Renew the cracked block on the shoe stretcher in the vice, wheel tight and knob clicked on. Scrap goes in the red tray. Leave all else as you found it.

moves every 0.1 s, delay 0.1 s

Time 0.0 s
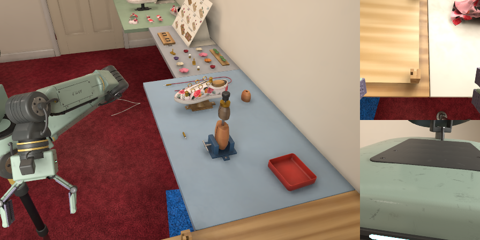C537 R425644350511581442404494473120e443626467

hold
R500497500
R500490500e500491500
R500482500e500482500
R500476500e500476500
R500475500e500476500
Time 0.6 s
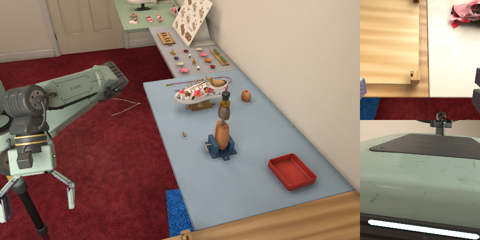C537 R425637350511581442404494473120e443620467

R500478500e500478500
R500485500e500483501
hold
hold
hold
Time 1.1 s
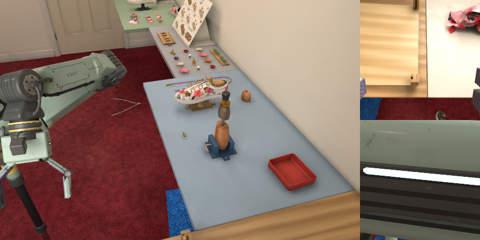C537 R425631350511581442404494473120e443613467

hold
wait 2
B501503500
B503507500
B505512500
B506516500
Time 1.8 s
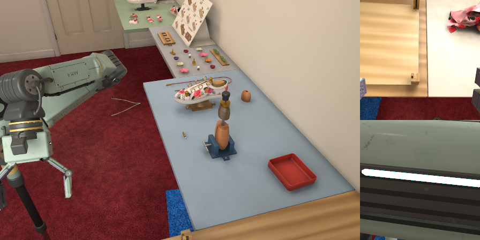C537 R425631352511581442404494473120e444613470

B508520500
B510525500
B511529500
B512532500
B513534500
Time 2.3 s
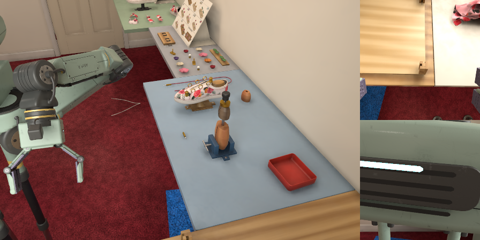C537 R429631365511581442404494473120e448613484

B515536499
B516540499
B517542500
B517543500
B518544500
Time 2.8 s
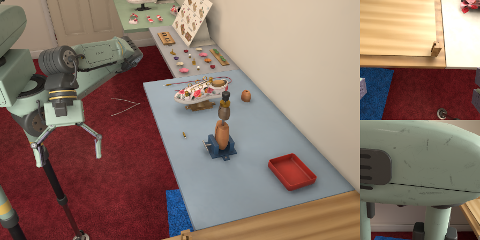C537 R436631386511581442404494473120e455613505

B518545500
B518545500
B517545499
B517545499
B517545500
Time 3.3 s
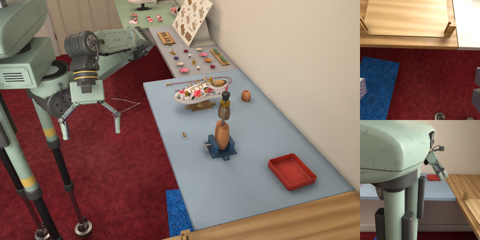C537 R444631409511581442404494474120e463613528

B517543500
B516540500
B515537500
B514535500
B513532500
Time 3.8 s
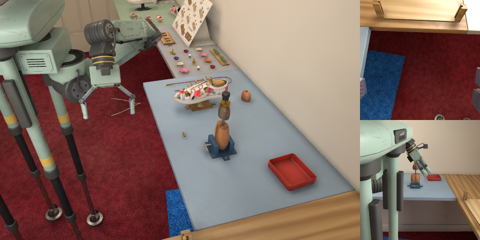C537 R451631431511581442404494474120e470613550

B511527500
B509524500
B508520500
B506516500
B505512500
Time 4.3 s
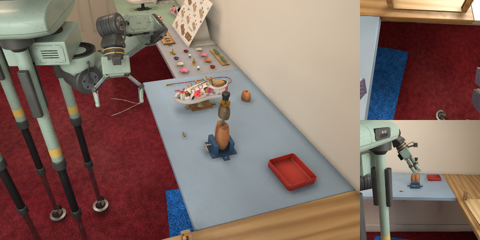C537 R455631445511580442404494474120e474613562

B503508499
hold
hold
hold
hold
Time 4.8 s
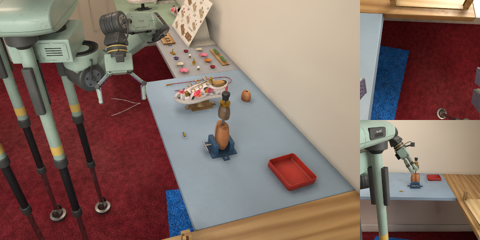C537 R456631447511581442404494474120e475613564

hold
R510498503500496500460
R521495506500492500460
R534492511501487500460
R542491513501484499460
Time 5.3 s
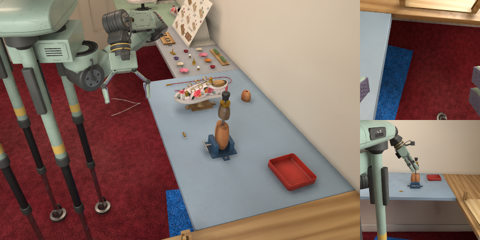C537 R464629449516581444407494464108e472612566

R548489514501482499460
R550489515501481499461
R551489516501480499500
R551489516502480498500e490484502
R550489516502480498500e493483498
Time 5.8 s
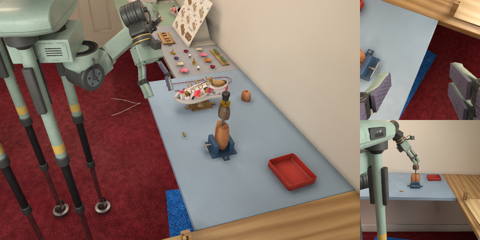C537 R490624457535582454424496435062e465606570

R551490515501480499500
R551491515501480499500e498484493
R552492515501480498500e509495489
R550494514501481498500e512497487
R547496512501482499500e514499486
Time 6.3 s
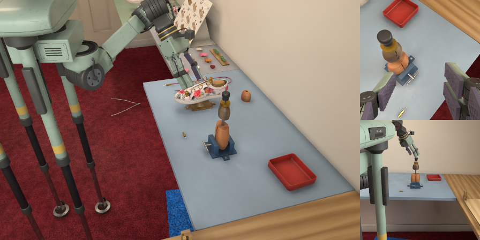C537 R516619465549582470451498413060e467601566

R541499510501484499500e516502485
R536502508501486498500e514502487
R526504505501489498500
R515504502501493499500
hold
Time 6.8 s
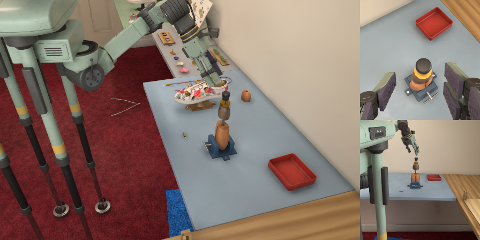C537 R532620469555582483471500404060e473601560

R502501500
hold
hold
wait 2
R501504498500500500484
R503508496
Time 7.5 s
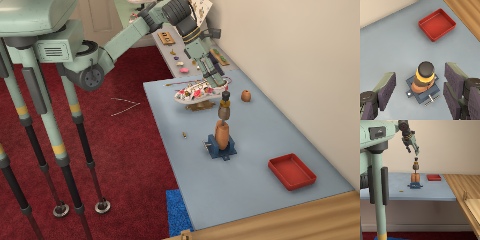C537 R533621469555582484472500404060e473601560

R505512494
R507515494500500501500
R507517494
R508517494
R506514495
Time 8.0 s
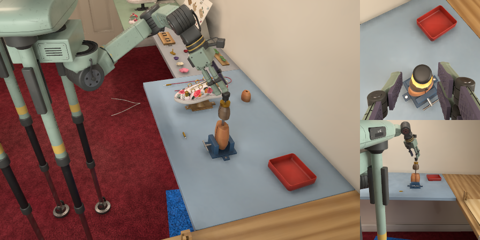C537 R536629466555582484472500404044e476603558

R505511496
R504508498
R503506499
hold
R500501500
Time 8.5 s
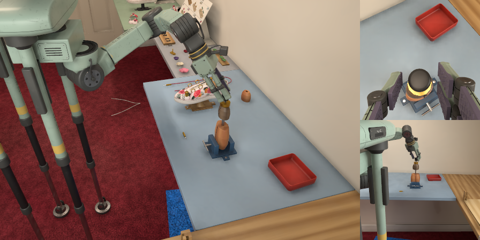C537 R538633465555582484472500404044e477605558

hold
hold
R500500500500500500474
hold
hold
hold
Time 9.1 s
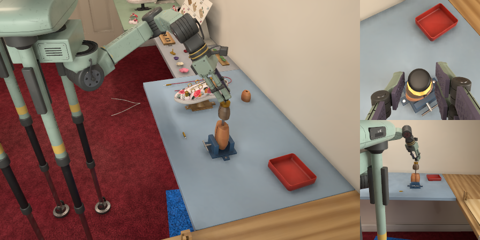C537 R538633465555582484472500404031e477605558

hold
hold
hold
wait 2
R500497499
R500494499
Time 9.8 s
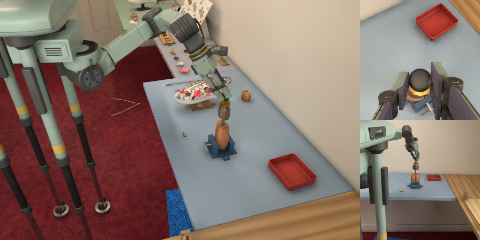C537 R538633465555582484472500404026e477605558

R499488499
R496483499
R489483498500501500500
R480485498
R468491497500502500500
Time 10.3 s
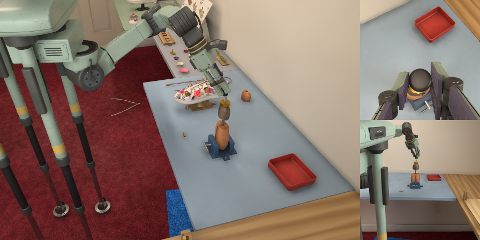C537 R535626464554582483471500404026e475601557

R460498496
R457510495500502501500e495502507
R459522495500503501500
R467536496500503501500
R475544497500503501500
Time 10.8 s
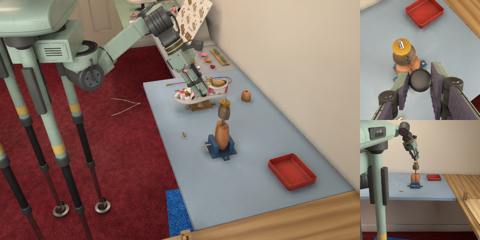C537 R515630462554582481467500406026e473602561

R483550498500503501500
R489551499500503501500
R492553499500503501500
R495552499500503500500
R496552499500503500500
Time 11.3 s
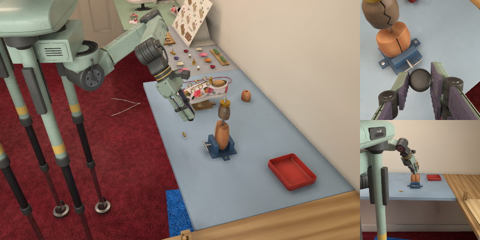C537 R508656461552582479463500407026e474613565

R497551500500503500500
R498547500
R499542500500502500500
R500534500
R499526500
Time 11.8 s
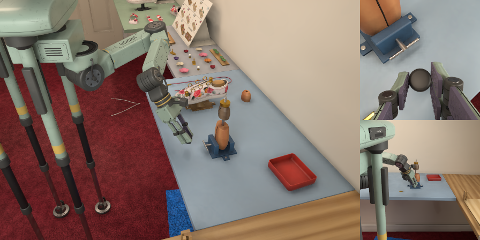C537 R507681461552582477459500409026e477625565

R499519501
R500514500
R501509500
R500506500
hold
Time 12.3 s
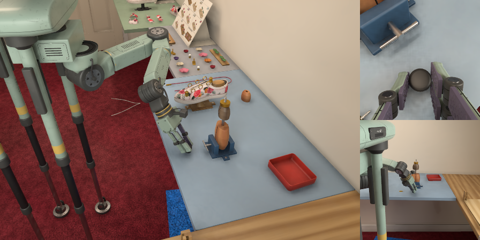C537 R507690461552582477459500409026e478629565

hold
hold
R500501500500500500516
hold
hold
hold
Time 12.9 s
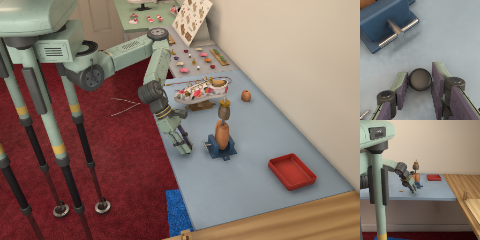C537 R507690461552582477459500409036e478629565

hold
hold
R500498500
R500493500
R500486500501502501510
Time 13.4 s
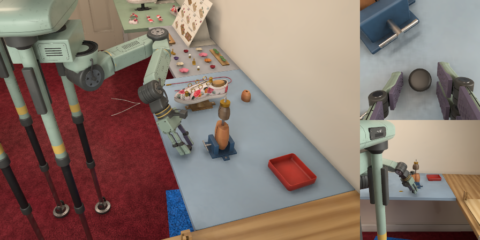C537 R507689461552582477459500409042e477629565

R500478500502506501500
R500472500504510501500
R500469500505514502500
R501468500507517502500
R501469500507518502500
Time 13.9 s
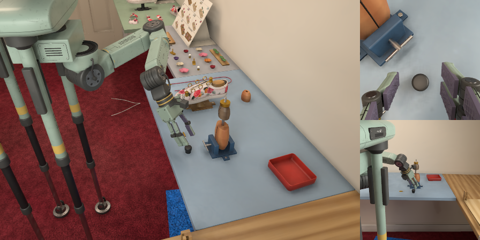C537 R507675461545586474441506419052e473618567

R501470499507518502500
R502470500507518503500
R503470500507518503500
R504470500507519502500
R505470500508519502500
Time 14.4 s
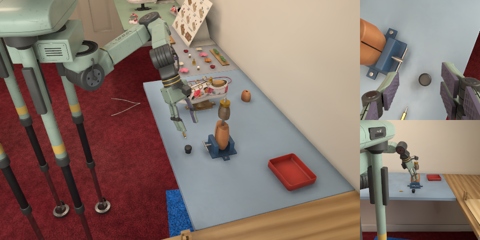C537 R508659461532591472418511444052e472612566

R506471501508518502500
R508471501508518502500
R510472501507518502500
R511471501507518503500
R514473501508518503500
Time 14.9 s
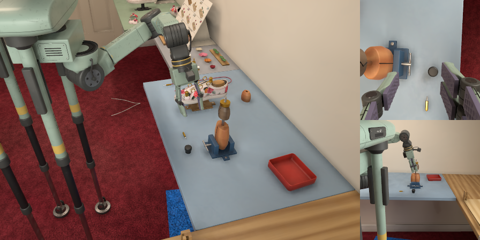C537 R513643461519595476404513476052e476607560

R516475501508518502500
R519478502507518502500
R522480502507518502500
R525484502508518502500
R527487502508519502500
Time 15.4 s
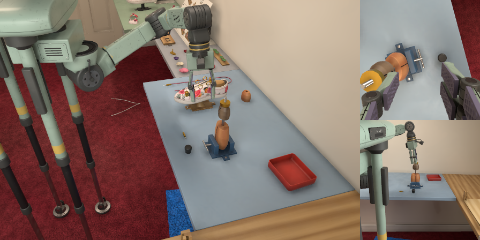C537 R524631462507599486401509513052e482603549

R529492503508519501500
R529497504507518501500
R527503503507517501500
R525509502507516501500
R518515502506513501500
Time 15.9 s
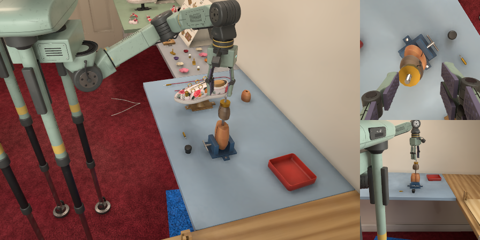C537 R537631464501600496409502542052e489603535

R511519501504509500500
R505521501502505500500
R502520500
R500515500
R500509500
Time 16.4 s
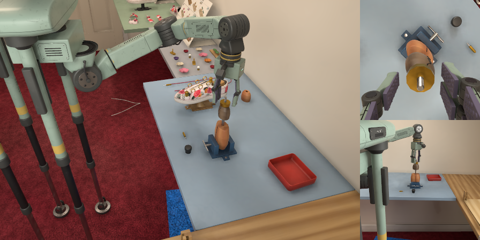C537 R540640464500600500413500550052e491607535

R500505500
hold
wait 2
R500499500500500500472
hold
R500500500
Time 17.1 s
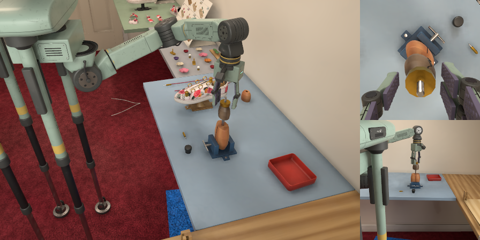C537 R540642464500600500413500550051e491608535

hold
hold
hold
hold
hold
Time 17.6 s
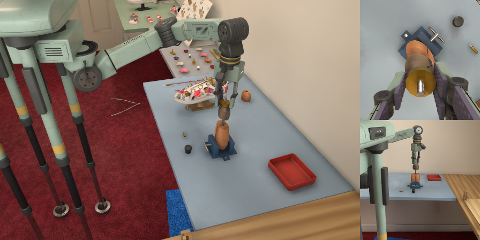C537 R540642464500600500413500550034e491608535

R500500500500494500500
R500500500500483500500
R500500500500469500500
R500500500500456500500
R500500500500449500500
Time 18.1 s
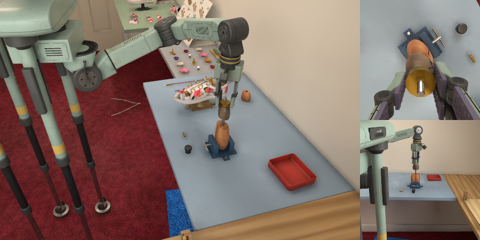C537 R540642464500600500402500521033e490605535

R500500500500446500500
R499499500500445500500
R499499500500444500500e496491500
R499499500500444500500
R499499500500444500500
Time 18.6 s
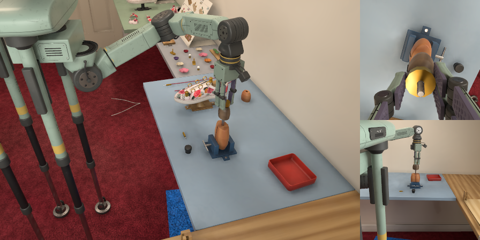C537 R540642464500600500428500430033e488600535

R500499499500445501500
R500499499500446501500e499496498
R500499499500446500500e500500499
R500499499500445500500e500501500
R500499499500445500500e501502500
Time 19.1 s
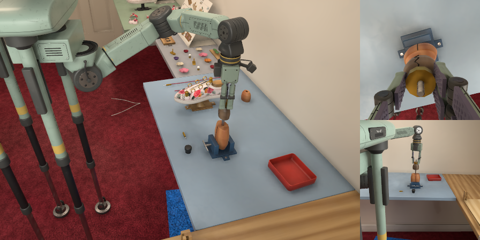C537 R540642465500600500518500402033e486598535

R500499499500444500500
R500499499500445500500e501500499
R500498499500445500500e501501499
R501498499500445500500
R501498499500445500500
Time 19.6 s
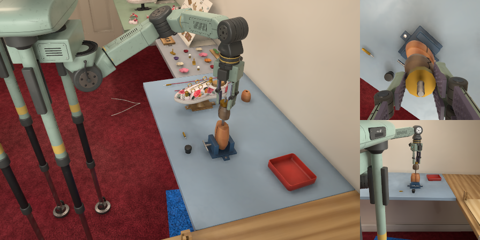C537 R540641464500600500592500462033e486597535

R501498499500450500500
R501498499500461500500
R501498499500475500500
R501498499500488500500
hold
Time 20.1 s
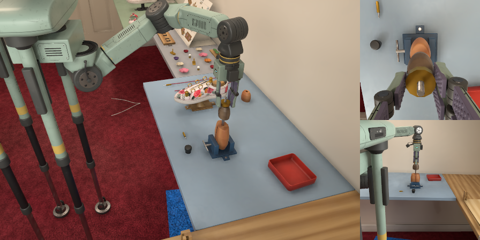C537 R540641464500600500596500529033e484592534

hold
R501498500500512500510
R501498500500526500500
R501498500500541500500
R500500500500551500500e508516502
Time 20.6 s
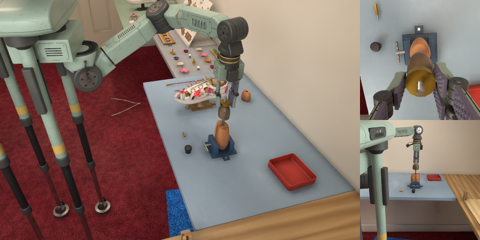C537 R540641464500600500600500507040e485594534

R500501500500557500500
R500501500500558500500
R500500500500558500500
R500500500500556500500
R500501500500557500500
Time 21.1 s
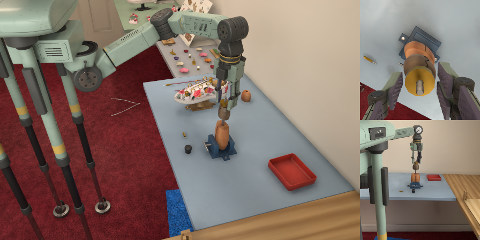C537 R540641464500600500559500420043e488602535

R500500500500558500500
R500500499500557500500
R500500499500558500500
R500501500500558500500
R500500501500557500500e501501500
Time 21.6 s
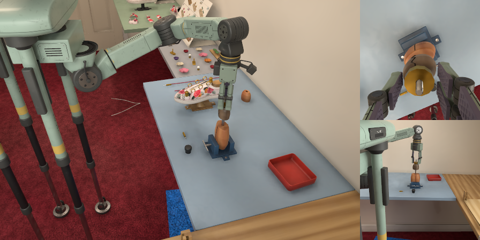C537 R540641464500600500460500408043e491607535

R500500500500556500500
R500500500500557499500
R500501500500558500500e499500501
R501500500500558500500e497494500
R500499500500558500500
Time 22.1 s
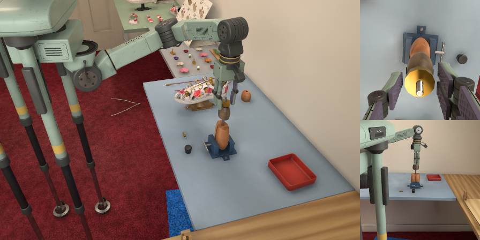C537 R540641464500600500401500487043e490607535

R500500500500557500500e501504500
R500501500500558500500e499498501
R500500500500558500500
R500500500500557500500
R500501500500558500500e499498501
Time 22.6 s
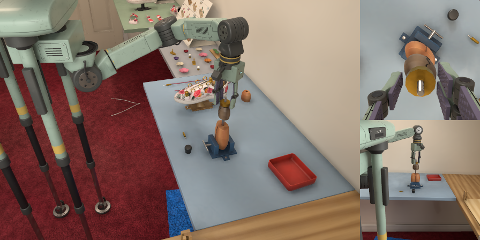C537 R540641464500600500438500578043e491608535

R500501500500558500500
R500499500500558500500
R500500500500557500500
R500500500500554500500e501504500
R500500500500546500500e498495501
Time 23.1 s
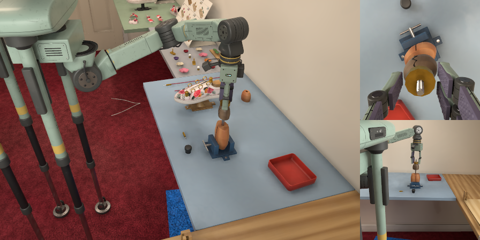C537 R540641464500600500535500594043e491610535

R500500500500532500481e497491500
R500500500500507500500
R500500500500483500500
R500500500500462500500
R500500500500449500500
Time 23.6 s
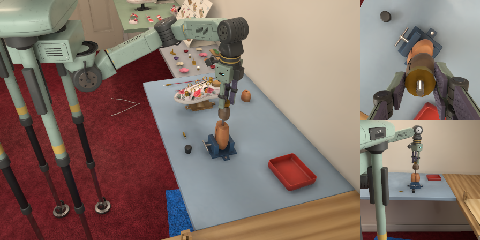C537 R540641464500600500552500585034e490606535

R501500500500442500500
R501500500500441500500
R501500500500443500500
R501499500500442500500
R500499501500441500500e493484499
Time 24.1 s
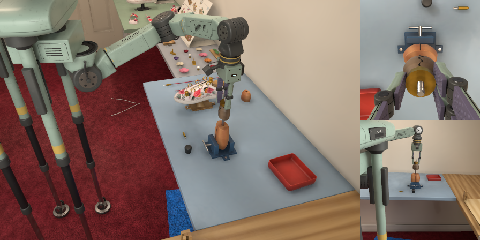C537 R540641464500600500446500584033e488600535

R500499501500441500500e496490499
R500499501500443500500e499497500
R500499500500442500500e500498499
R500499500500442500500e501501499
R500499500500442500500
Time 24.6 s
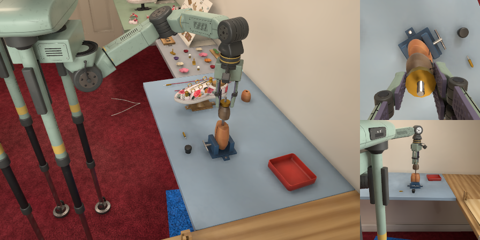C537 R540641464500600500400500506033e486598535

R500499500500442500500e500499499
R499499500500442500500e501500500
R499499500500443500500e501500499
R499499500500442501500e501501499
R499499500500442501500
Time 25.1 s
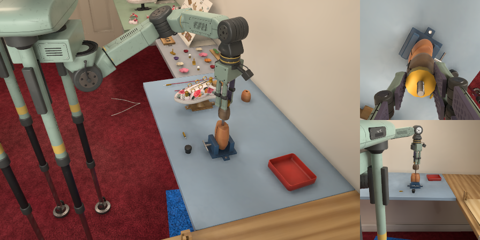C537 R540641464500600500444500417033e486598535

R499499499500442500500e500499499
R500499499500442500500e500501500
R500499499500442500500e500500499
R500498499500443500500e501501499
R500498499500442500500
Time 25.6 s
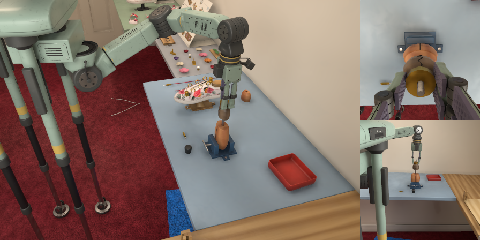C537 R540641465500600500544500410033e486598535

R500498499500442500500e501502500
R500498499500442500500
R501498499500443500500e498495498
R501498499500445500500
R501498499500453500500
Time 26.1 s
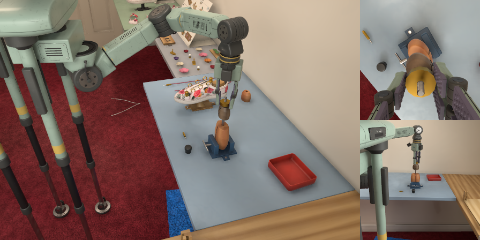C537 R540641464500600500600500492033e485595535

R501498499500466500500
R501498499500481500500
hold
hold
hold
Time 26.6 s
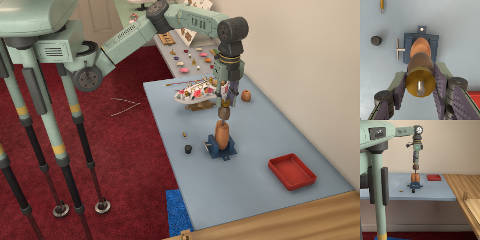C537 R540641464500600500594500534033e484593534

R501498499500512500510
R501498499500525500500
R501499500500540500500
R500501501500551500500
R500501500500556500500
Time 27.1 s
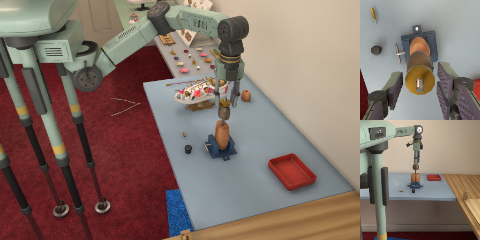C537 R540641464500600500600500492043e486596535

R500501500500557500500
R500500500500559500500
R500500500500559500500
R500500500500557500500
R500500500500557500500
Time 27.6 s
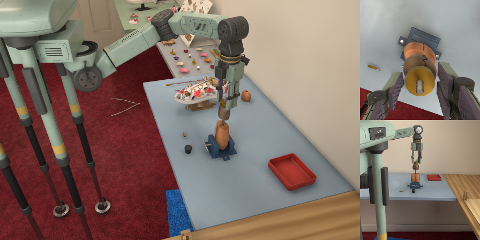C537 R540641464500600500544500410043e489603535

R500501500500558500500e506515500
R500500500500559500500
R500500500500558500500
R500500500500557500500e499498500
R500501500500558500500
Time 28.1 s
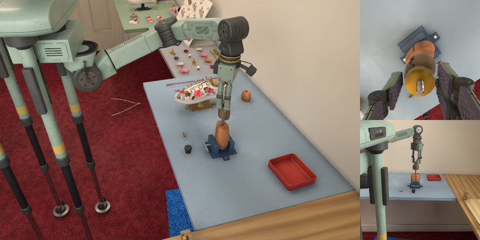C537 R540641464500600500445500417043e491607535

R500500500500558500500
R500500500500559500500e499498501
R501500500500558500500
R500499500500558500500
R500501500499558500500e499500502
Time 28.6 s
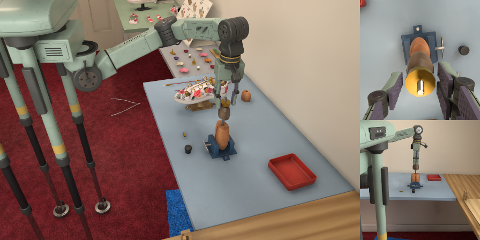C537 R540641464500600501400500505043e491608535

R500501500499559500500e497495502
R500500500500559500500
R500500500500558500500e502504499
R500501500500557500500e499497501
R500500500500558500500
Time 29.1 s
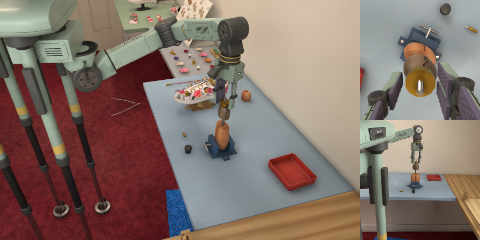C537 R540641464500600500455500589043e491607535

R500499500500558500500
R500501500500559500500e500501500
R500500500500555500500e497495501
R500499500500545500500
R500500500500531500481
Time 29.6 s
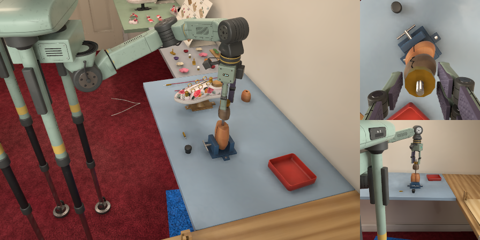C537 R540641464500600500552500586043e491607535

R500501500500507500500
R500500500500483500500
R500499500500462500500
R500499500500449500500
R500499500500444500500
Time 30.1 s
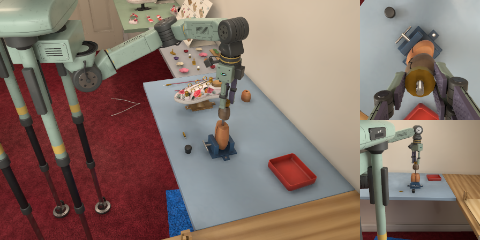C537 R540641464500600500534500594033e490606535

R500499500500442500500
R500499500500441500500
R500499500500442500500e493484500
R500499500500443500500
R500499499500442500500
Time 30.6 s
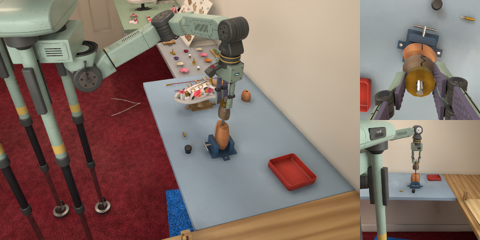C537 R540641464500600500429500571033e487599535

R500499499500442500500e499496499
R500499499500443500500
R500499500500443500500e501501499
R500499500500443500500e502503499
R500499499500442500500e501501499
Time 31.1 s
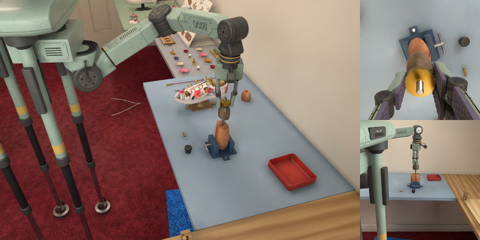C537 R540641464500600500401500485033e486598535

R500499499500441500500e501501499
R500498499500442500500
R500498500500443500500e500499499
R501498500500442500500e501500499
R501498500500442500500e500499499
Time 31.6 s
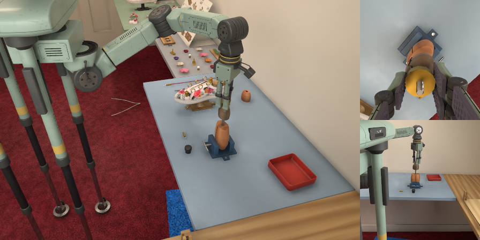C537 R540641464500600500463500407033e486598535

R500498500500442500500e501501499
R500498500500442500500
R500498500500442500500e501501499
R500498500500443500500
R501498500500443500500e499497499
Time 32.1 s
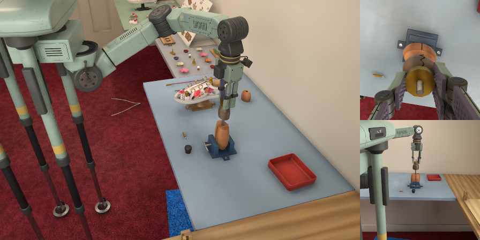C537 R540641464500600500561500421033e486597535

R500498500500441500500e501500499
R500498500500441500500
R500498500500443500500
R500498500500454500500
R500498500500466500500e498494497
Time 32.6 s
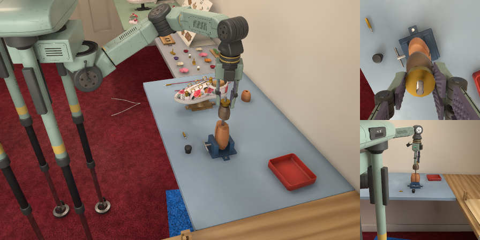C537 R540641464500600500599500511033e485594535

R500498500500482500500
hold
hold
hold
R500498500500511500510
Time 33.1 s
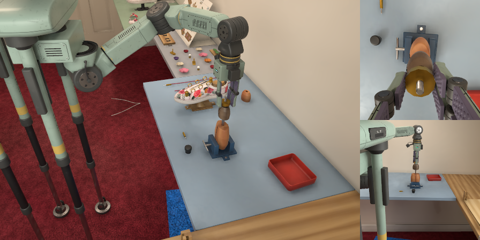C537 R540641464500600500594500533033e484594534

R500498500500525500500
R500498500500540500500
R500500500500551500500
R500501500500556500500
R500501500500558500500
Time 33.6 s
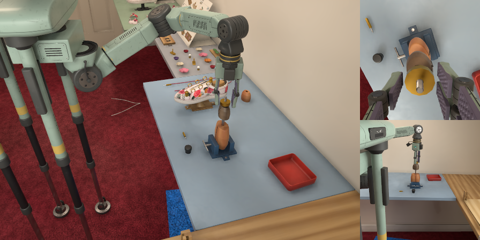C537 R540640464500600500596500472043e487598535

R500501500500558500500
R500501500501559500500
R500500500501558500500
R500500500500557500500
R500500500500558500500
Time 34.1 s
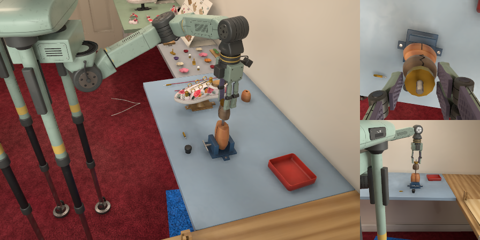C537 R540641464500600500524500403043e490604535

R500501500500557500500
R500500500500557500500e502505500
R500500500500558500500e500500500
R500500500500558500500
R500500500500557500500
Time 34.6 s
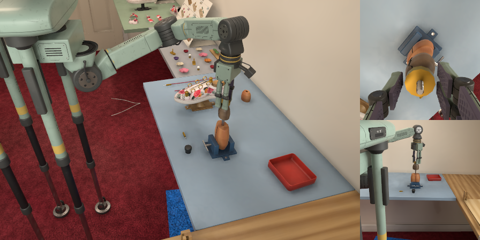C537 R540641464500600500428500431043e491607535

R500500500500557500500e499497500
R500500500500558500500
R500500500500557500500
R500501500499559500500e499499502
R500501500500558500500
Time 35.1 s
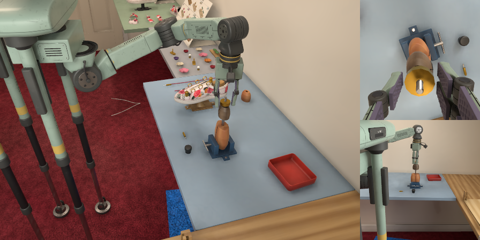C537 R540641464500600500403500526043e491608535

R500499500500558500500
R500500500500558500500e500499500
R501501500500558500500e498494500
R500500500500557500500
R500500500500559500500e501504500
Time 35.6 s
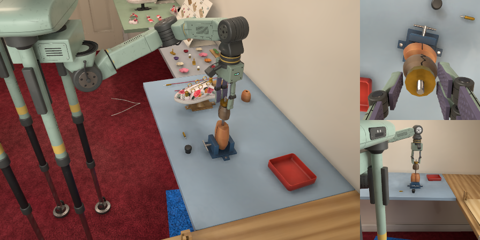C537 R540641464500600500474500596043e491607535

R500500500500558500500e499497500
R500500500500555500500
R500499500500546500500
R500501500500533500481
R500500500500507500500
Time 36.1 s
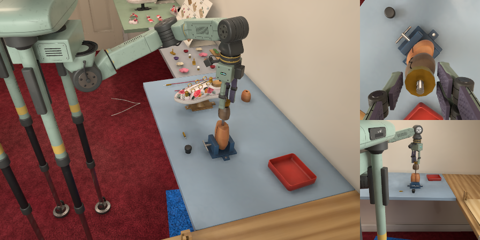C537 R540641464500600500562500579043e491608535

R499500500500483500500
R500500500500461500500
R500500500500449500500
R500500500500443500500
R500500500500443500500e494486501
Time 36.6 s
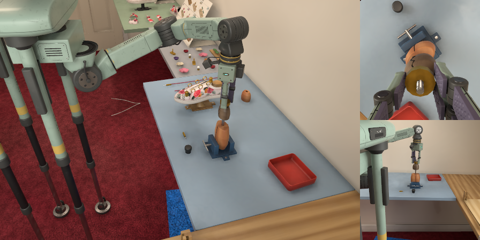C537 R540641464500600500514500599034e490605535

R500500500500443500500
R499499500500443500500
R499499500500443500500
R499499500500442500500
R500499499500442501500e497493498
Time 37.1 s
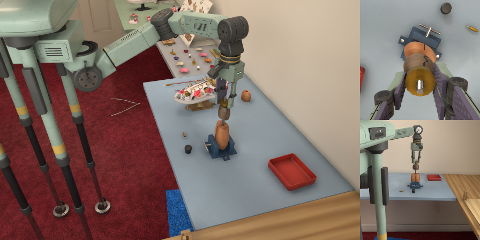C537 R540641464500600500422500563033e487598535

R500499499500441501500e499497498
R500499499500443500500e499498499
R500499499500442500500e501502500
R500499499500442500500
R500499499500442500500e500499499
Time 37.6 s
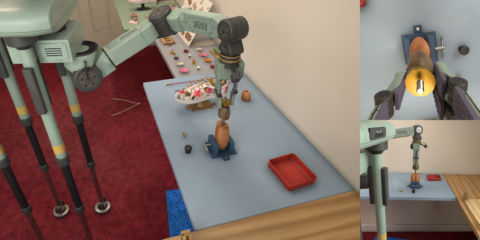C537 R540641465500600500407500464033e486597535

R500499499500443500500e501501499
R501499499500442500500e500500499
R501499499500441500500e501502500
R501499499500441500500
R501499499500442500500e501502500
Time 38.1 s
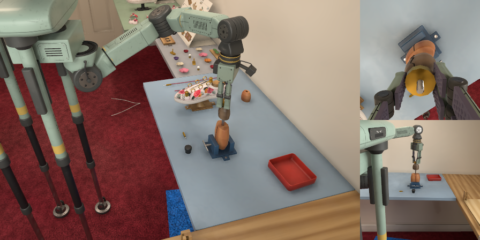C537 R540641464500600500484500401033e486597535

R501499499500443499500e500501500
R501498499500441499500e499498500
R501498500500442500500e500500500
R501498500500442500500
R501498500500442500500e501502499
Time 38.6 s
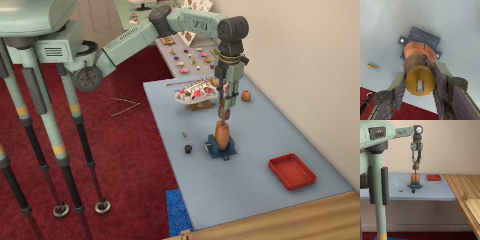C537 R540641464499600500576500435033e486597535

R501498500501442500500
R501498500501445500500e498495498
R501498501500453500500
R501498501500465500500
R500498501500481500500
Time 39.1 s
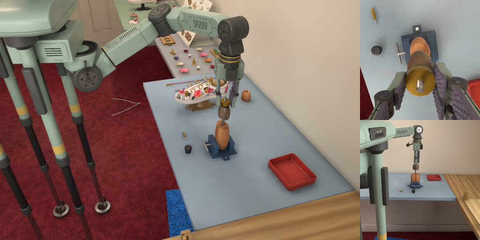C537 R540641464500600500597500523033e485595534

hold
R500498501501499500500
hold
R500498501500502500510
R500498501500511500500
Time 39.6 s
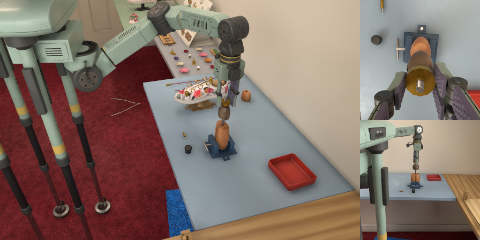C537 R540641464500600500594500533033e485594534

R500499501500524500500
R500501499500539500500
R500501499500551500500
R500500500500556500500
R500500500500558500500
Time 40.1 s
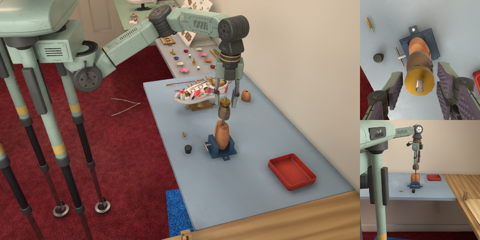C537 R540640464500600500596500472043e487599535

R500501500500559499500
R500501499500557500500
R500500500500558500500
R500500500500558500500
R500500501500557500500
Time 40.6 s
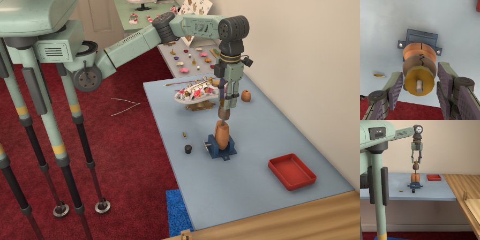C537 R540640464500600500524500403043e490605535

R500500500500558500500
R500501500500558500500e501501499
R500501500500557500500
R500500500500558499500
R500500500500558500500e499498501
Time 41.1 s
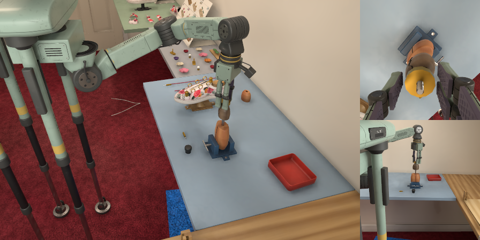C537 R540640464500600500428500430043e491608535

R500500500500558500500
R500499500500558500500
R500501500500558500500e500500500
R500501500500557500500e498495500
R500499500500558500500
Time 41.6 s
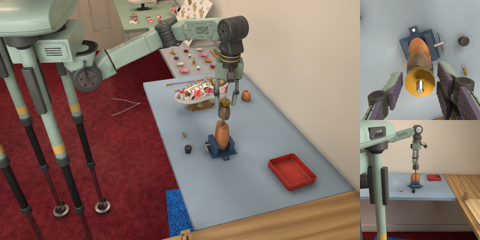C537 R540641464500600501403500526043e490606535

R500500500500558500500e501504500
R501501500500558500500e499498501
R500500500500558500500
R500499500500558500500
R500501500500559500500e499498500
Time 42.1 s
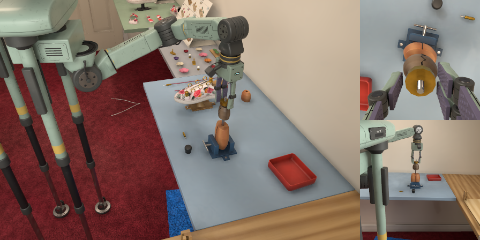C537 R540640464500600500474500597043e491608535

R500501500500558500500
R499499500500555500500e500501500
R500500500500547500500
R501500500500532500481
R500500500500507500500
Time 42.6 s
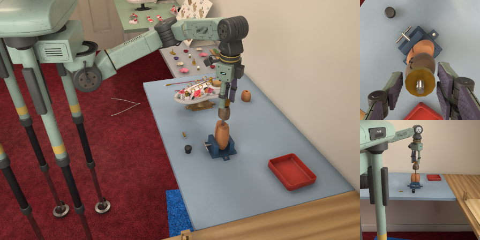C537 R540641464500600500562500579043e491609535

R500500500500483500500
R500500500500462500500
R501500500500448500500
R500500500500442500500
R500500500500441500500
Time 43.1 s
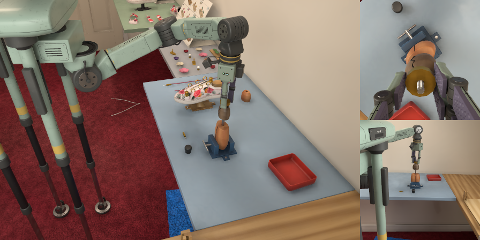C537 R540641464500600500515500599034e490605535

R500500500500442500500
R500500500500443501500
R500500500500442501500
R500499500500443500500
R500499500500442500500
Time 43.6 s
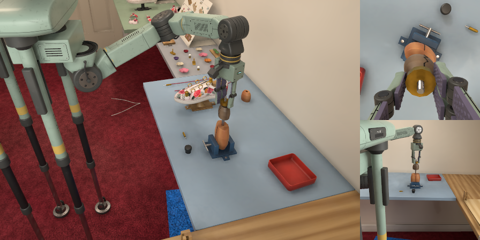C537 R540641464500600500422500562033e487599535

R500499500500443500500e498494499
R499499500500443500500
R499499500500443500500e500499500
R500499500500442501500e501501499
R500499499500442501500e500500499
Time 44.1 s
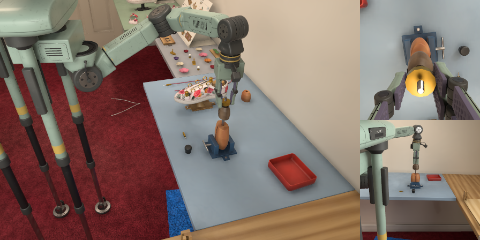C537 R540640464500600500406500465033e486597535

R500499499500442500500e502502499
R500499499500441500500
R500499499500442500500e500500499
R500499499500443500500e501501499
R500499499500442500500e500500499
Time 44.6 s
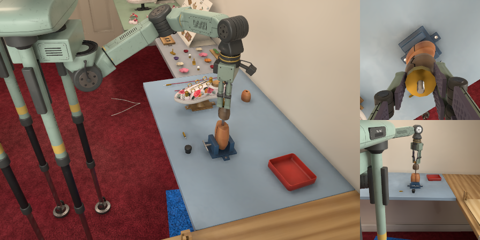C537 R540640465500600500483500401033e486597535

R500499499500442500500e501501499
R501499499500443500500
R501498499500441500500e501502499
R500499499500441500500
R501500500500443500500e499499500
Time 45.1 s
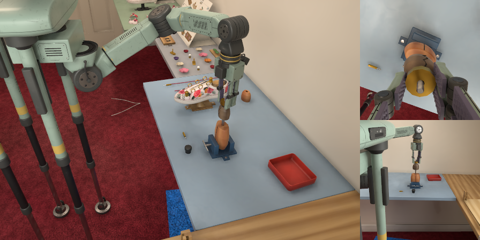C537 R540640464500600500576500436033e486597534

R501499500500442500500e501501500
R501499500500444500500
R501500500500454500500
R501500500500467499500
R500500500500482499500e499498501
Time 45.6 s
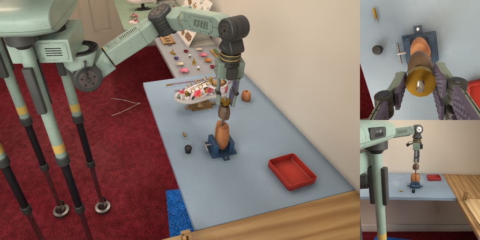C537 R540640464499600500597501524033e485594534

hold
hold
hold
R500495500500503500500
R500489500500506500500
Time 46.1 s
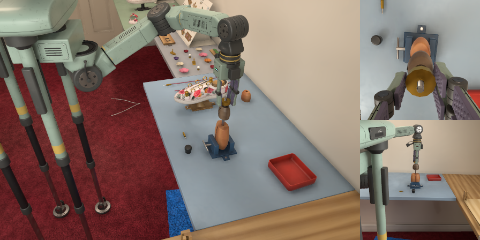C537 R540640464500600500594500533033e485595534

R500482500500509500500
R500478500500512500500
R498476503500513500500
R496477508500514500500
R492481517500515500500
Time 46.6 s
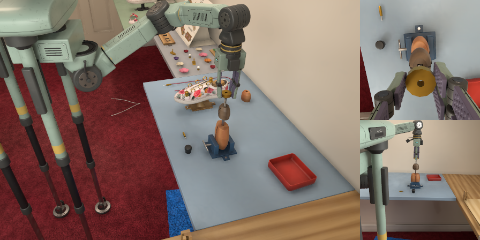C537 R539630465500600500599500515033e484592533

R487486527500516500500
R483493535500517500500
R481499540501519500500
R481507540501519501500
R482514538500519501500
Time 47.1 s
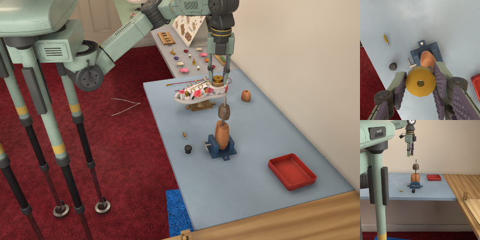C537 R532626481501600500599499483033e475592550

R485523532500519501500e488523534
R488532528500519501500
R491539521501519501500
R493543515501519500500
R494544510500519500500
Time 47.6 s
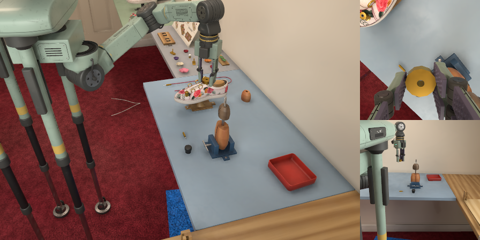C537 R525641496500600500587500451033e471605565

R496545508500519500500
R497546506500519500500
R498546504500519500500
R499545503500519500500e501531508
R499546502500518500500
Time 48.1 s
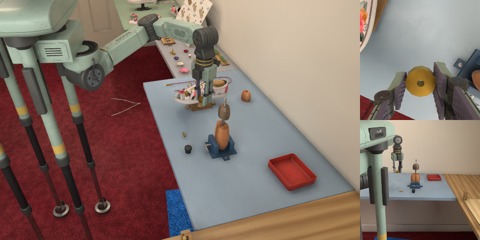C537 R523665499500600501565500424033e470621571

R500544500500516500500
R500540500500513500500
R500535500500508500500
R500526501500503500500
R500519500
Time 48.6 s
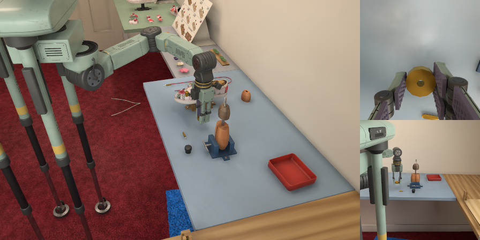C537 R523686500500600501546501411033e470631572

R499514500
R500509500
R500505500
R500502500
hold
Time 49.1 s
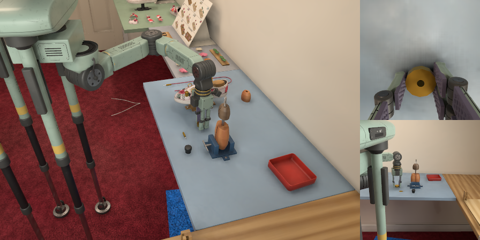C537 R523692500500600501546501411033e470634573

hold
R500500500500500500515
hold
hold
hold
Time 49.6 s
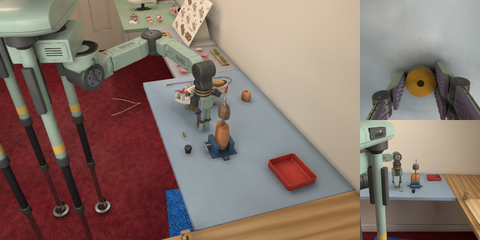C537 R523692500500600500546501411044e470634573

R500499500
R500492500500501499500
R500483500500501498526
R500470499502502495500
R501459499503502493500
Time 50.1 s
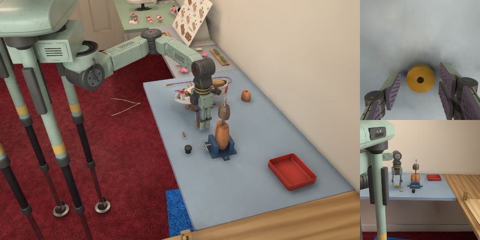C537 R523688500502600501545500411050e470630573

R501451497504503490500
R500450495504503490500e497472497
R501449492504504489500e499473494
R501450488504504489500
R501450483505504489500
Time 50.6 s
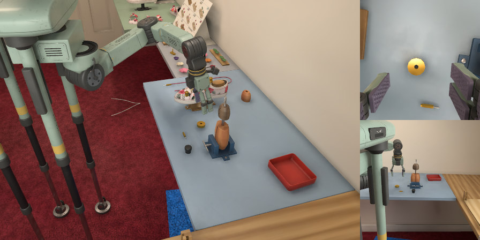C537 R524662497520598507539498408074e468615571

R501453478505504489500
R501460471504503489500
R500465464504503489500
R500474458505504489500
R501482455505504489500
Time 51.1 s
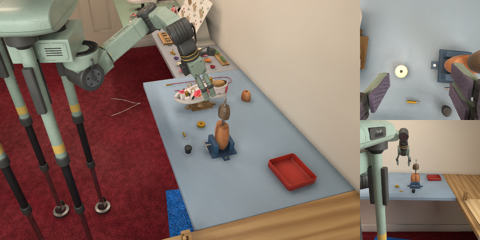C537 R524640482540591513533499406074e473598558

R504493455504504489500e521489462
R508502461503503490500e526507466
R514511472502503492500e522513475
R519516483502503493500e514511485
R520517496
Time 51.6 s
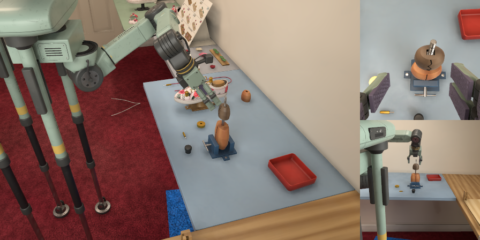C537 R529641462557581516527500404074e484598542

R521518502500501498500
R519519505500500499500
R516517505
R510513504
R506508502
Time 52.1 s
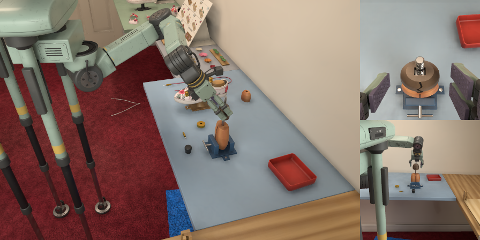C537 R538649464558580517527500404074e486603543

R502505501
R501502500
hold
hold
R500499500500500500469
hold
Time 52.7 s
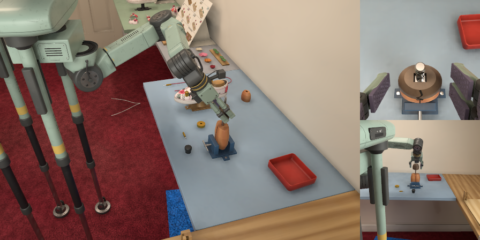C537 R539651464558580516527500404074e486604543

hold
hold
hold
hold
hold
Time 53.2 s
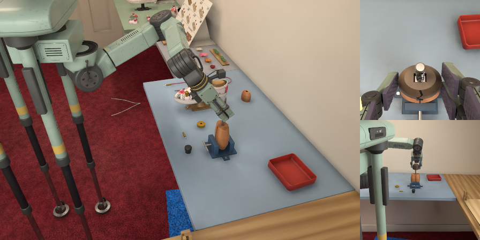C537 R539650464558580516527500404052e486604543

hold
R500498500
R500495500
R500487500
R500479500
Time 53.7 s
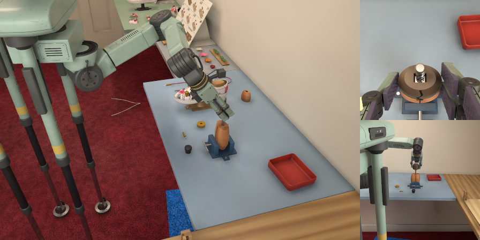C537 R539649464558580516526500404052e485603543

R500472500
R500469500
R500467500
R500466500
R503468498
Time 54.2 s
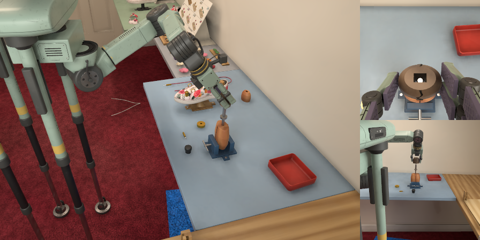C537 R539632464558580516527500404052e483596541

R507471496
R517476490500499500500
R527486484
R537495478500498499500e515504468
R543502475e522518463
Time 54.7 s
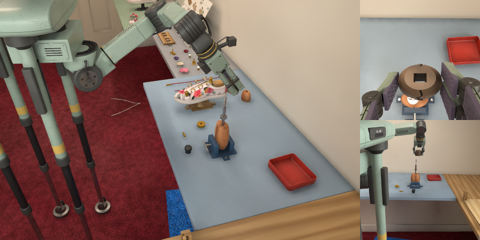C537 R547622459557580517528501404052e485593531

R546507473500498499500e522521459
R546509474e516516458
R547508473500498498500
R546508473
R547511473500499498500
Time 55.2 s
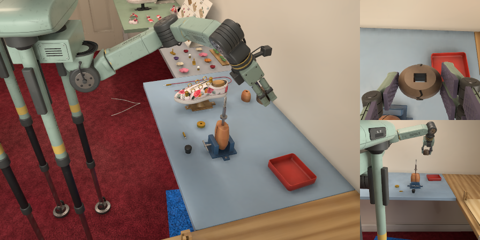C537 R571625446556580519532501405052e493601507

R546513473500499499500
R542519475500498498500
R537528477500498498500
R530537483
R524546487500499498500
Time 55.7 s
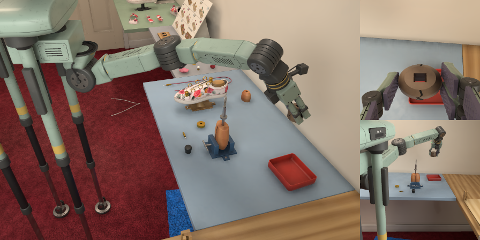C537 R592635433555581521535501406052e492611477

R517550491500498498500
R510552494500498499500
R505554497
R502552500500499500500
R499547501500498500500
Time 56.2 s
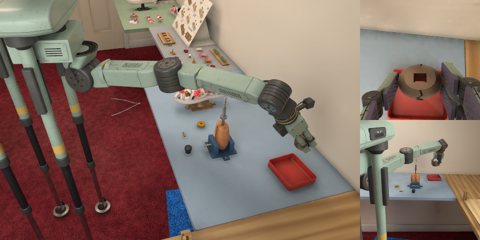C537 R598661430556579523537500407052e494624474

R498540501
R498531501
R498522501
R498512501
hold
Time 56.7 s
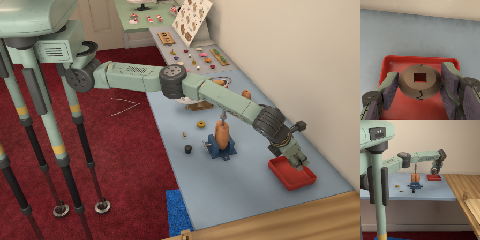C537 R597678430556579524539500408052e497630478

hold
hold
hold
R500504500
R500510500
R500516500
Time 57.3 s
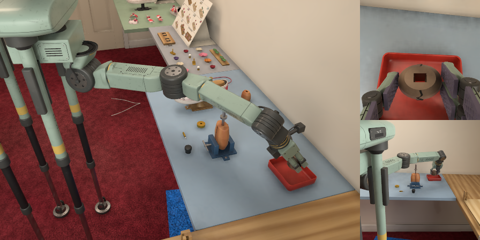C537 R597679431556580524539500408052e497631478

R500518500
R500517500
R500514500
R500509500
R500505500
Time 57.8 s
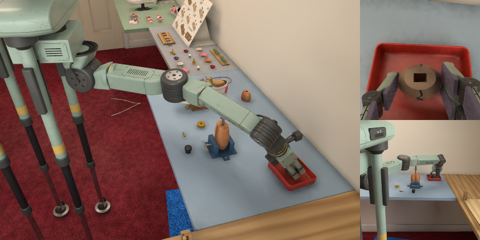C537 R597687431556580524539500408052e497635478

R500503500
R500501500
hold
hold
R500501500500500500515
hold
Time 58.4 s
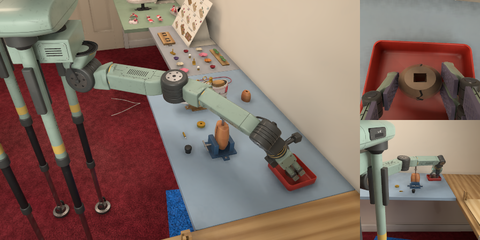C537 R597689430556579524539500408057e497635478

hold
hold
hold
hold
R500496500
R500489500
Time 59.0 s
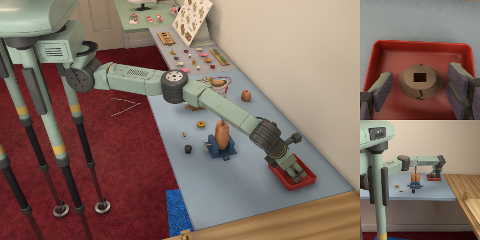C537 R597688430556579524539500408067e497635478

R500478500500501500500
R500466501500503500500
R500456502500506500495
R500451504500509501500
R499449508500512501500
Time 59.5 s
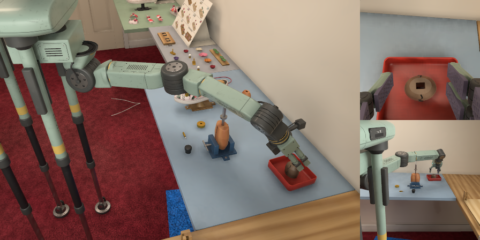C537 R597670431558580519531500405062e498626484

R498448514500513500500
R497451522500514500500
R496456529499514501500
R496462538499514501500
R495472545500513500500
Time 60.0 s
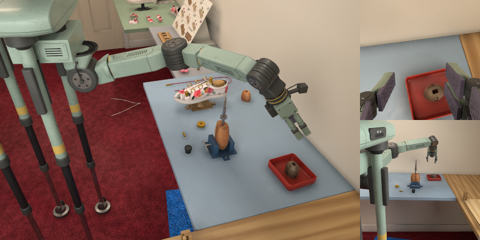C537 R595646444560580504507500400062e498613507

R494482550500513500500
R493489554500514501500e489503563
R493495555500514501500
R493500555500514501500
R493501555500513501500
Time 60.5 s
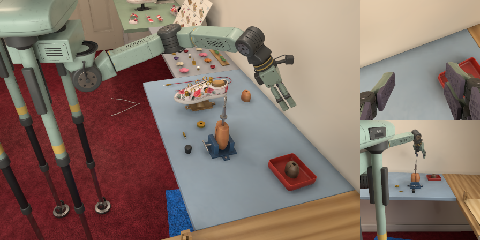C537 R591640471559580490482501402062e492614538

R493501555500513501500
R493501554500514500500
R493501556500514500500
R493500555500513501500
R492500556500513501500
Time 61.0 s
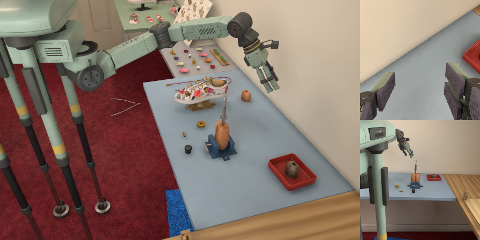C537 R587640500555580476459501409062e481620560

R492501555500514501500
R492501555500514500500
R493502555500514500500
R493504555500514500500
R493510554500514501500
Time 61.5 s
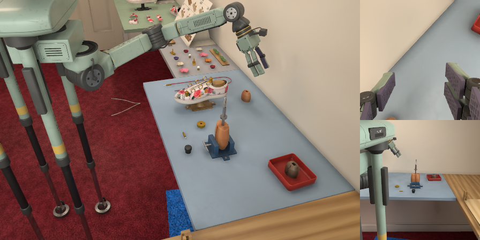C537 R583641528547580463437500422062e473626570

R492517551500513501500
R493525545500513500500
R494535540501514500500
R496543532501514500500
R497547523501513500500
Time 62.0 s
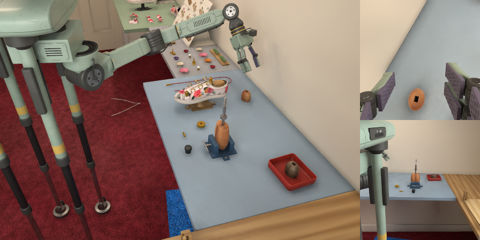C537 R579658552535580451419500442062e472634571

R497546515501511500500
R498542509501508500500
R499533505500505500500
R500524503500503500500
R500513501
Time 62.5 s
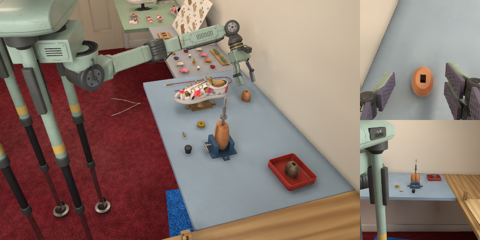C537 R579675556529580448413500451062e474642569

R500506500
hold
hold
R501502496500501501500
R501506491500502501496
R502514490500503500500
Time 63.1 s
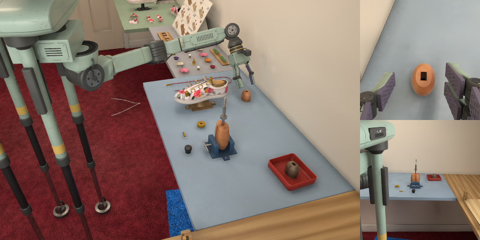C537 R579677555528580448412500452062e475643568

R501521493
R500524497
R500522499
R500516501
R500512500
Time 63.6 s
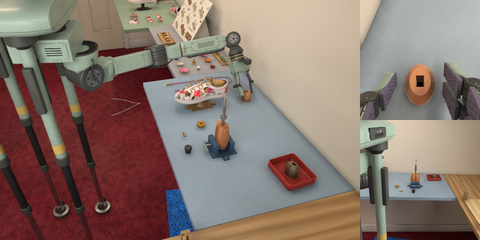C537 R579687552527580447411500454058e474649568

hold
hold
hold
R500500500500500500470
hold
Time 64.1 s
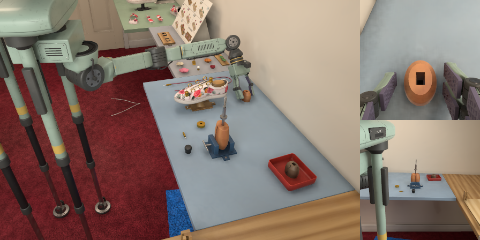C537 R579689552527580447411500454058e474649568

hold
hold
hold
hold
hold
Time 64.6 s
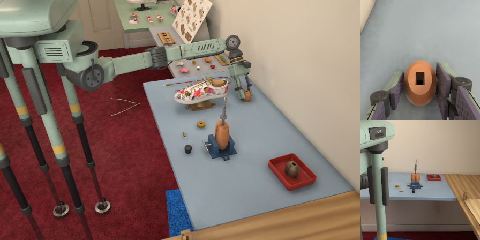C537 R579689552527580447411500454039e474650568

hold
R500497500
R500492500
R500483500500501500500
R499474499
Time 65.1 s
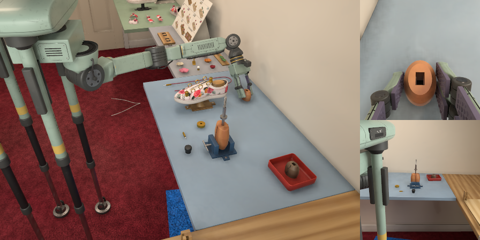C537 R579686552527580447411500455039e474648568

R498465496500502500500
R497457493500502500500
R494452487500502500500
R492451482500502500500
R489454476500503500500
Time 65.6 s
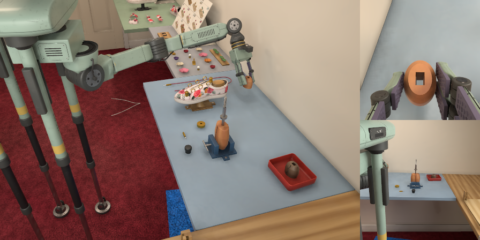C537 R577664547526581447410500457039e474637569

R487458471500503501500
R485463466500503500500e496492503
R482466461499503500500
R481472459499503500500
R480475457499503501500
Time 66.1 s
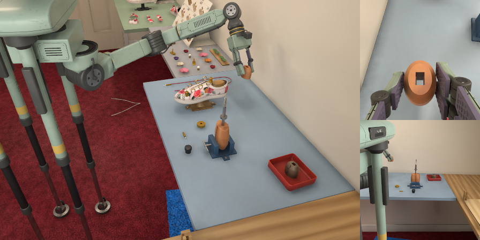C537 R569645529523581446408501462039e472632571

R479477455499503501500
R479478454499503500500
R479480455499503500500
R479481453499503500500
R479482453500503500500
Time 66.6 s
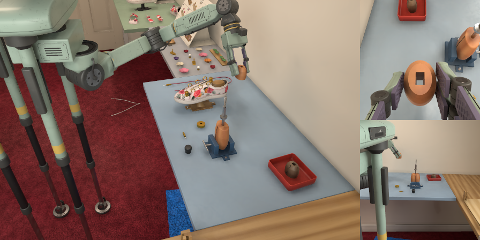C537 R558634505520580444406500466039e472629570

R479483453500503500500
R478485453500503501500
R478488452499503501500
R479491454499502500500
R480495457499502500500
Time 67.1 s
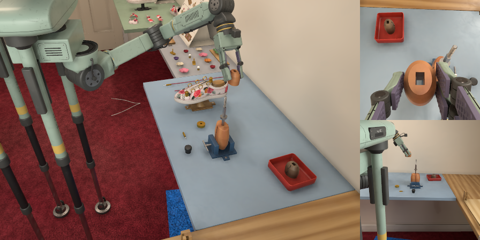C537 R546627480518581443405500470039e476623566

R483498464500502500500
R486502470500502500500
R490504478
R494505486499501500500
R497503493
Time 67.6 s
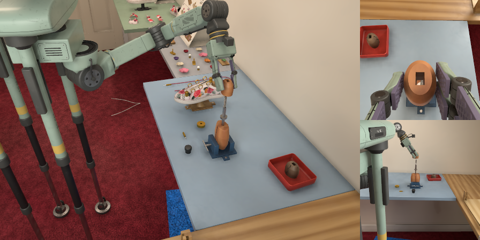C537 R540628466516580443404500473039e479622562

hold
R500500500
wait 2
R500501500
R500503500
R500507500
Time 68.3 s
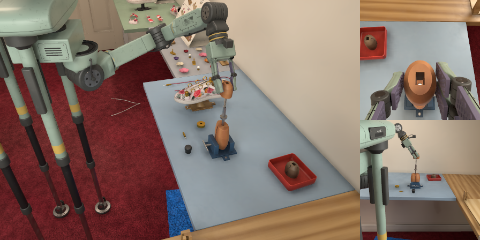C537 R540629465516580442404500473039e479623562

R500510501
R500515500
R500519500
R500522500
R500522500
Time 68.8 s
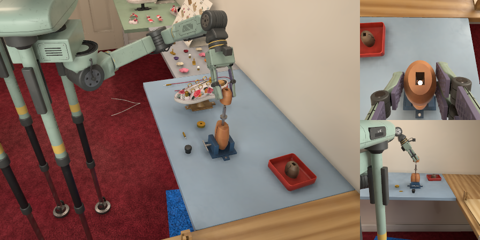C537 R540638465516580442404500473039e479628564

R500521500
R500521500
R500522501
R500521500
R500516500
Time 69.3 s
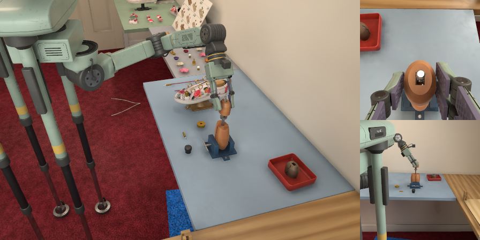C537 R540648465516580442404500473039e477634566

R500510500
hold
hold
R500501500500500500515
hold
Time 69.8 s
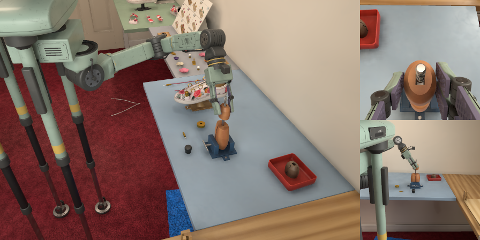C537 R540651465516580442404500473040e477636566

R500501500
hold
hold
hold
R500499500
R500494502
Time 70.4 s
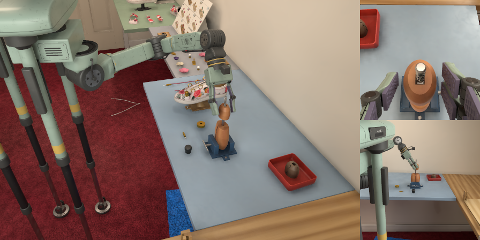C537 R540651465516580442404500473054e477636566

R499487504
R498479506501499501500
R498474507501497502500
R498471507501492503500
R498472507501488505500
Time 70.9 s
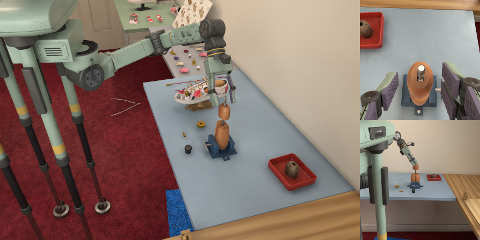C537 R539640468517581444405498468054e476628566

R497473508502485506500
R496475511502483506500
R493481515502482506500
R491485519502482507500
R489491522503483507500e485485509
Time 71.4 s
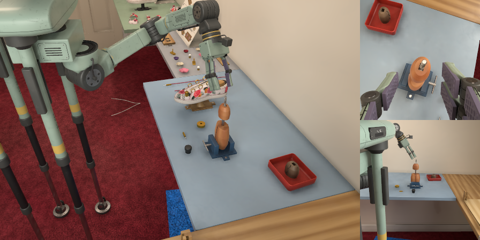C537 R536628475524585453420490441054e471615568

R488497524503482507500
R488504525502482507500
R488508525502482507500
R489513522503483507500
R490517520503482507500
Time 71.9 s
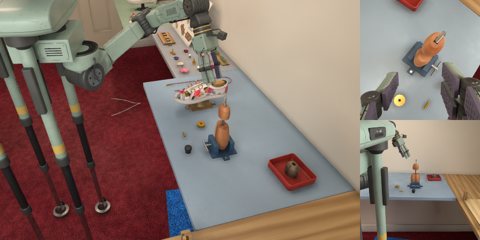C537 R530630488526590465445484418054e462610574

R492521517502482507500
R493523515502482507500
R494524512503483507500
R494526511503483507500
R495526509502483507500
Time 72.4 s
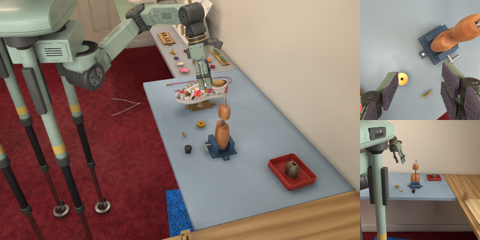C537 R526642495524594477476483404054e456608577

R496527508502482507500
R497527506502482507500
R497527505502482507500
R497528504502482507500
R498528503503483507500
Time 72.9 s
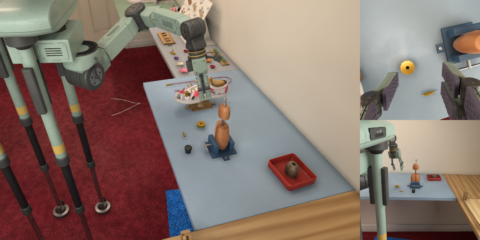C537 R524658498517598489513486402054e457606576

R498528503503483507500
R499528502502482507500
R499528502502482506500
R499528502502482506500
R498528501502482507500e513507493
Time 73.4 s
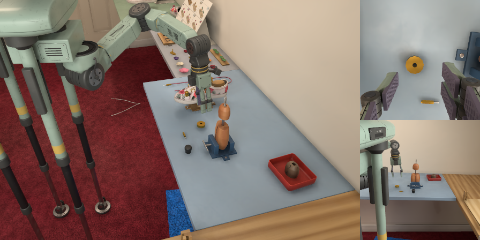C537 R524672500508600496542493410054e462606572

R499528500502484507500
R500528500502486505500
R500525501502489504503
R499519500501494502500
R500513500500498501500
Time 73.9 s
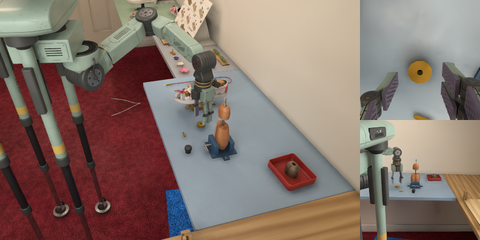C537 R524685500500600500562500421057e468610570

R500507500
R500502500
hold
hold
R500500500
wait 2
R500504500500500500493
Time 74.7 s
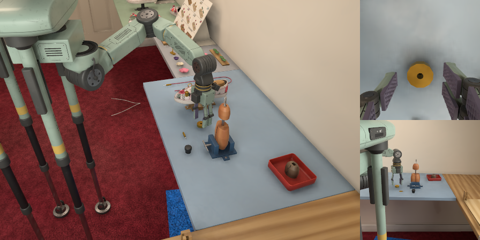C537 R523687500500600500562500421057e468611570

R500507500
R500510500
R500511500
R500509500
R500506500
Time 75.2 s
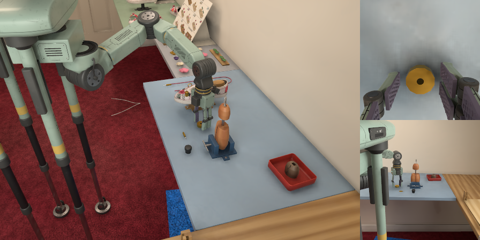C537 R523692500499600500562500421050e469613570

hold
hold
R500500500
hold
R500500500500500500474
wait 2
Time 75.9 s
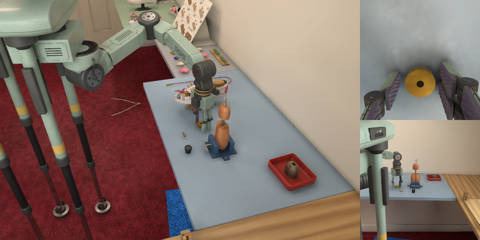C537 R523692500500600500562500421043e469613570

hold
hold
hold
hold
hold
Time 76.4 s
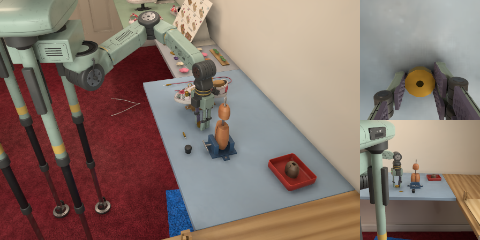C537 R523692500500600500562500421034e469613570

R500499500
R500494500500499500500
R500487500500497500500
R500475500500493500500
R500464499500489500500e494485499
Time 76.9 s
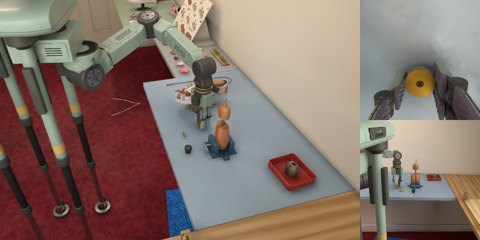C537 R523687500500600500566500425033e468610570

R501454499500485500500e496491500
R501449498500482500500e497492499
R502445496500480500500e501494496
R503445494500480501500e503488491
R505446490500480501500e505480485
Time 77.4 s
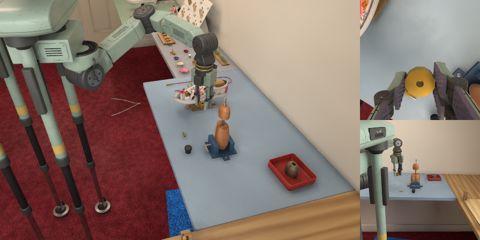C537 R524660498500600499586500449033e467605568

R507446485501479500500e511484481
R509450480501480500500e515486476
R512455474500480501500
R516462467500480500500
R518469461500480500500
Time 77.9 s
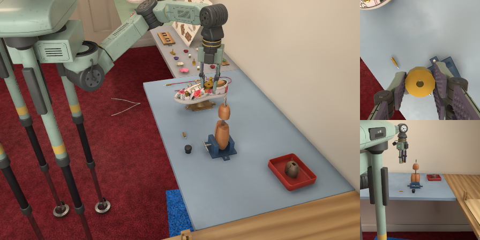C537 R530635486499600500599501483033e473594554

R519480459500481500500
R520488459500482499500
R517496464500485499500
R513501471500488499500
R509504481499492499500
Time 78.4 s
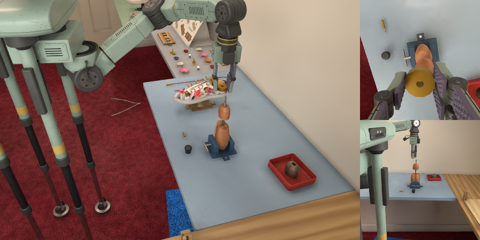C537 R538630467499600500599501513033e482589534

R506505489499495499500
hold
hold
R500500500
hold
hold
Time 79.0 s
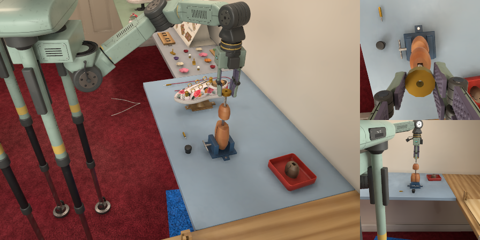C537 R540631464500600499599500517033e483590532

R500501500
R500502500
R500505500500499500500
R500508500500497500500
R500511500500496500500
R500513500500495500500
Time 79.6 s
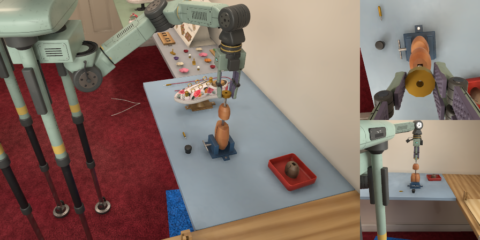C537 R540634464500600500598500520033e483591533

R500515500500494500500
R500515500500494500500
R500511500500495500500
R500507500500497500500
R500503500500498500500
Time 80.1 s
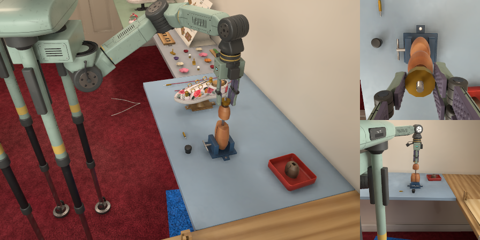C537 R540640464500600500596500529033e484592534

hold
hold
hold
R500502500500512500500
R500502500500525500500
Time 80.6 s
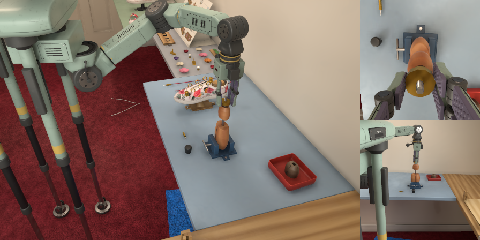C537 R540640464500600500596500529033e484593534

R500502500500541500500e507514503
R500502500500551500500
R500502500500557500500
R500502500500557500500
R500502500500559500500
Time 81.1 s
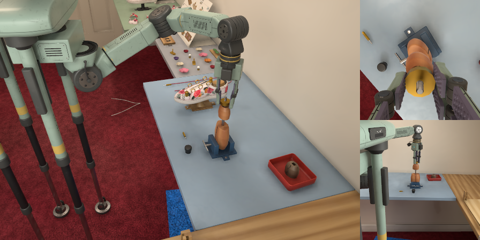C537 R540641464500600500587500450032e487599535

R500502500500558500500
R500502500499559499500
R500502500499558499500
R500501500500558500500
R500501500500558500500
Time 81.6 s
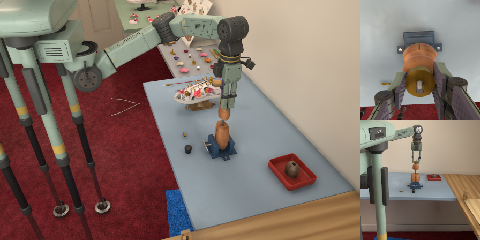C537 R540641464500600500501500400033e490605535

R500501500500558500500
R500501500500558500500e500502501
R500501500499558500500
R500501500500558500500
R500501500500558499500e499498501
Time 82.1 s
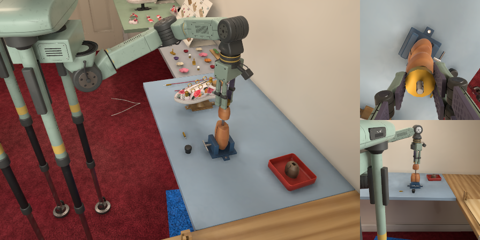C537 R540641464500600500415500447032e491608535

R500501500499558500500
R500501500500557500500
R500501500500558499500e500500501
R500501500499558499500e498495502
R500501500500557499500
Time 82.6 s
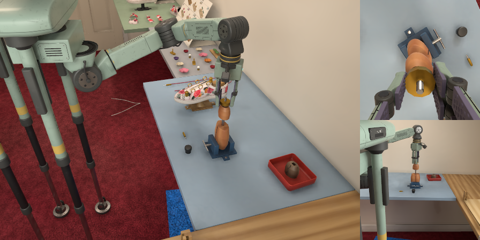C537 R540641464500600500412500547032e490607535

R500501500500557499500e501504501
R500501500499558500500e499498501
R500501500499558500500
R500501500499557499500
R500501500499556499500e500502502
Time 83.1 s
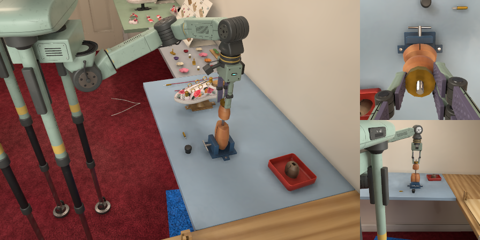C537 R540641464500600500495500600032e491608535

R500501500499556500500e498496502
R500501500499546500500
R500501500499534500500
R500501500500519500500
hold
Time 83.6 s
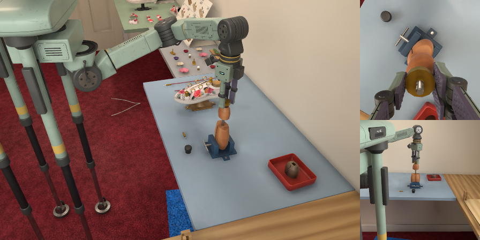C537 R540641464500600500568500573032e491608535

hold
hold
R500501500500488500510
R500501500500475500500
R500500500500460500500
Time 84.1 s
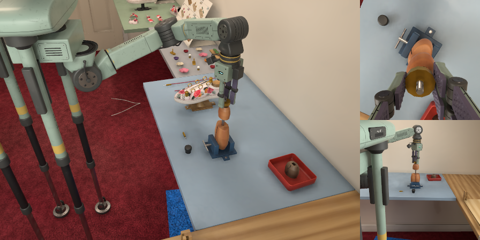C537 R540641464500600500562500579036e491607535

R500499500500449500500
R500500500500443500500
R500500500500442500500
R500500500499444501500
R500499500499443500500
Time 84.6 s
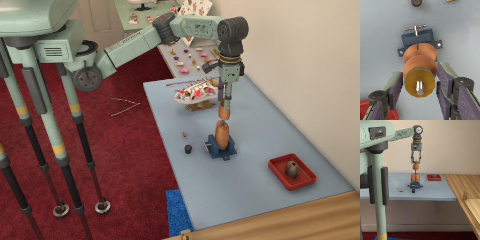C537 R540641464500600500474500596043e488602535

R500500500500442500500e493485499
R500500500500442500500
R500500500500443501500e498495499
R500499500500443501500
R500500500500442500500e501502500
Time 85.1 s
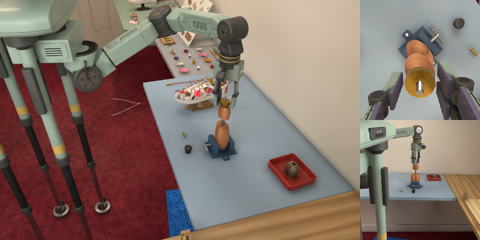C537 R540641464500600500404500528043e486597535

R500500500500441500500e501503501
R500500500500442500500e500501501
R500500501500443500500e501502500
R500500500500443500500
R500500500500443501500e500500500
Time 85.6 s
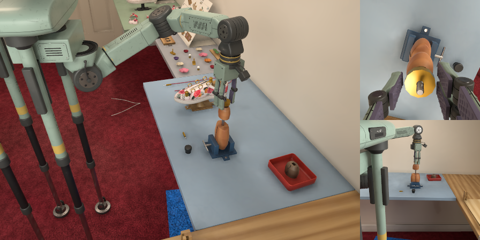C537 R540641464500600500428500430043e486598535

R500499500500443501500e500500500
R500500500500444500500e500499500
R500501500500442500500e500502501
R500500500500444500500
R500500500500442501500e500500500
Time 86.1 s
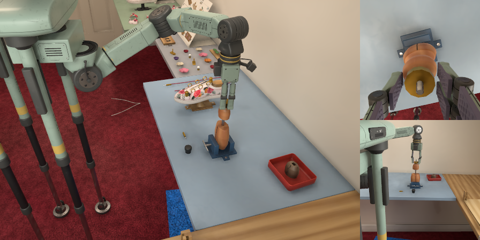C537 R540641464500600499522499403043e486597535

R500499500500443501500e501500500
R500500500500443500500e500500500
R500501501501443500500e501502500
R500500500500443500500
R500500499500445501500
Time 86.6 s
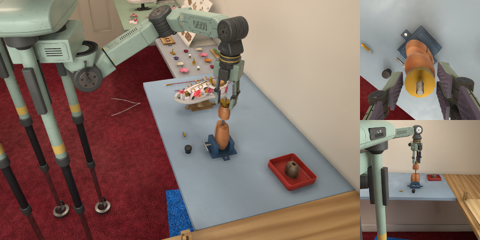C537 R540641464500600500595500469043e486597535

R500500500500454501500
R500499500500469500481
R500499501500494500500
R500500500500518500500
R500501500500539500500
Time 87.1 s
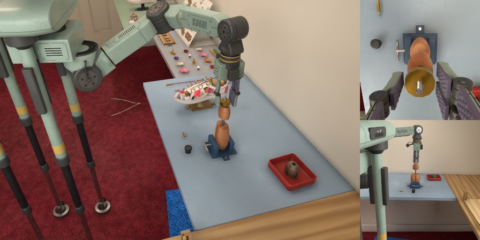C537 R540641464500600500598500520035e485594535

R500501500500551499500e507516503
R500501499499556500500
R500501499500559500500
R499501498500559500500
R499501499500559500500
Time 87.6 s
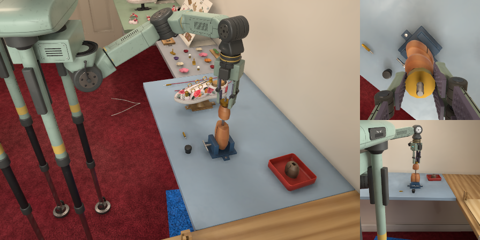C537 R540641465500600500575500434033e488601535

R499501499499559500500
R498501499499558500500
R498501499500559500500
R498501500500559500500
R498501500500558500500e501503501
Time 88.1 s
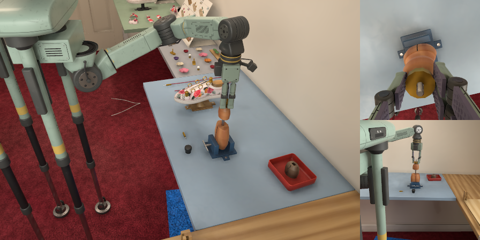C537 R541641464500600500479500402032e490607535

R498501500500558500500
R498501501500558500500
R498501501500558500500e499499502
R499501501500559500500e497495502
R499501502500558500500
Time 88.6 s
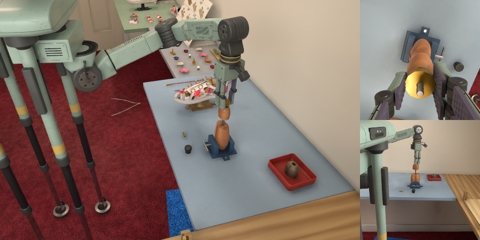C537 R540641464500600500405500469032e490607535

R499501502500557500500e501504501
R500501502500558500500e498497502
R500501502500558500500
R501501502500558499500
R501501502500558499500e499499502
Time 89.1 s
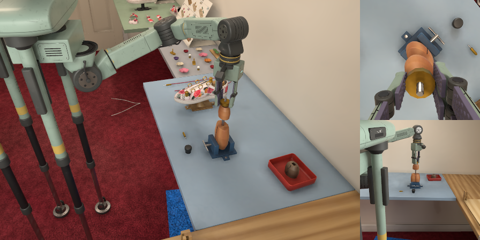C537 R540641464500600499425500566032e491608535

R501501502500558499500
R502501501500558499500
R502501501500558499500e499499501
R502501501499558499500e497494502
R502501500499557499500
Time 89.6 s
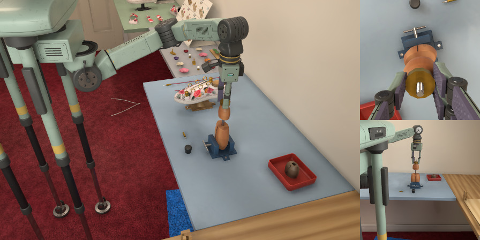C537 R539641464499600500518500598032e490607535

R502501500499547499500
R502501500499535499500
R502501499499519499500
hold
hold
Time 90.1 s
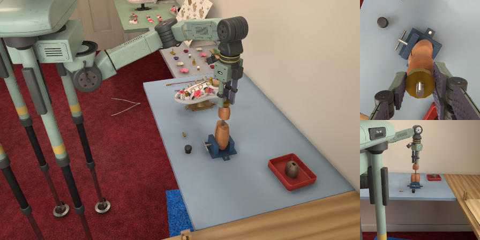C537 R540641465500600500572500569032e491609535

R502501499499489500510
R502501499499476500500
R501501499500460500500
R500500500500448500500
R500499500500444500500
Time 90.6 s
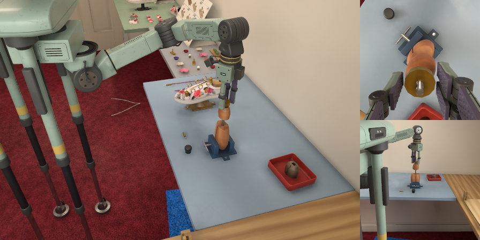C537 R540641464500600500539500592043e490606535

R500500500500442500500
R500499500500442500500
R500500500500442500500
R500500500500443500500
R500500500500443501500e493485500
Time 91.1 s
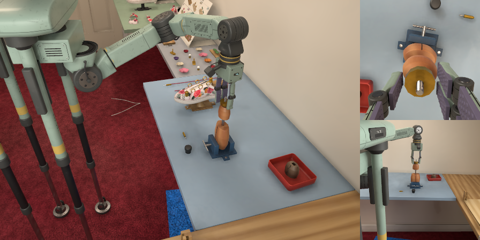C537 R540641464500600500440500580043e488601535

R500499500500443500500
R500499500500442500500e498497501
R500500500500443500500
R500501500500441500500e502505501
R500500500500443500500
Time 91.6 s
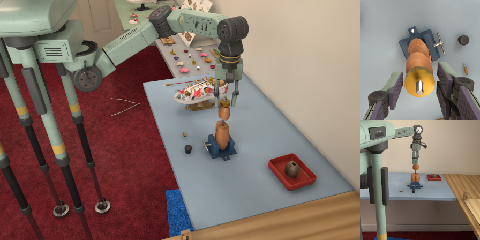C537 R540641464500600500401500488043e486598535

R500500500500443500500e499498500
R500500501500442500500e500501501
R500500500500443501500
R500500500500443501500e501502500
R500499500500443500500
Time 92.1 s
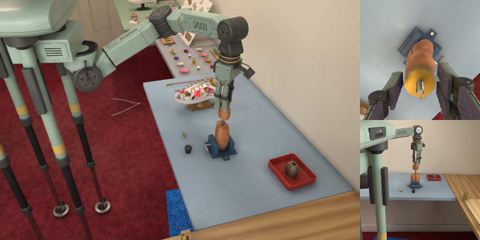C537 R540641464499600500459500409043e486597535

R500500500500442500500e501503501
R500500500500443500500e501503501
R500501500500442500500
R500500500500443500500e500500500
R499499500500443501500
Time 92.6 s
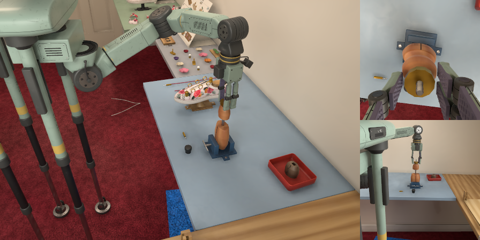C537 R540641464500600500558500419043e486597535

R500500500500443501500e501502500
R500500500500442500500e501502500
R500500500500444500500
R500500500500453501500
R500500500500468500481
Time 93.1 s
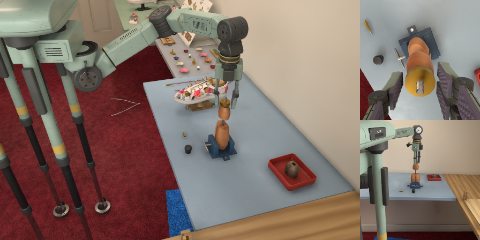C537 R540641464500600500600500506043e485596535

R500500500500494500500
R500500501500518500500
R500500500500538500500
R500500500500551500500
R500500500500557500500
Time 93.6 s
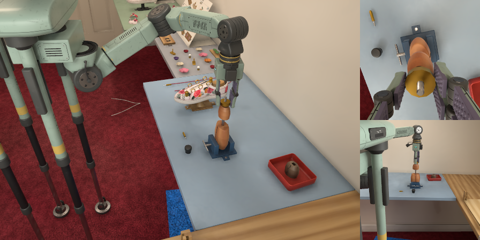C537 R540641464500600500597500477034e486598535

R500500500500558500500
R500500500500558499500
R500500499499558500500e507516501
R500500499499558500500
R500500499499557500500
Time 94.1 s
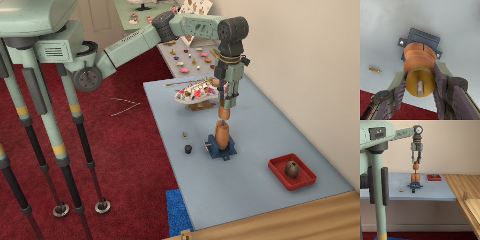C537 R540641464500600500539500408033e490605535

R500500500500558499500
R500500500499557499500e501503501
R499500500499558500500e499499501
R499500500500557500500
R499500500500558500500e501504500
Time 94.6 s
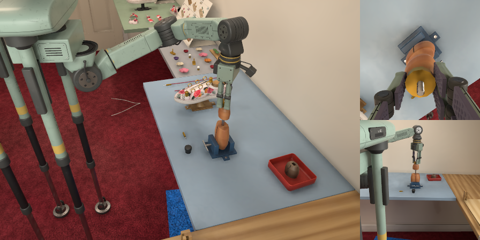C537 R540641464500600500441500419033e490607535

R499500500500558500500e499498501
R499500500500558500500
R499500500500559500500
R499500500500558500500e499499501
R499500501500557500500e497495502
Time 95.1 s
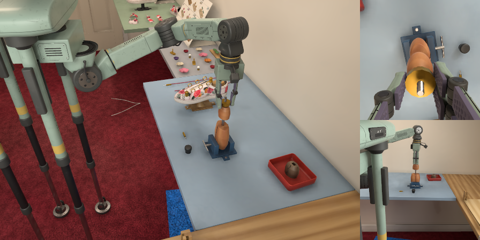C537 R540641464500600500401500511033e491608535

R500500501500558500500
R500500501500557500500e500501501
R500500501500558500500e498497502
R500500501500559500500
R500500501499559500500e501504501
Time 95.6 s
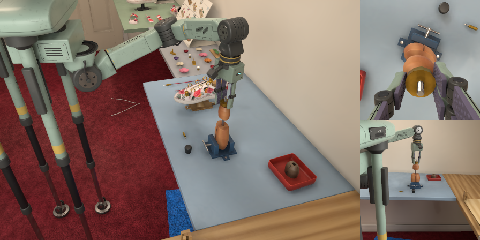C537 R540641464500600500460500591033e491607535

R500500501499557500500e498498502
R500501501499557499500
R501501501499556499500
R501500500500545500500
R501500500500533500500
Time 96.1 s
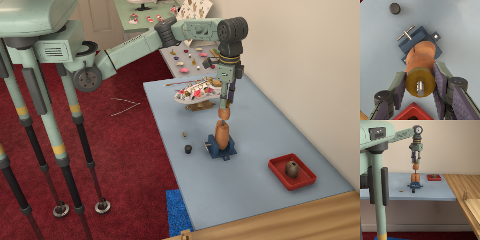C537 R540641464500600500556500583033e491609535

R501500500500518500500
hold
hold
hold
R501500500500488500510
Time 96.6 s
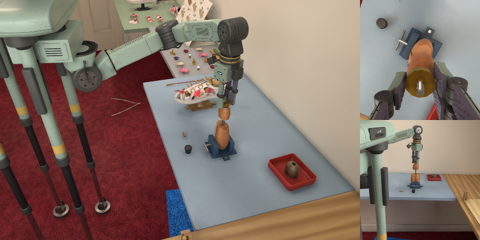C537 R540641464500600500574500568033e492610535

R501500500500475500500
R501500500500459500500
R500500500500449500500
R500500500500444500500
R500500500500443500500
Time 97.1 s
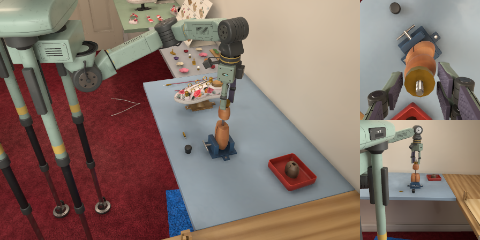C537 R540641464500600500520500598043e490606535

R500500500500441500500
R500500500500442500500e494485500
R499500500499442500500
R500500500499443500500
R500500500500443500500
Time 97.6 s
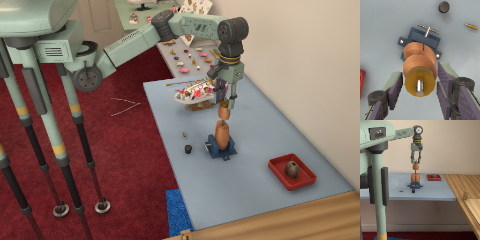C537 R540641464500600500425501566043e487600536

R500500500500442501500e497493499
R500499500500443501500e499498500
R500500500500442501500e500499499
R500500500500442500500e501502500
R500500500500442500500
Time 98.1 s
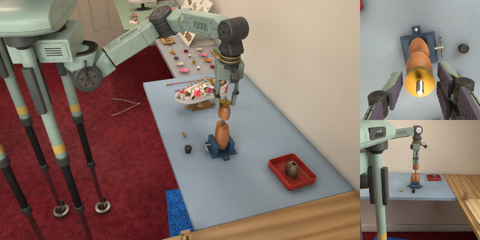C537 R540641464499600500405499470043e486598535

R500500500500442500500e501503501
R500500500500443500500
R500500500500442500500e499498500
R500500501500442501500e501501500
R500500500500442501500
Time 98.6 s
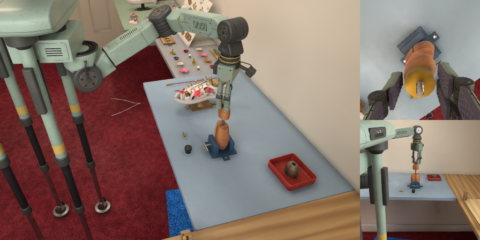C537 R540641464500600500479500402043e486598535

R500501500500443500500e502503500
R500499500501442500500
R500500500500442500500e501503500
R500499500500442500500e501502500
R500500500500443501500
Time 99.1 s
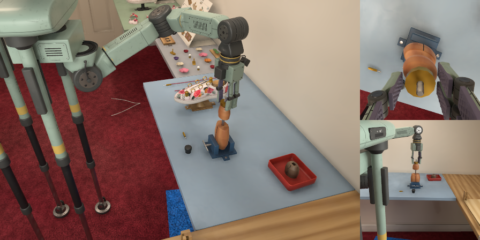C537 R540641464500600500574500432043e486598535

R500500500500443501500e500500500
R500500500500444500500
R500500500500454500500e499497500
R500500500500467500481
R500500500500494500500
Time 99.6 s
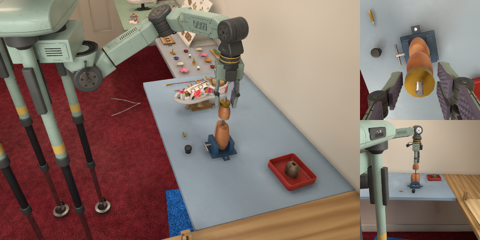C537 R540641464500600500598500519043e486596535

R500500500500518500500
R500500500500539500500
R501500500500551500500
R501500500500557500500
R501500500499558500500
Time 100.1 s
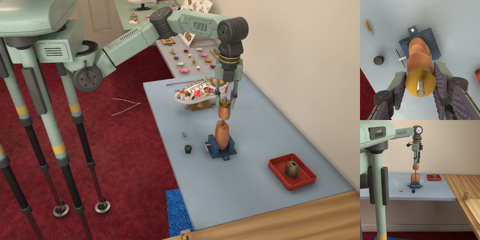C537 R540641464500600500595500468033e488600535

R501500500499559500500
R501500500500558499500
R500500500500557499500
R500500499499558499500e505514500
R500500499499558500500
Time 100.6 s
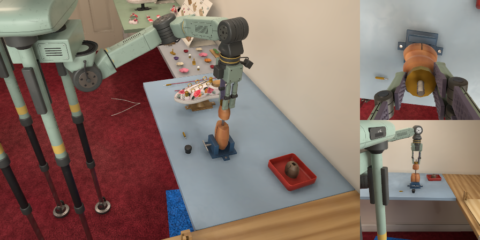C537 R540641464500600500520500402033e490606535

R500500499499559500500e500501501
R500500500499557500500
R500500500499557500500
R500500500499559500500e499499501
R500500499499558500500
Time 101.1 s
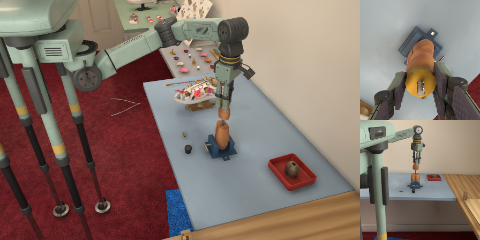C537 R540642464500600500425500434033e491607535

R499500500499557500500
R499500500500558500500e500500500
R499500500500558500500e498494500
R499500500500558500500
R499500500500558500500e501503500
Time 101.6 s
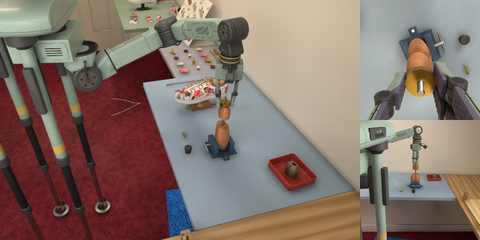C537 R540642464500600500405500531033e491607535

R499500500500558500500e499497500
R499500500500558499500
R499500501500557499500
R499500501500558500500e499499501
R500500501500559500500e498496501
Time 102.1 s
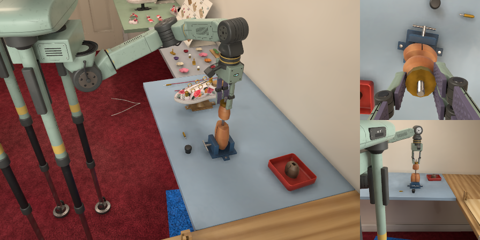C537 R540642464500600500478500598033e491608535

R500500501500559500500
R500500501500556500500
R500500501499546500500
R500500501499534500500
R500500501500518500500
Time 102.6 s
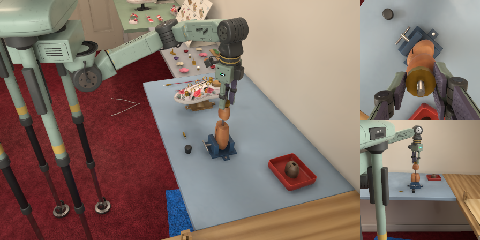C537 R540642464500600500566500575033e492610535

hold
R500500501500501500500
hold
R501500501500498500510
R501500501500488500500
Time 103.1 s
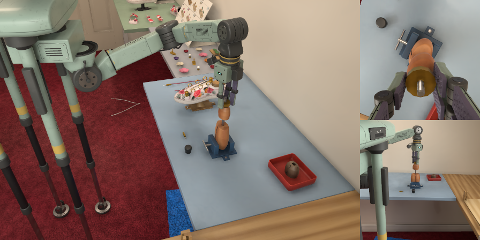C537 R540642464500600500573500568033e492610535

R501500501500475500500
R500500500500460500500
R499500499500449501500
R499500499500444501500
R500500500500442500500
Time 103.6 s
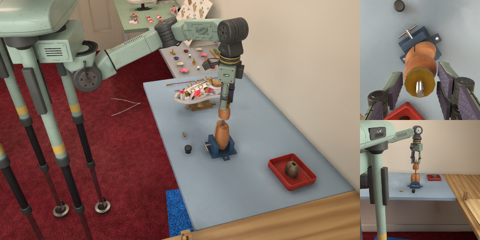C537 R540642464500600500510500600043e490607535

R500500501500442500500
R500500500500442500500
R500500500500442500500
R500500499500443500500
R500500500500443500500
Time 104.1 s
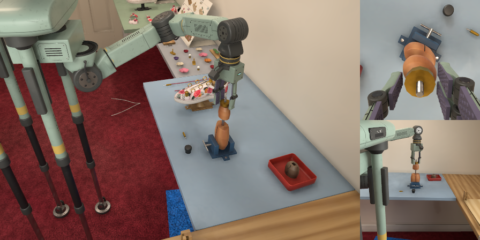C537 R540642464500600500419500559043e488601535

R500499500500442500500
R500500501499442500500e497494501
R501499500499442500500
R500500500500443501500e501501499
R500500500500443501500e502503500
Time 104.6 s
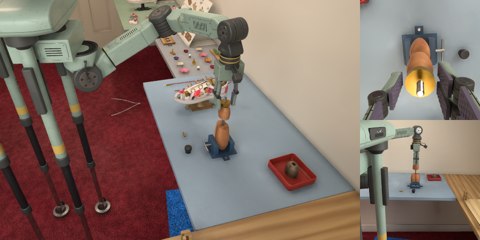C537 R540642464500600500408500460043e486597535

R500501500500442500500e500501501
R500500500500442500500e500501501
R499499500500442500500
R500500500500442501500e500500500
R500500501500441501500e501501500
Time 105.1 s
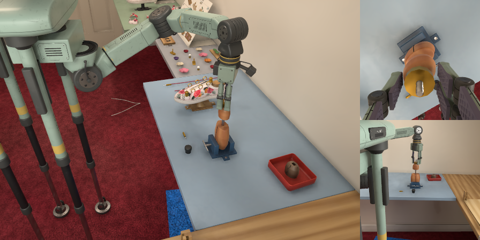C537 R540642464500600500489500401043e486597535

R500500500500443500500e500500500
R500500500501442500500e500501500
R500500500500443501500
R500500500500443501500e502503499
R500500500500442500500
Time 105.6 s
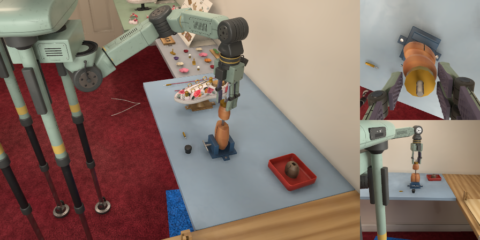C537 R540642465500600500580500440043e486598535

R500500499500442500500e498495499
R500500500500443500500
R500500500500455500500
R500500501500469500481
R500500500500493500500
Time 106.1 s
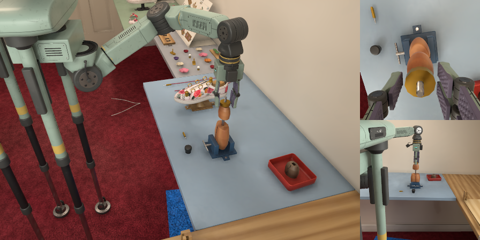C537 R540642464500600500598500522043e484594535

R500500500500516500500
R500500499500537500500
R500500500500550500500
R500500500500555500500
R500500500500555500500
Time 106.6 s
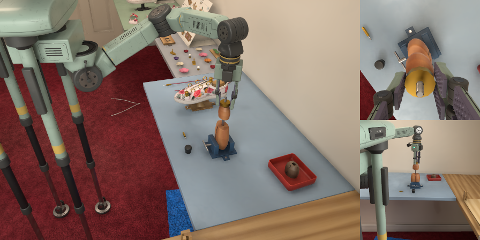C537 R540642464500600500591500459034e486598535

R500500500500555500500
R500500500500556500500
R500500500500555500500
R500500500500557500500e506515500
R500500500500557500500
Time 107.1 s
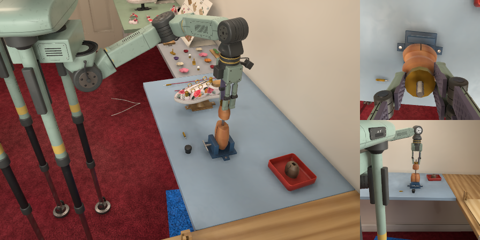C537 R540642464500600500514500401034e489605535

R500500500500555500500
R500500500500556500500
R500500500500556500500e500500500
R500500500500555500500
R500500500500556500500
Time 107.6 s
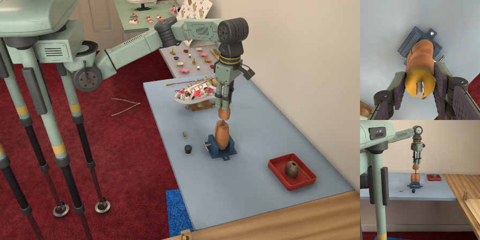C537 R540642464500600500425500434034e491607535

R500500500500556500500e499499501
R500500499499557500500e497495502
R499500500500556499500
R499500502500558500500
R500500502500557500500e499499501
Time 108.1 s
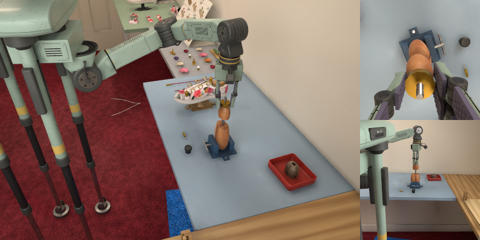C537 R540642464500600500404500527035e491608535

R500500500500556500500
R499500501501545500500
R500500501500534500500
R502500502500519499500
hold
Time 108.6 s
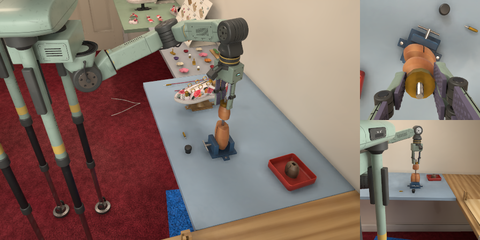C537 R540642464499600500443500582034e491609535

hold
hold
R501500501500501500514
hold
hold
hold
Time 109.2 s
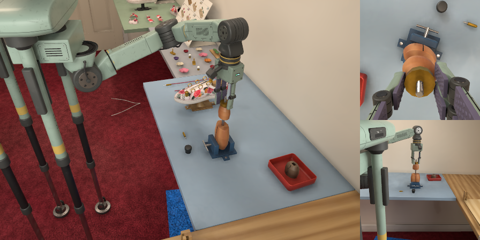C537 R540642465500600500445500583042e491609535

hold
hold
R500500500500495500500
R500500500500486500500
R500499500500473500500
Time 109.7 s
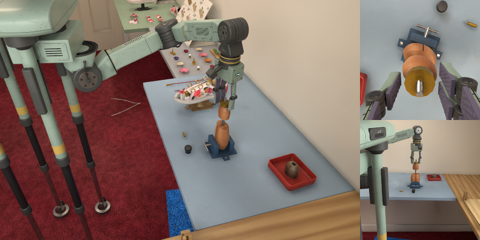C537 R540642464500600500441500581048e491609535

R500498500500461500500
R500497500500460500500
R500498500500466500500
R500496500500476500500
R500491500500484500500
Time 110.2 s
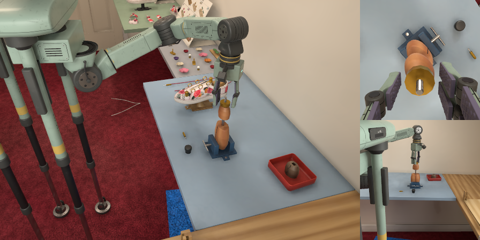C537 R540641464500600500405500532048e489605535

R499485500500488500500
R497479499499486500500
R492478499498484499508e492483502
R484481499496482498500
R476488498494483497500
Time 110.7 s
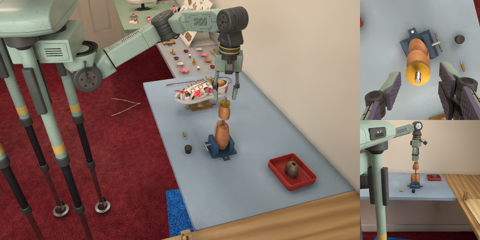C537 R538632464501600498400501506051e486598536

R469496498492483496500
R467503497492483495500
R467509497492483496500e488510530
R468514497492483496500e493519527
R473520498492484496500
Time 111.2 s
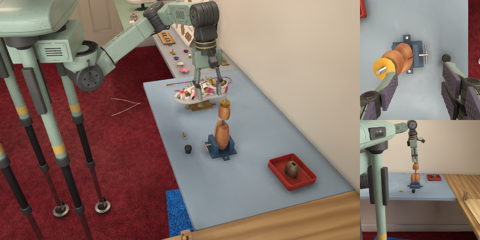C537 R522632463512598486404508474056e479600551

R475524498492483496500
R479527498492483496500
R482530499492483496500
R485533499491483496500
R488533499491484496500
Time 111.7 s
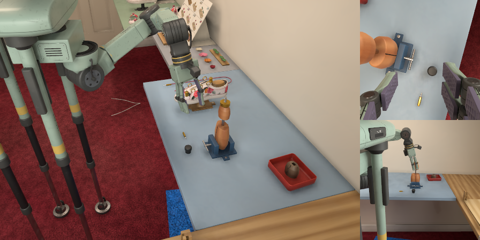C537 R511646462526594479417510445056e472605562

R491534499492484496500
R493535500492483496500
R495536500492483496500
R496535500492483496500e502511503
R497534500492483496500e505512501
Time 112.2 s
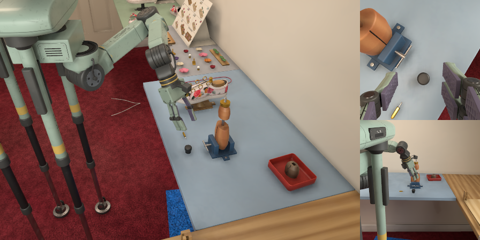C537 R507665461540588475439506421056e471609566

R498533500493485496500e508514498
R498532500494487496500
R499526500496491497500
R499519500
R500510500499498500500
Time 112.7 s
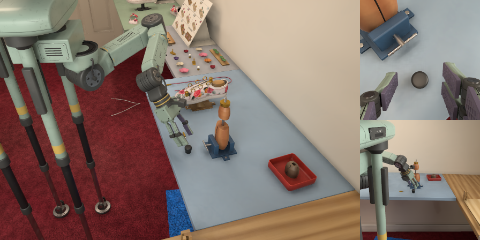C537 R506681461551582477458500409056e475616565

R500504500
R500501500500500500500
hold
hold
R501505500500500500489
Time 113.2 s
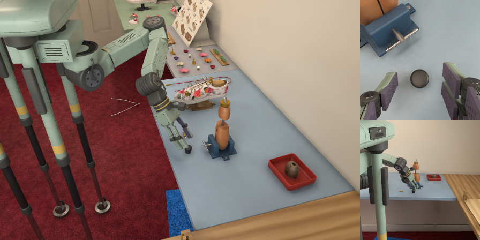C537 R506682461552582477459500409056e475617565

R503510499
R504515499
R503516499
R502513499
R501508499
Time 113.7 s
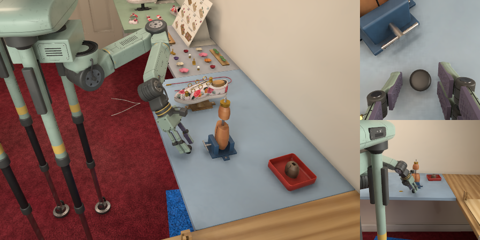C537 R507689461552582477459500409045e477621564

R500504500
hold
hold
R500500500500500500473
hold
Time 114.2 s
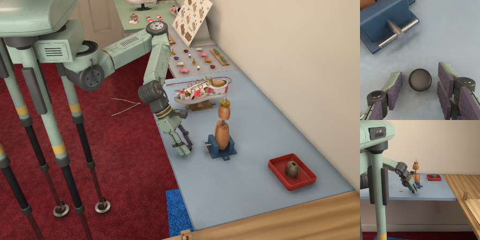C537 R507690461552582477459500409044e477622564

hold
hold
hold
hold
hold
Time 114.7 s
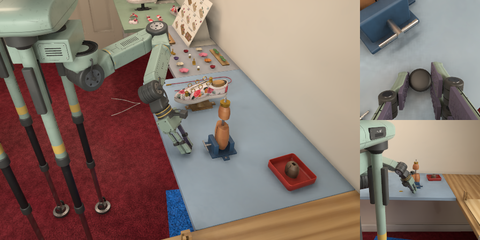C537 R507690461552582477459500409026e477622564

hold
R500497500
R500492500
R500482500
R500472500500499500500
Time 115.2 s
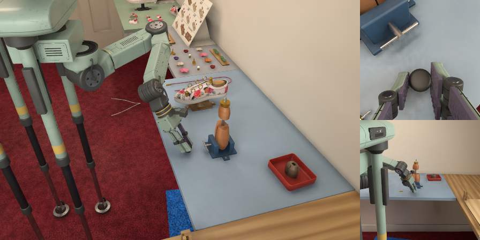C537 R507686461552582477459500409026e477620564

R501462500500498500500e492475500
R502454500500498500500
R502450500500498500500
R504448501500497500500
R507447501
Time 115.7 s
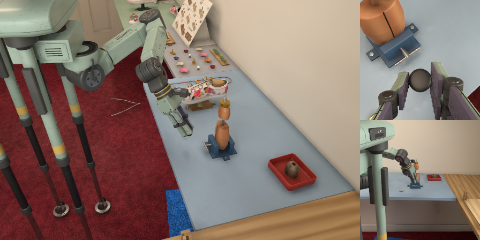C537 R508663461552582478462500407026e472607565

R510447501500498500500e500495498
R513448501500497500500e506500495
R518451502500497500500e504494492
R525455503501497500500
R532460504e508497489
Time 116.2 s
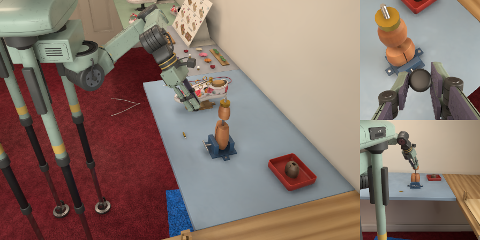C537 R517634462553583481466500406026e472602562

R537470504500498499500e515509489
R540480505500497499500e513508490
R538490505e508503492
R532498504500498499500e506503494
R524503503
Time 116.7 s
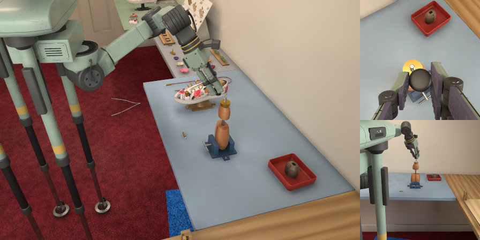C537 R535627464553583483469500405026e477605557

R514505502
R507504501
hold
R501501500
hold
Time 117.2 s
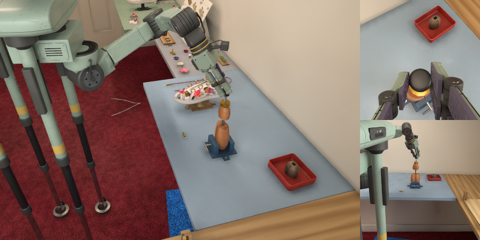C537 R539629465554582483470500405026e478606557

R500500500
hold
R499501500
R499504500
R500506500
R500508500
R500508501
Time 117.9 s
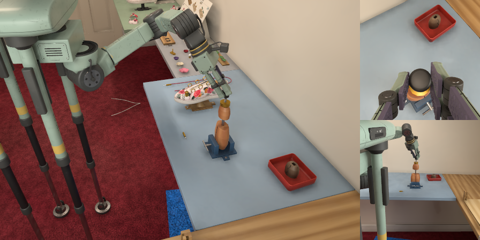C537 R538631465554582483470500405026e478607557

R500509501
R500508500
R500507500
R500508500
R500506500
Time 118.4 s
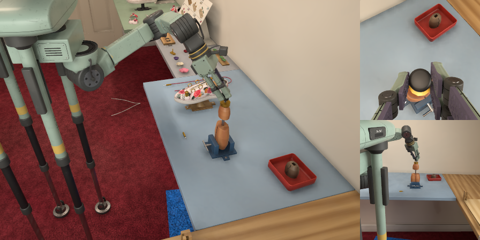C537 R538633465555582483470500405026e478608558

R500503500
R500500500
R500498500
R500497500
hold
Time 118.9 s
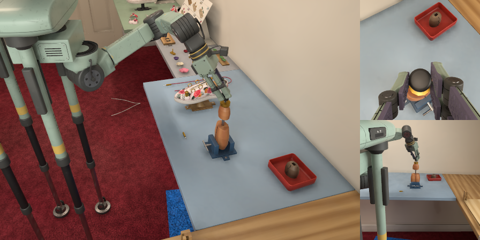C537 R538633465554583483470501405026e478608558

hold
R500497500500500500518
hold
hold
hold
hold
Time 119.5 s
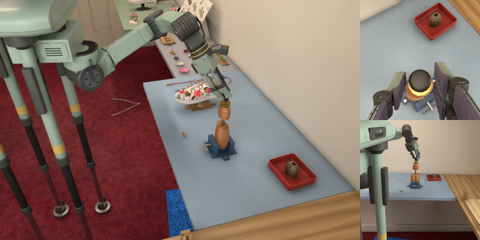C537 R538632465554583483470501405043e478607557

hold
R498497501500500500536
R496491501
R491483503
R484476505
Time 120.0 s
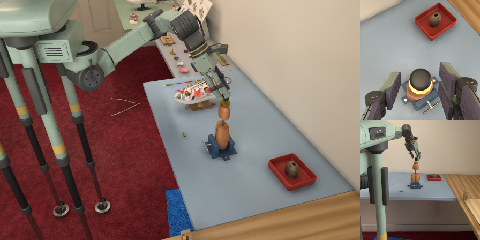C537 R537630465554583483470501405055e477606558

R477471507
R470469509
R469472509
R474478508
R484487505
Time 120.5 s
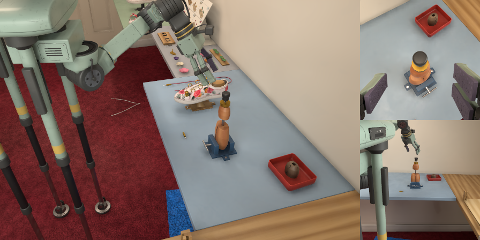C537 R524615469554582483470501405080e471599561

R493494502
R498499501
R500500500
hold
hold
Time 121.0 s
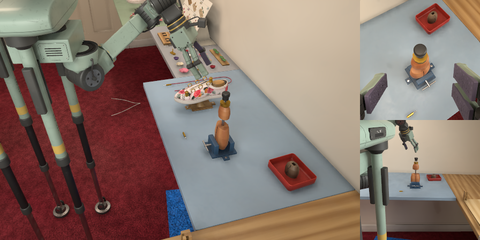C537 R521612470554583483470501405080e470598561

hold
hold
hold
hold
hold
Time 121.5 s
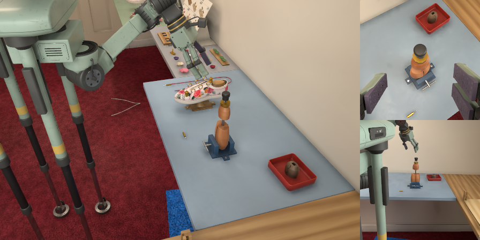C537 R521612470554583483470501405080e470598561

done
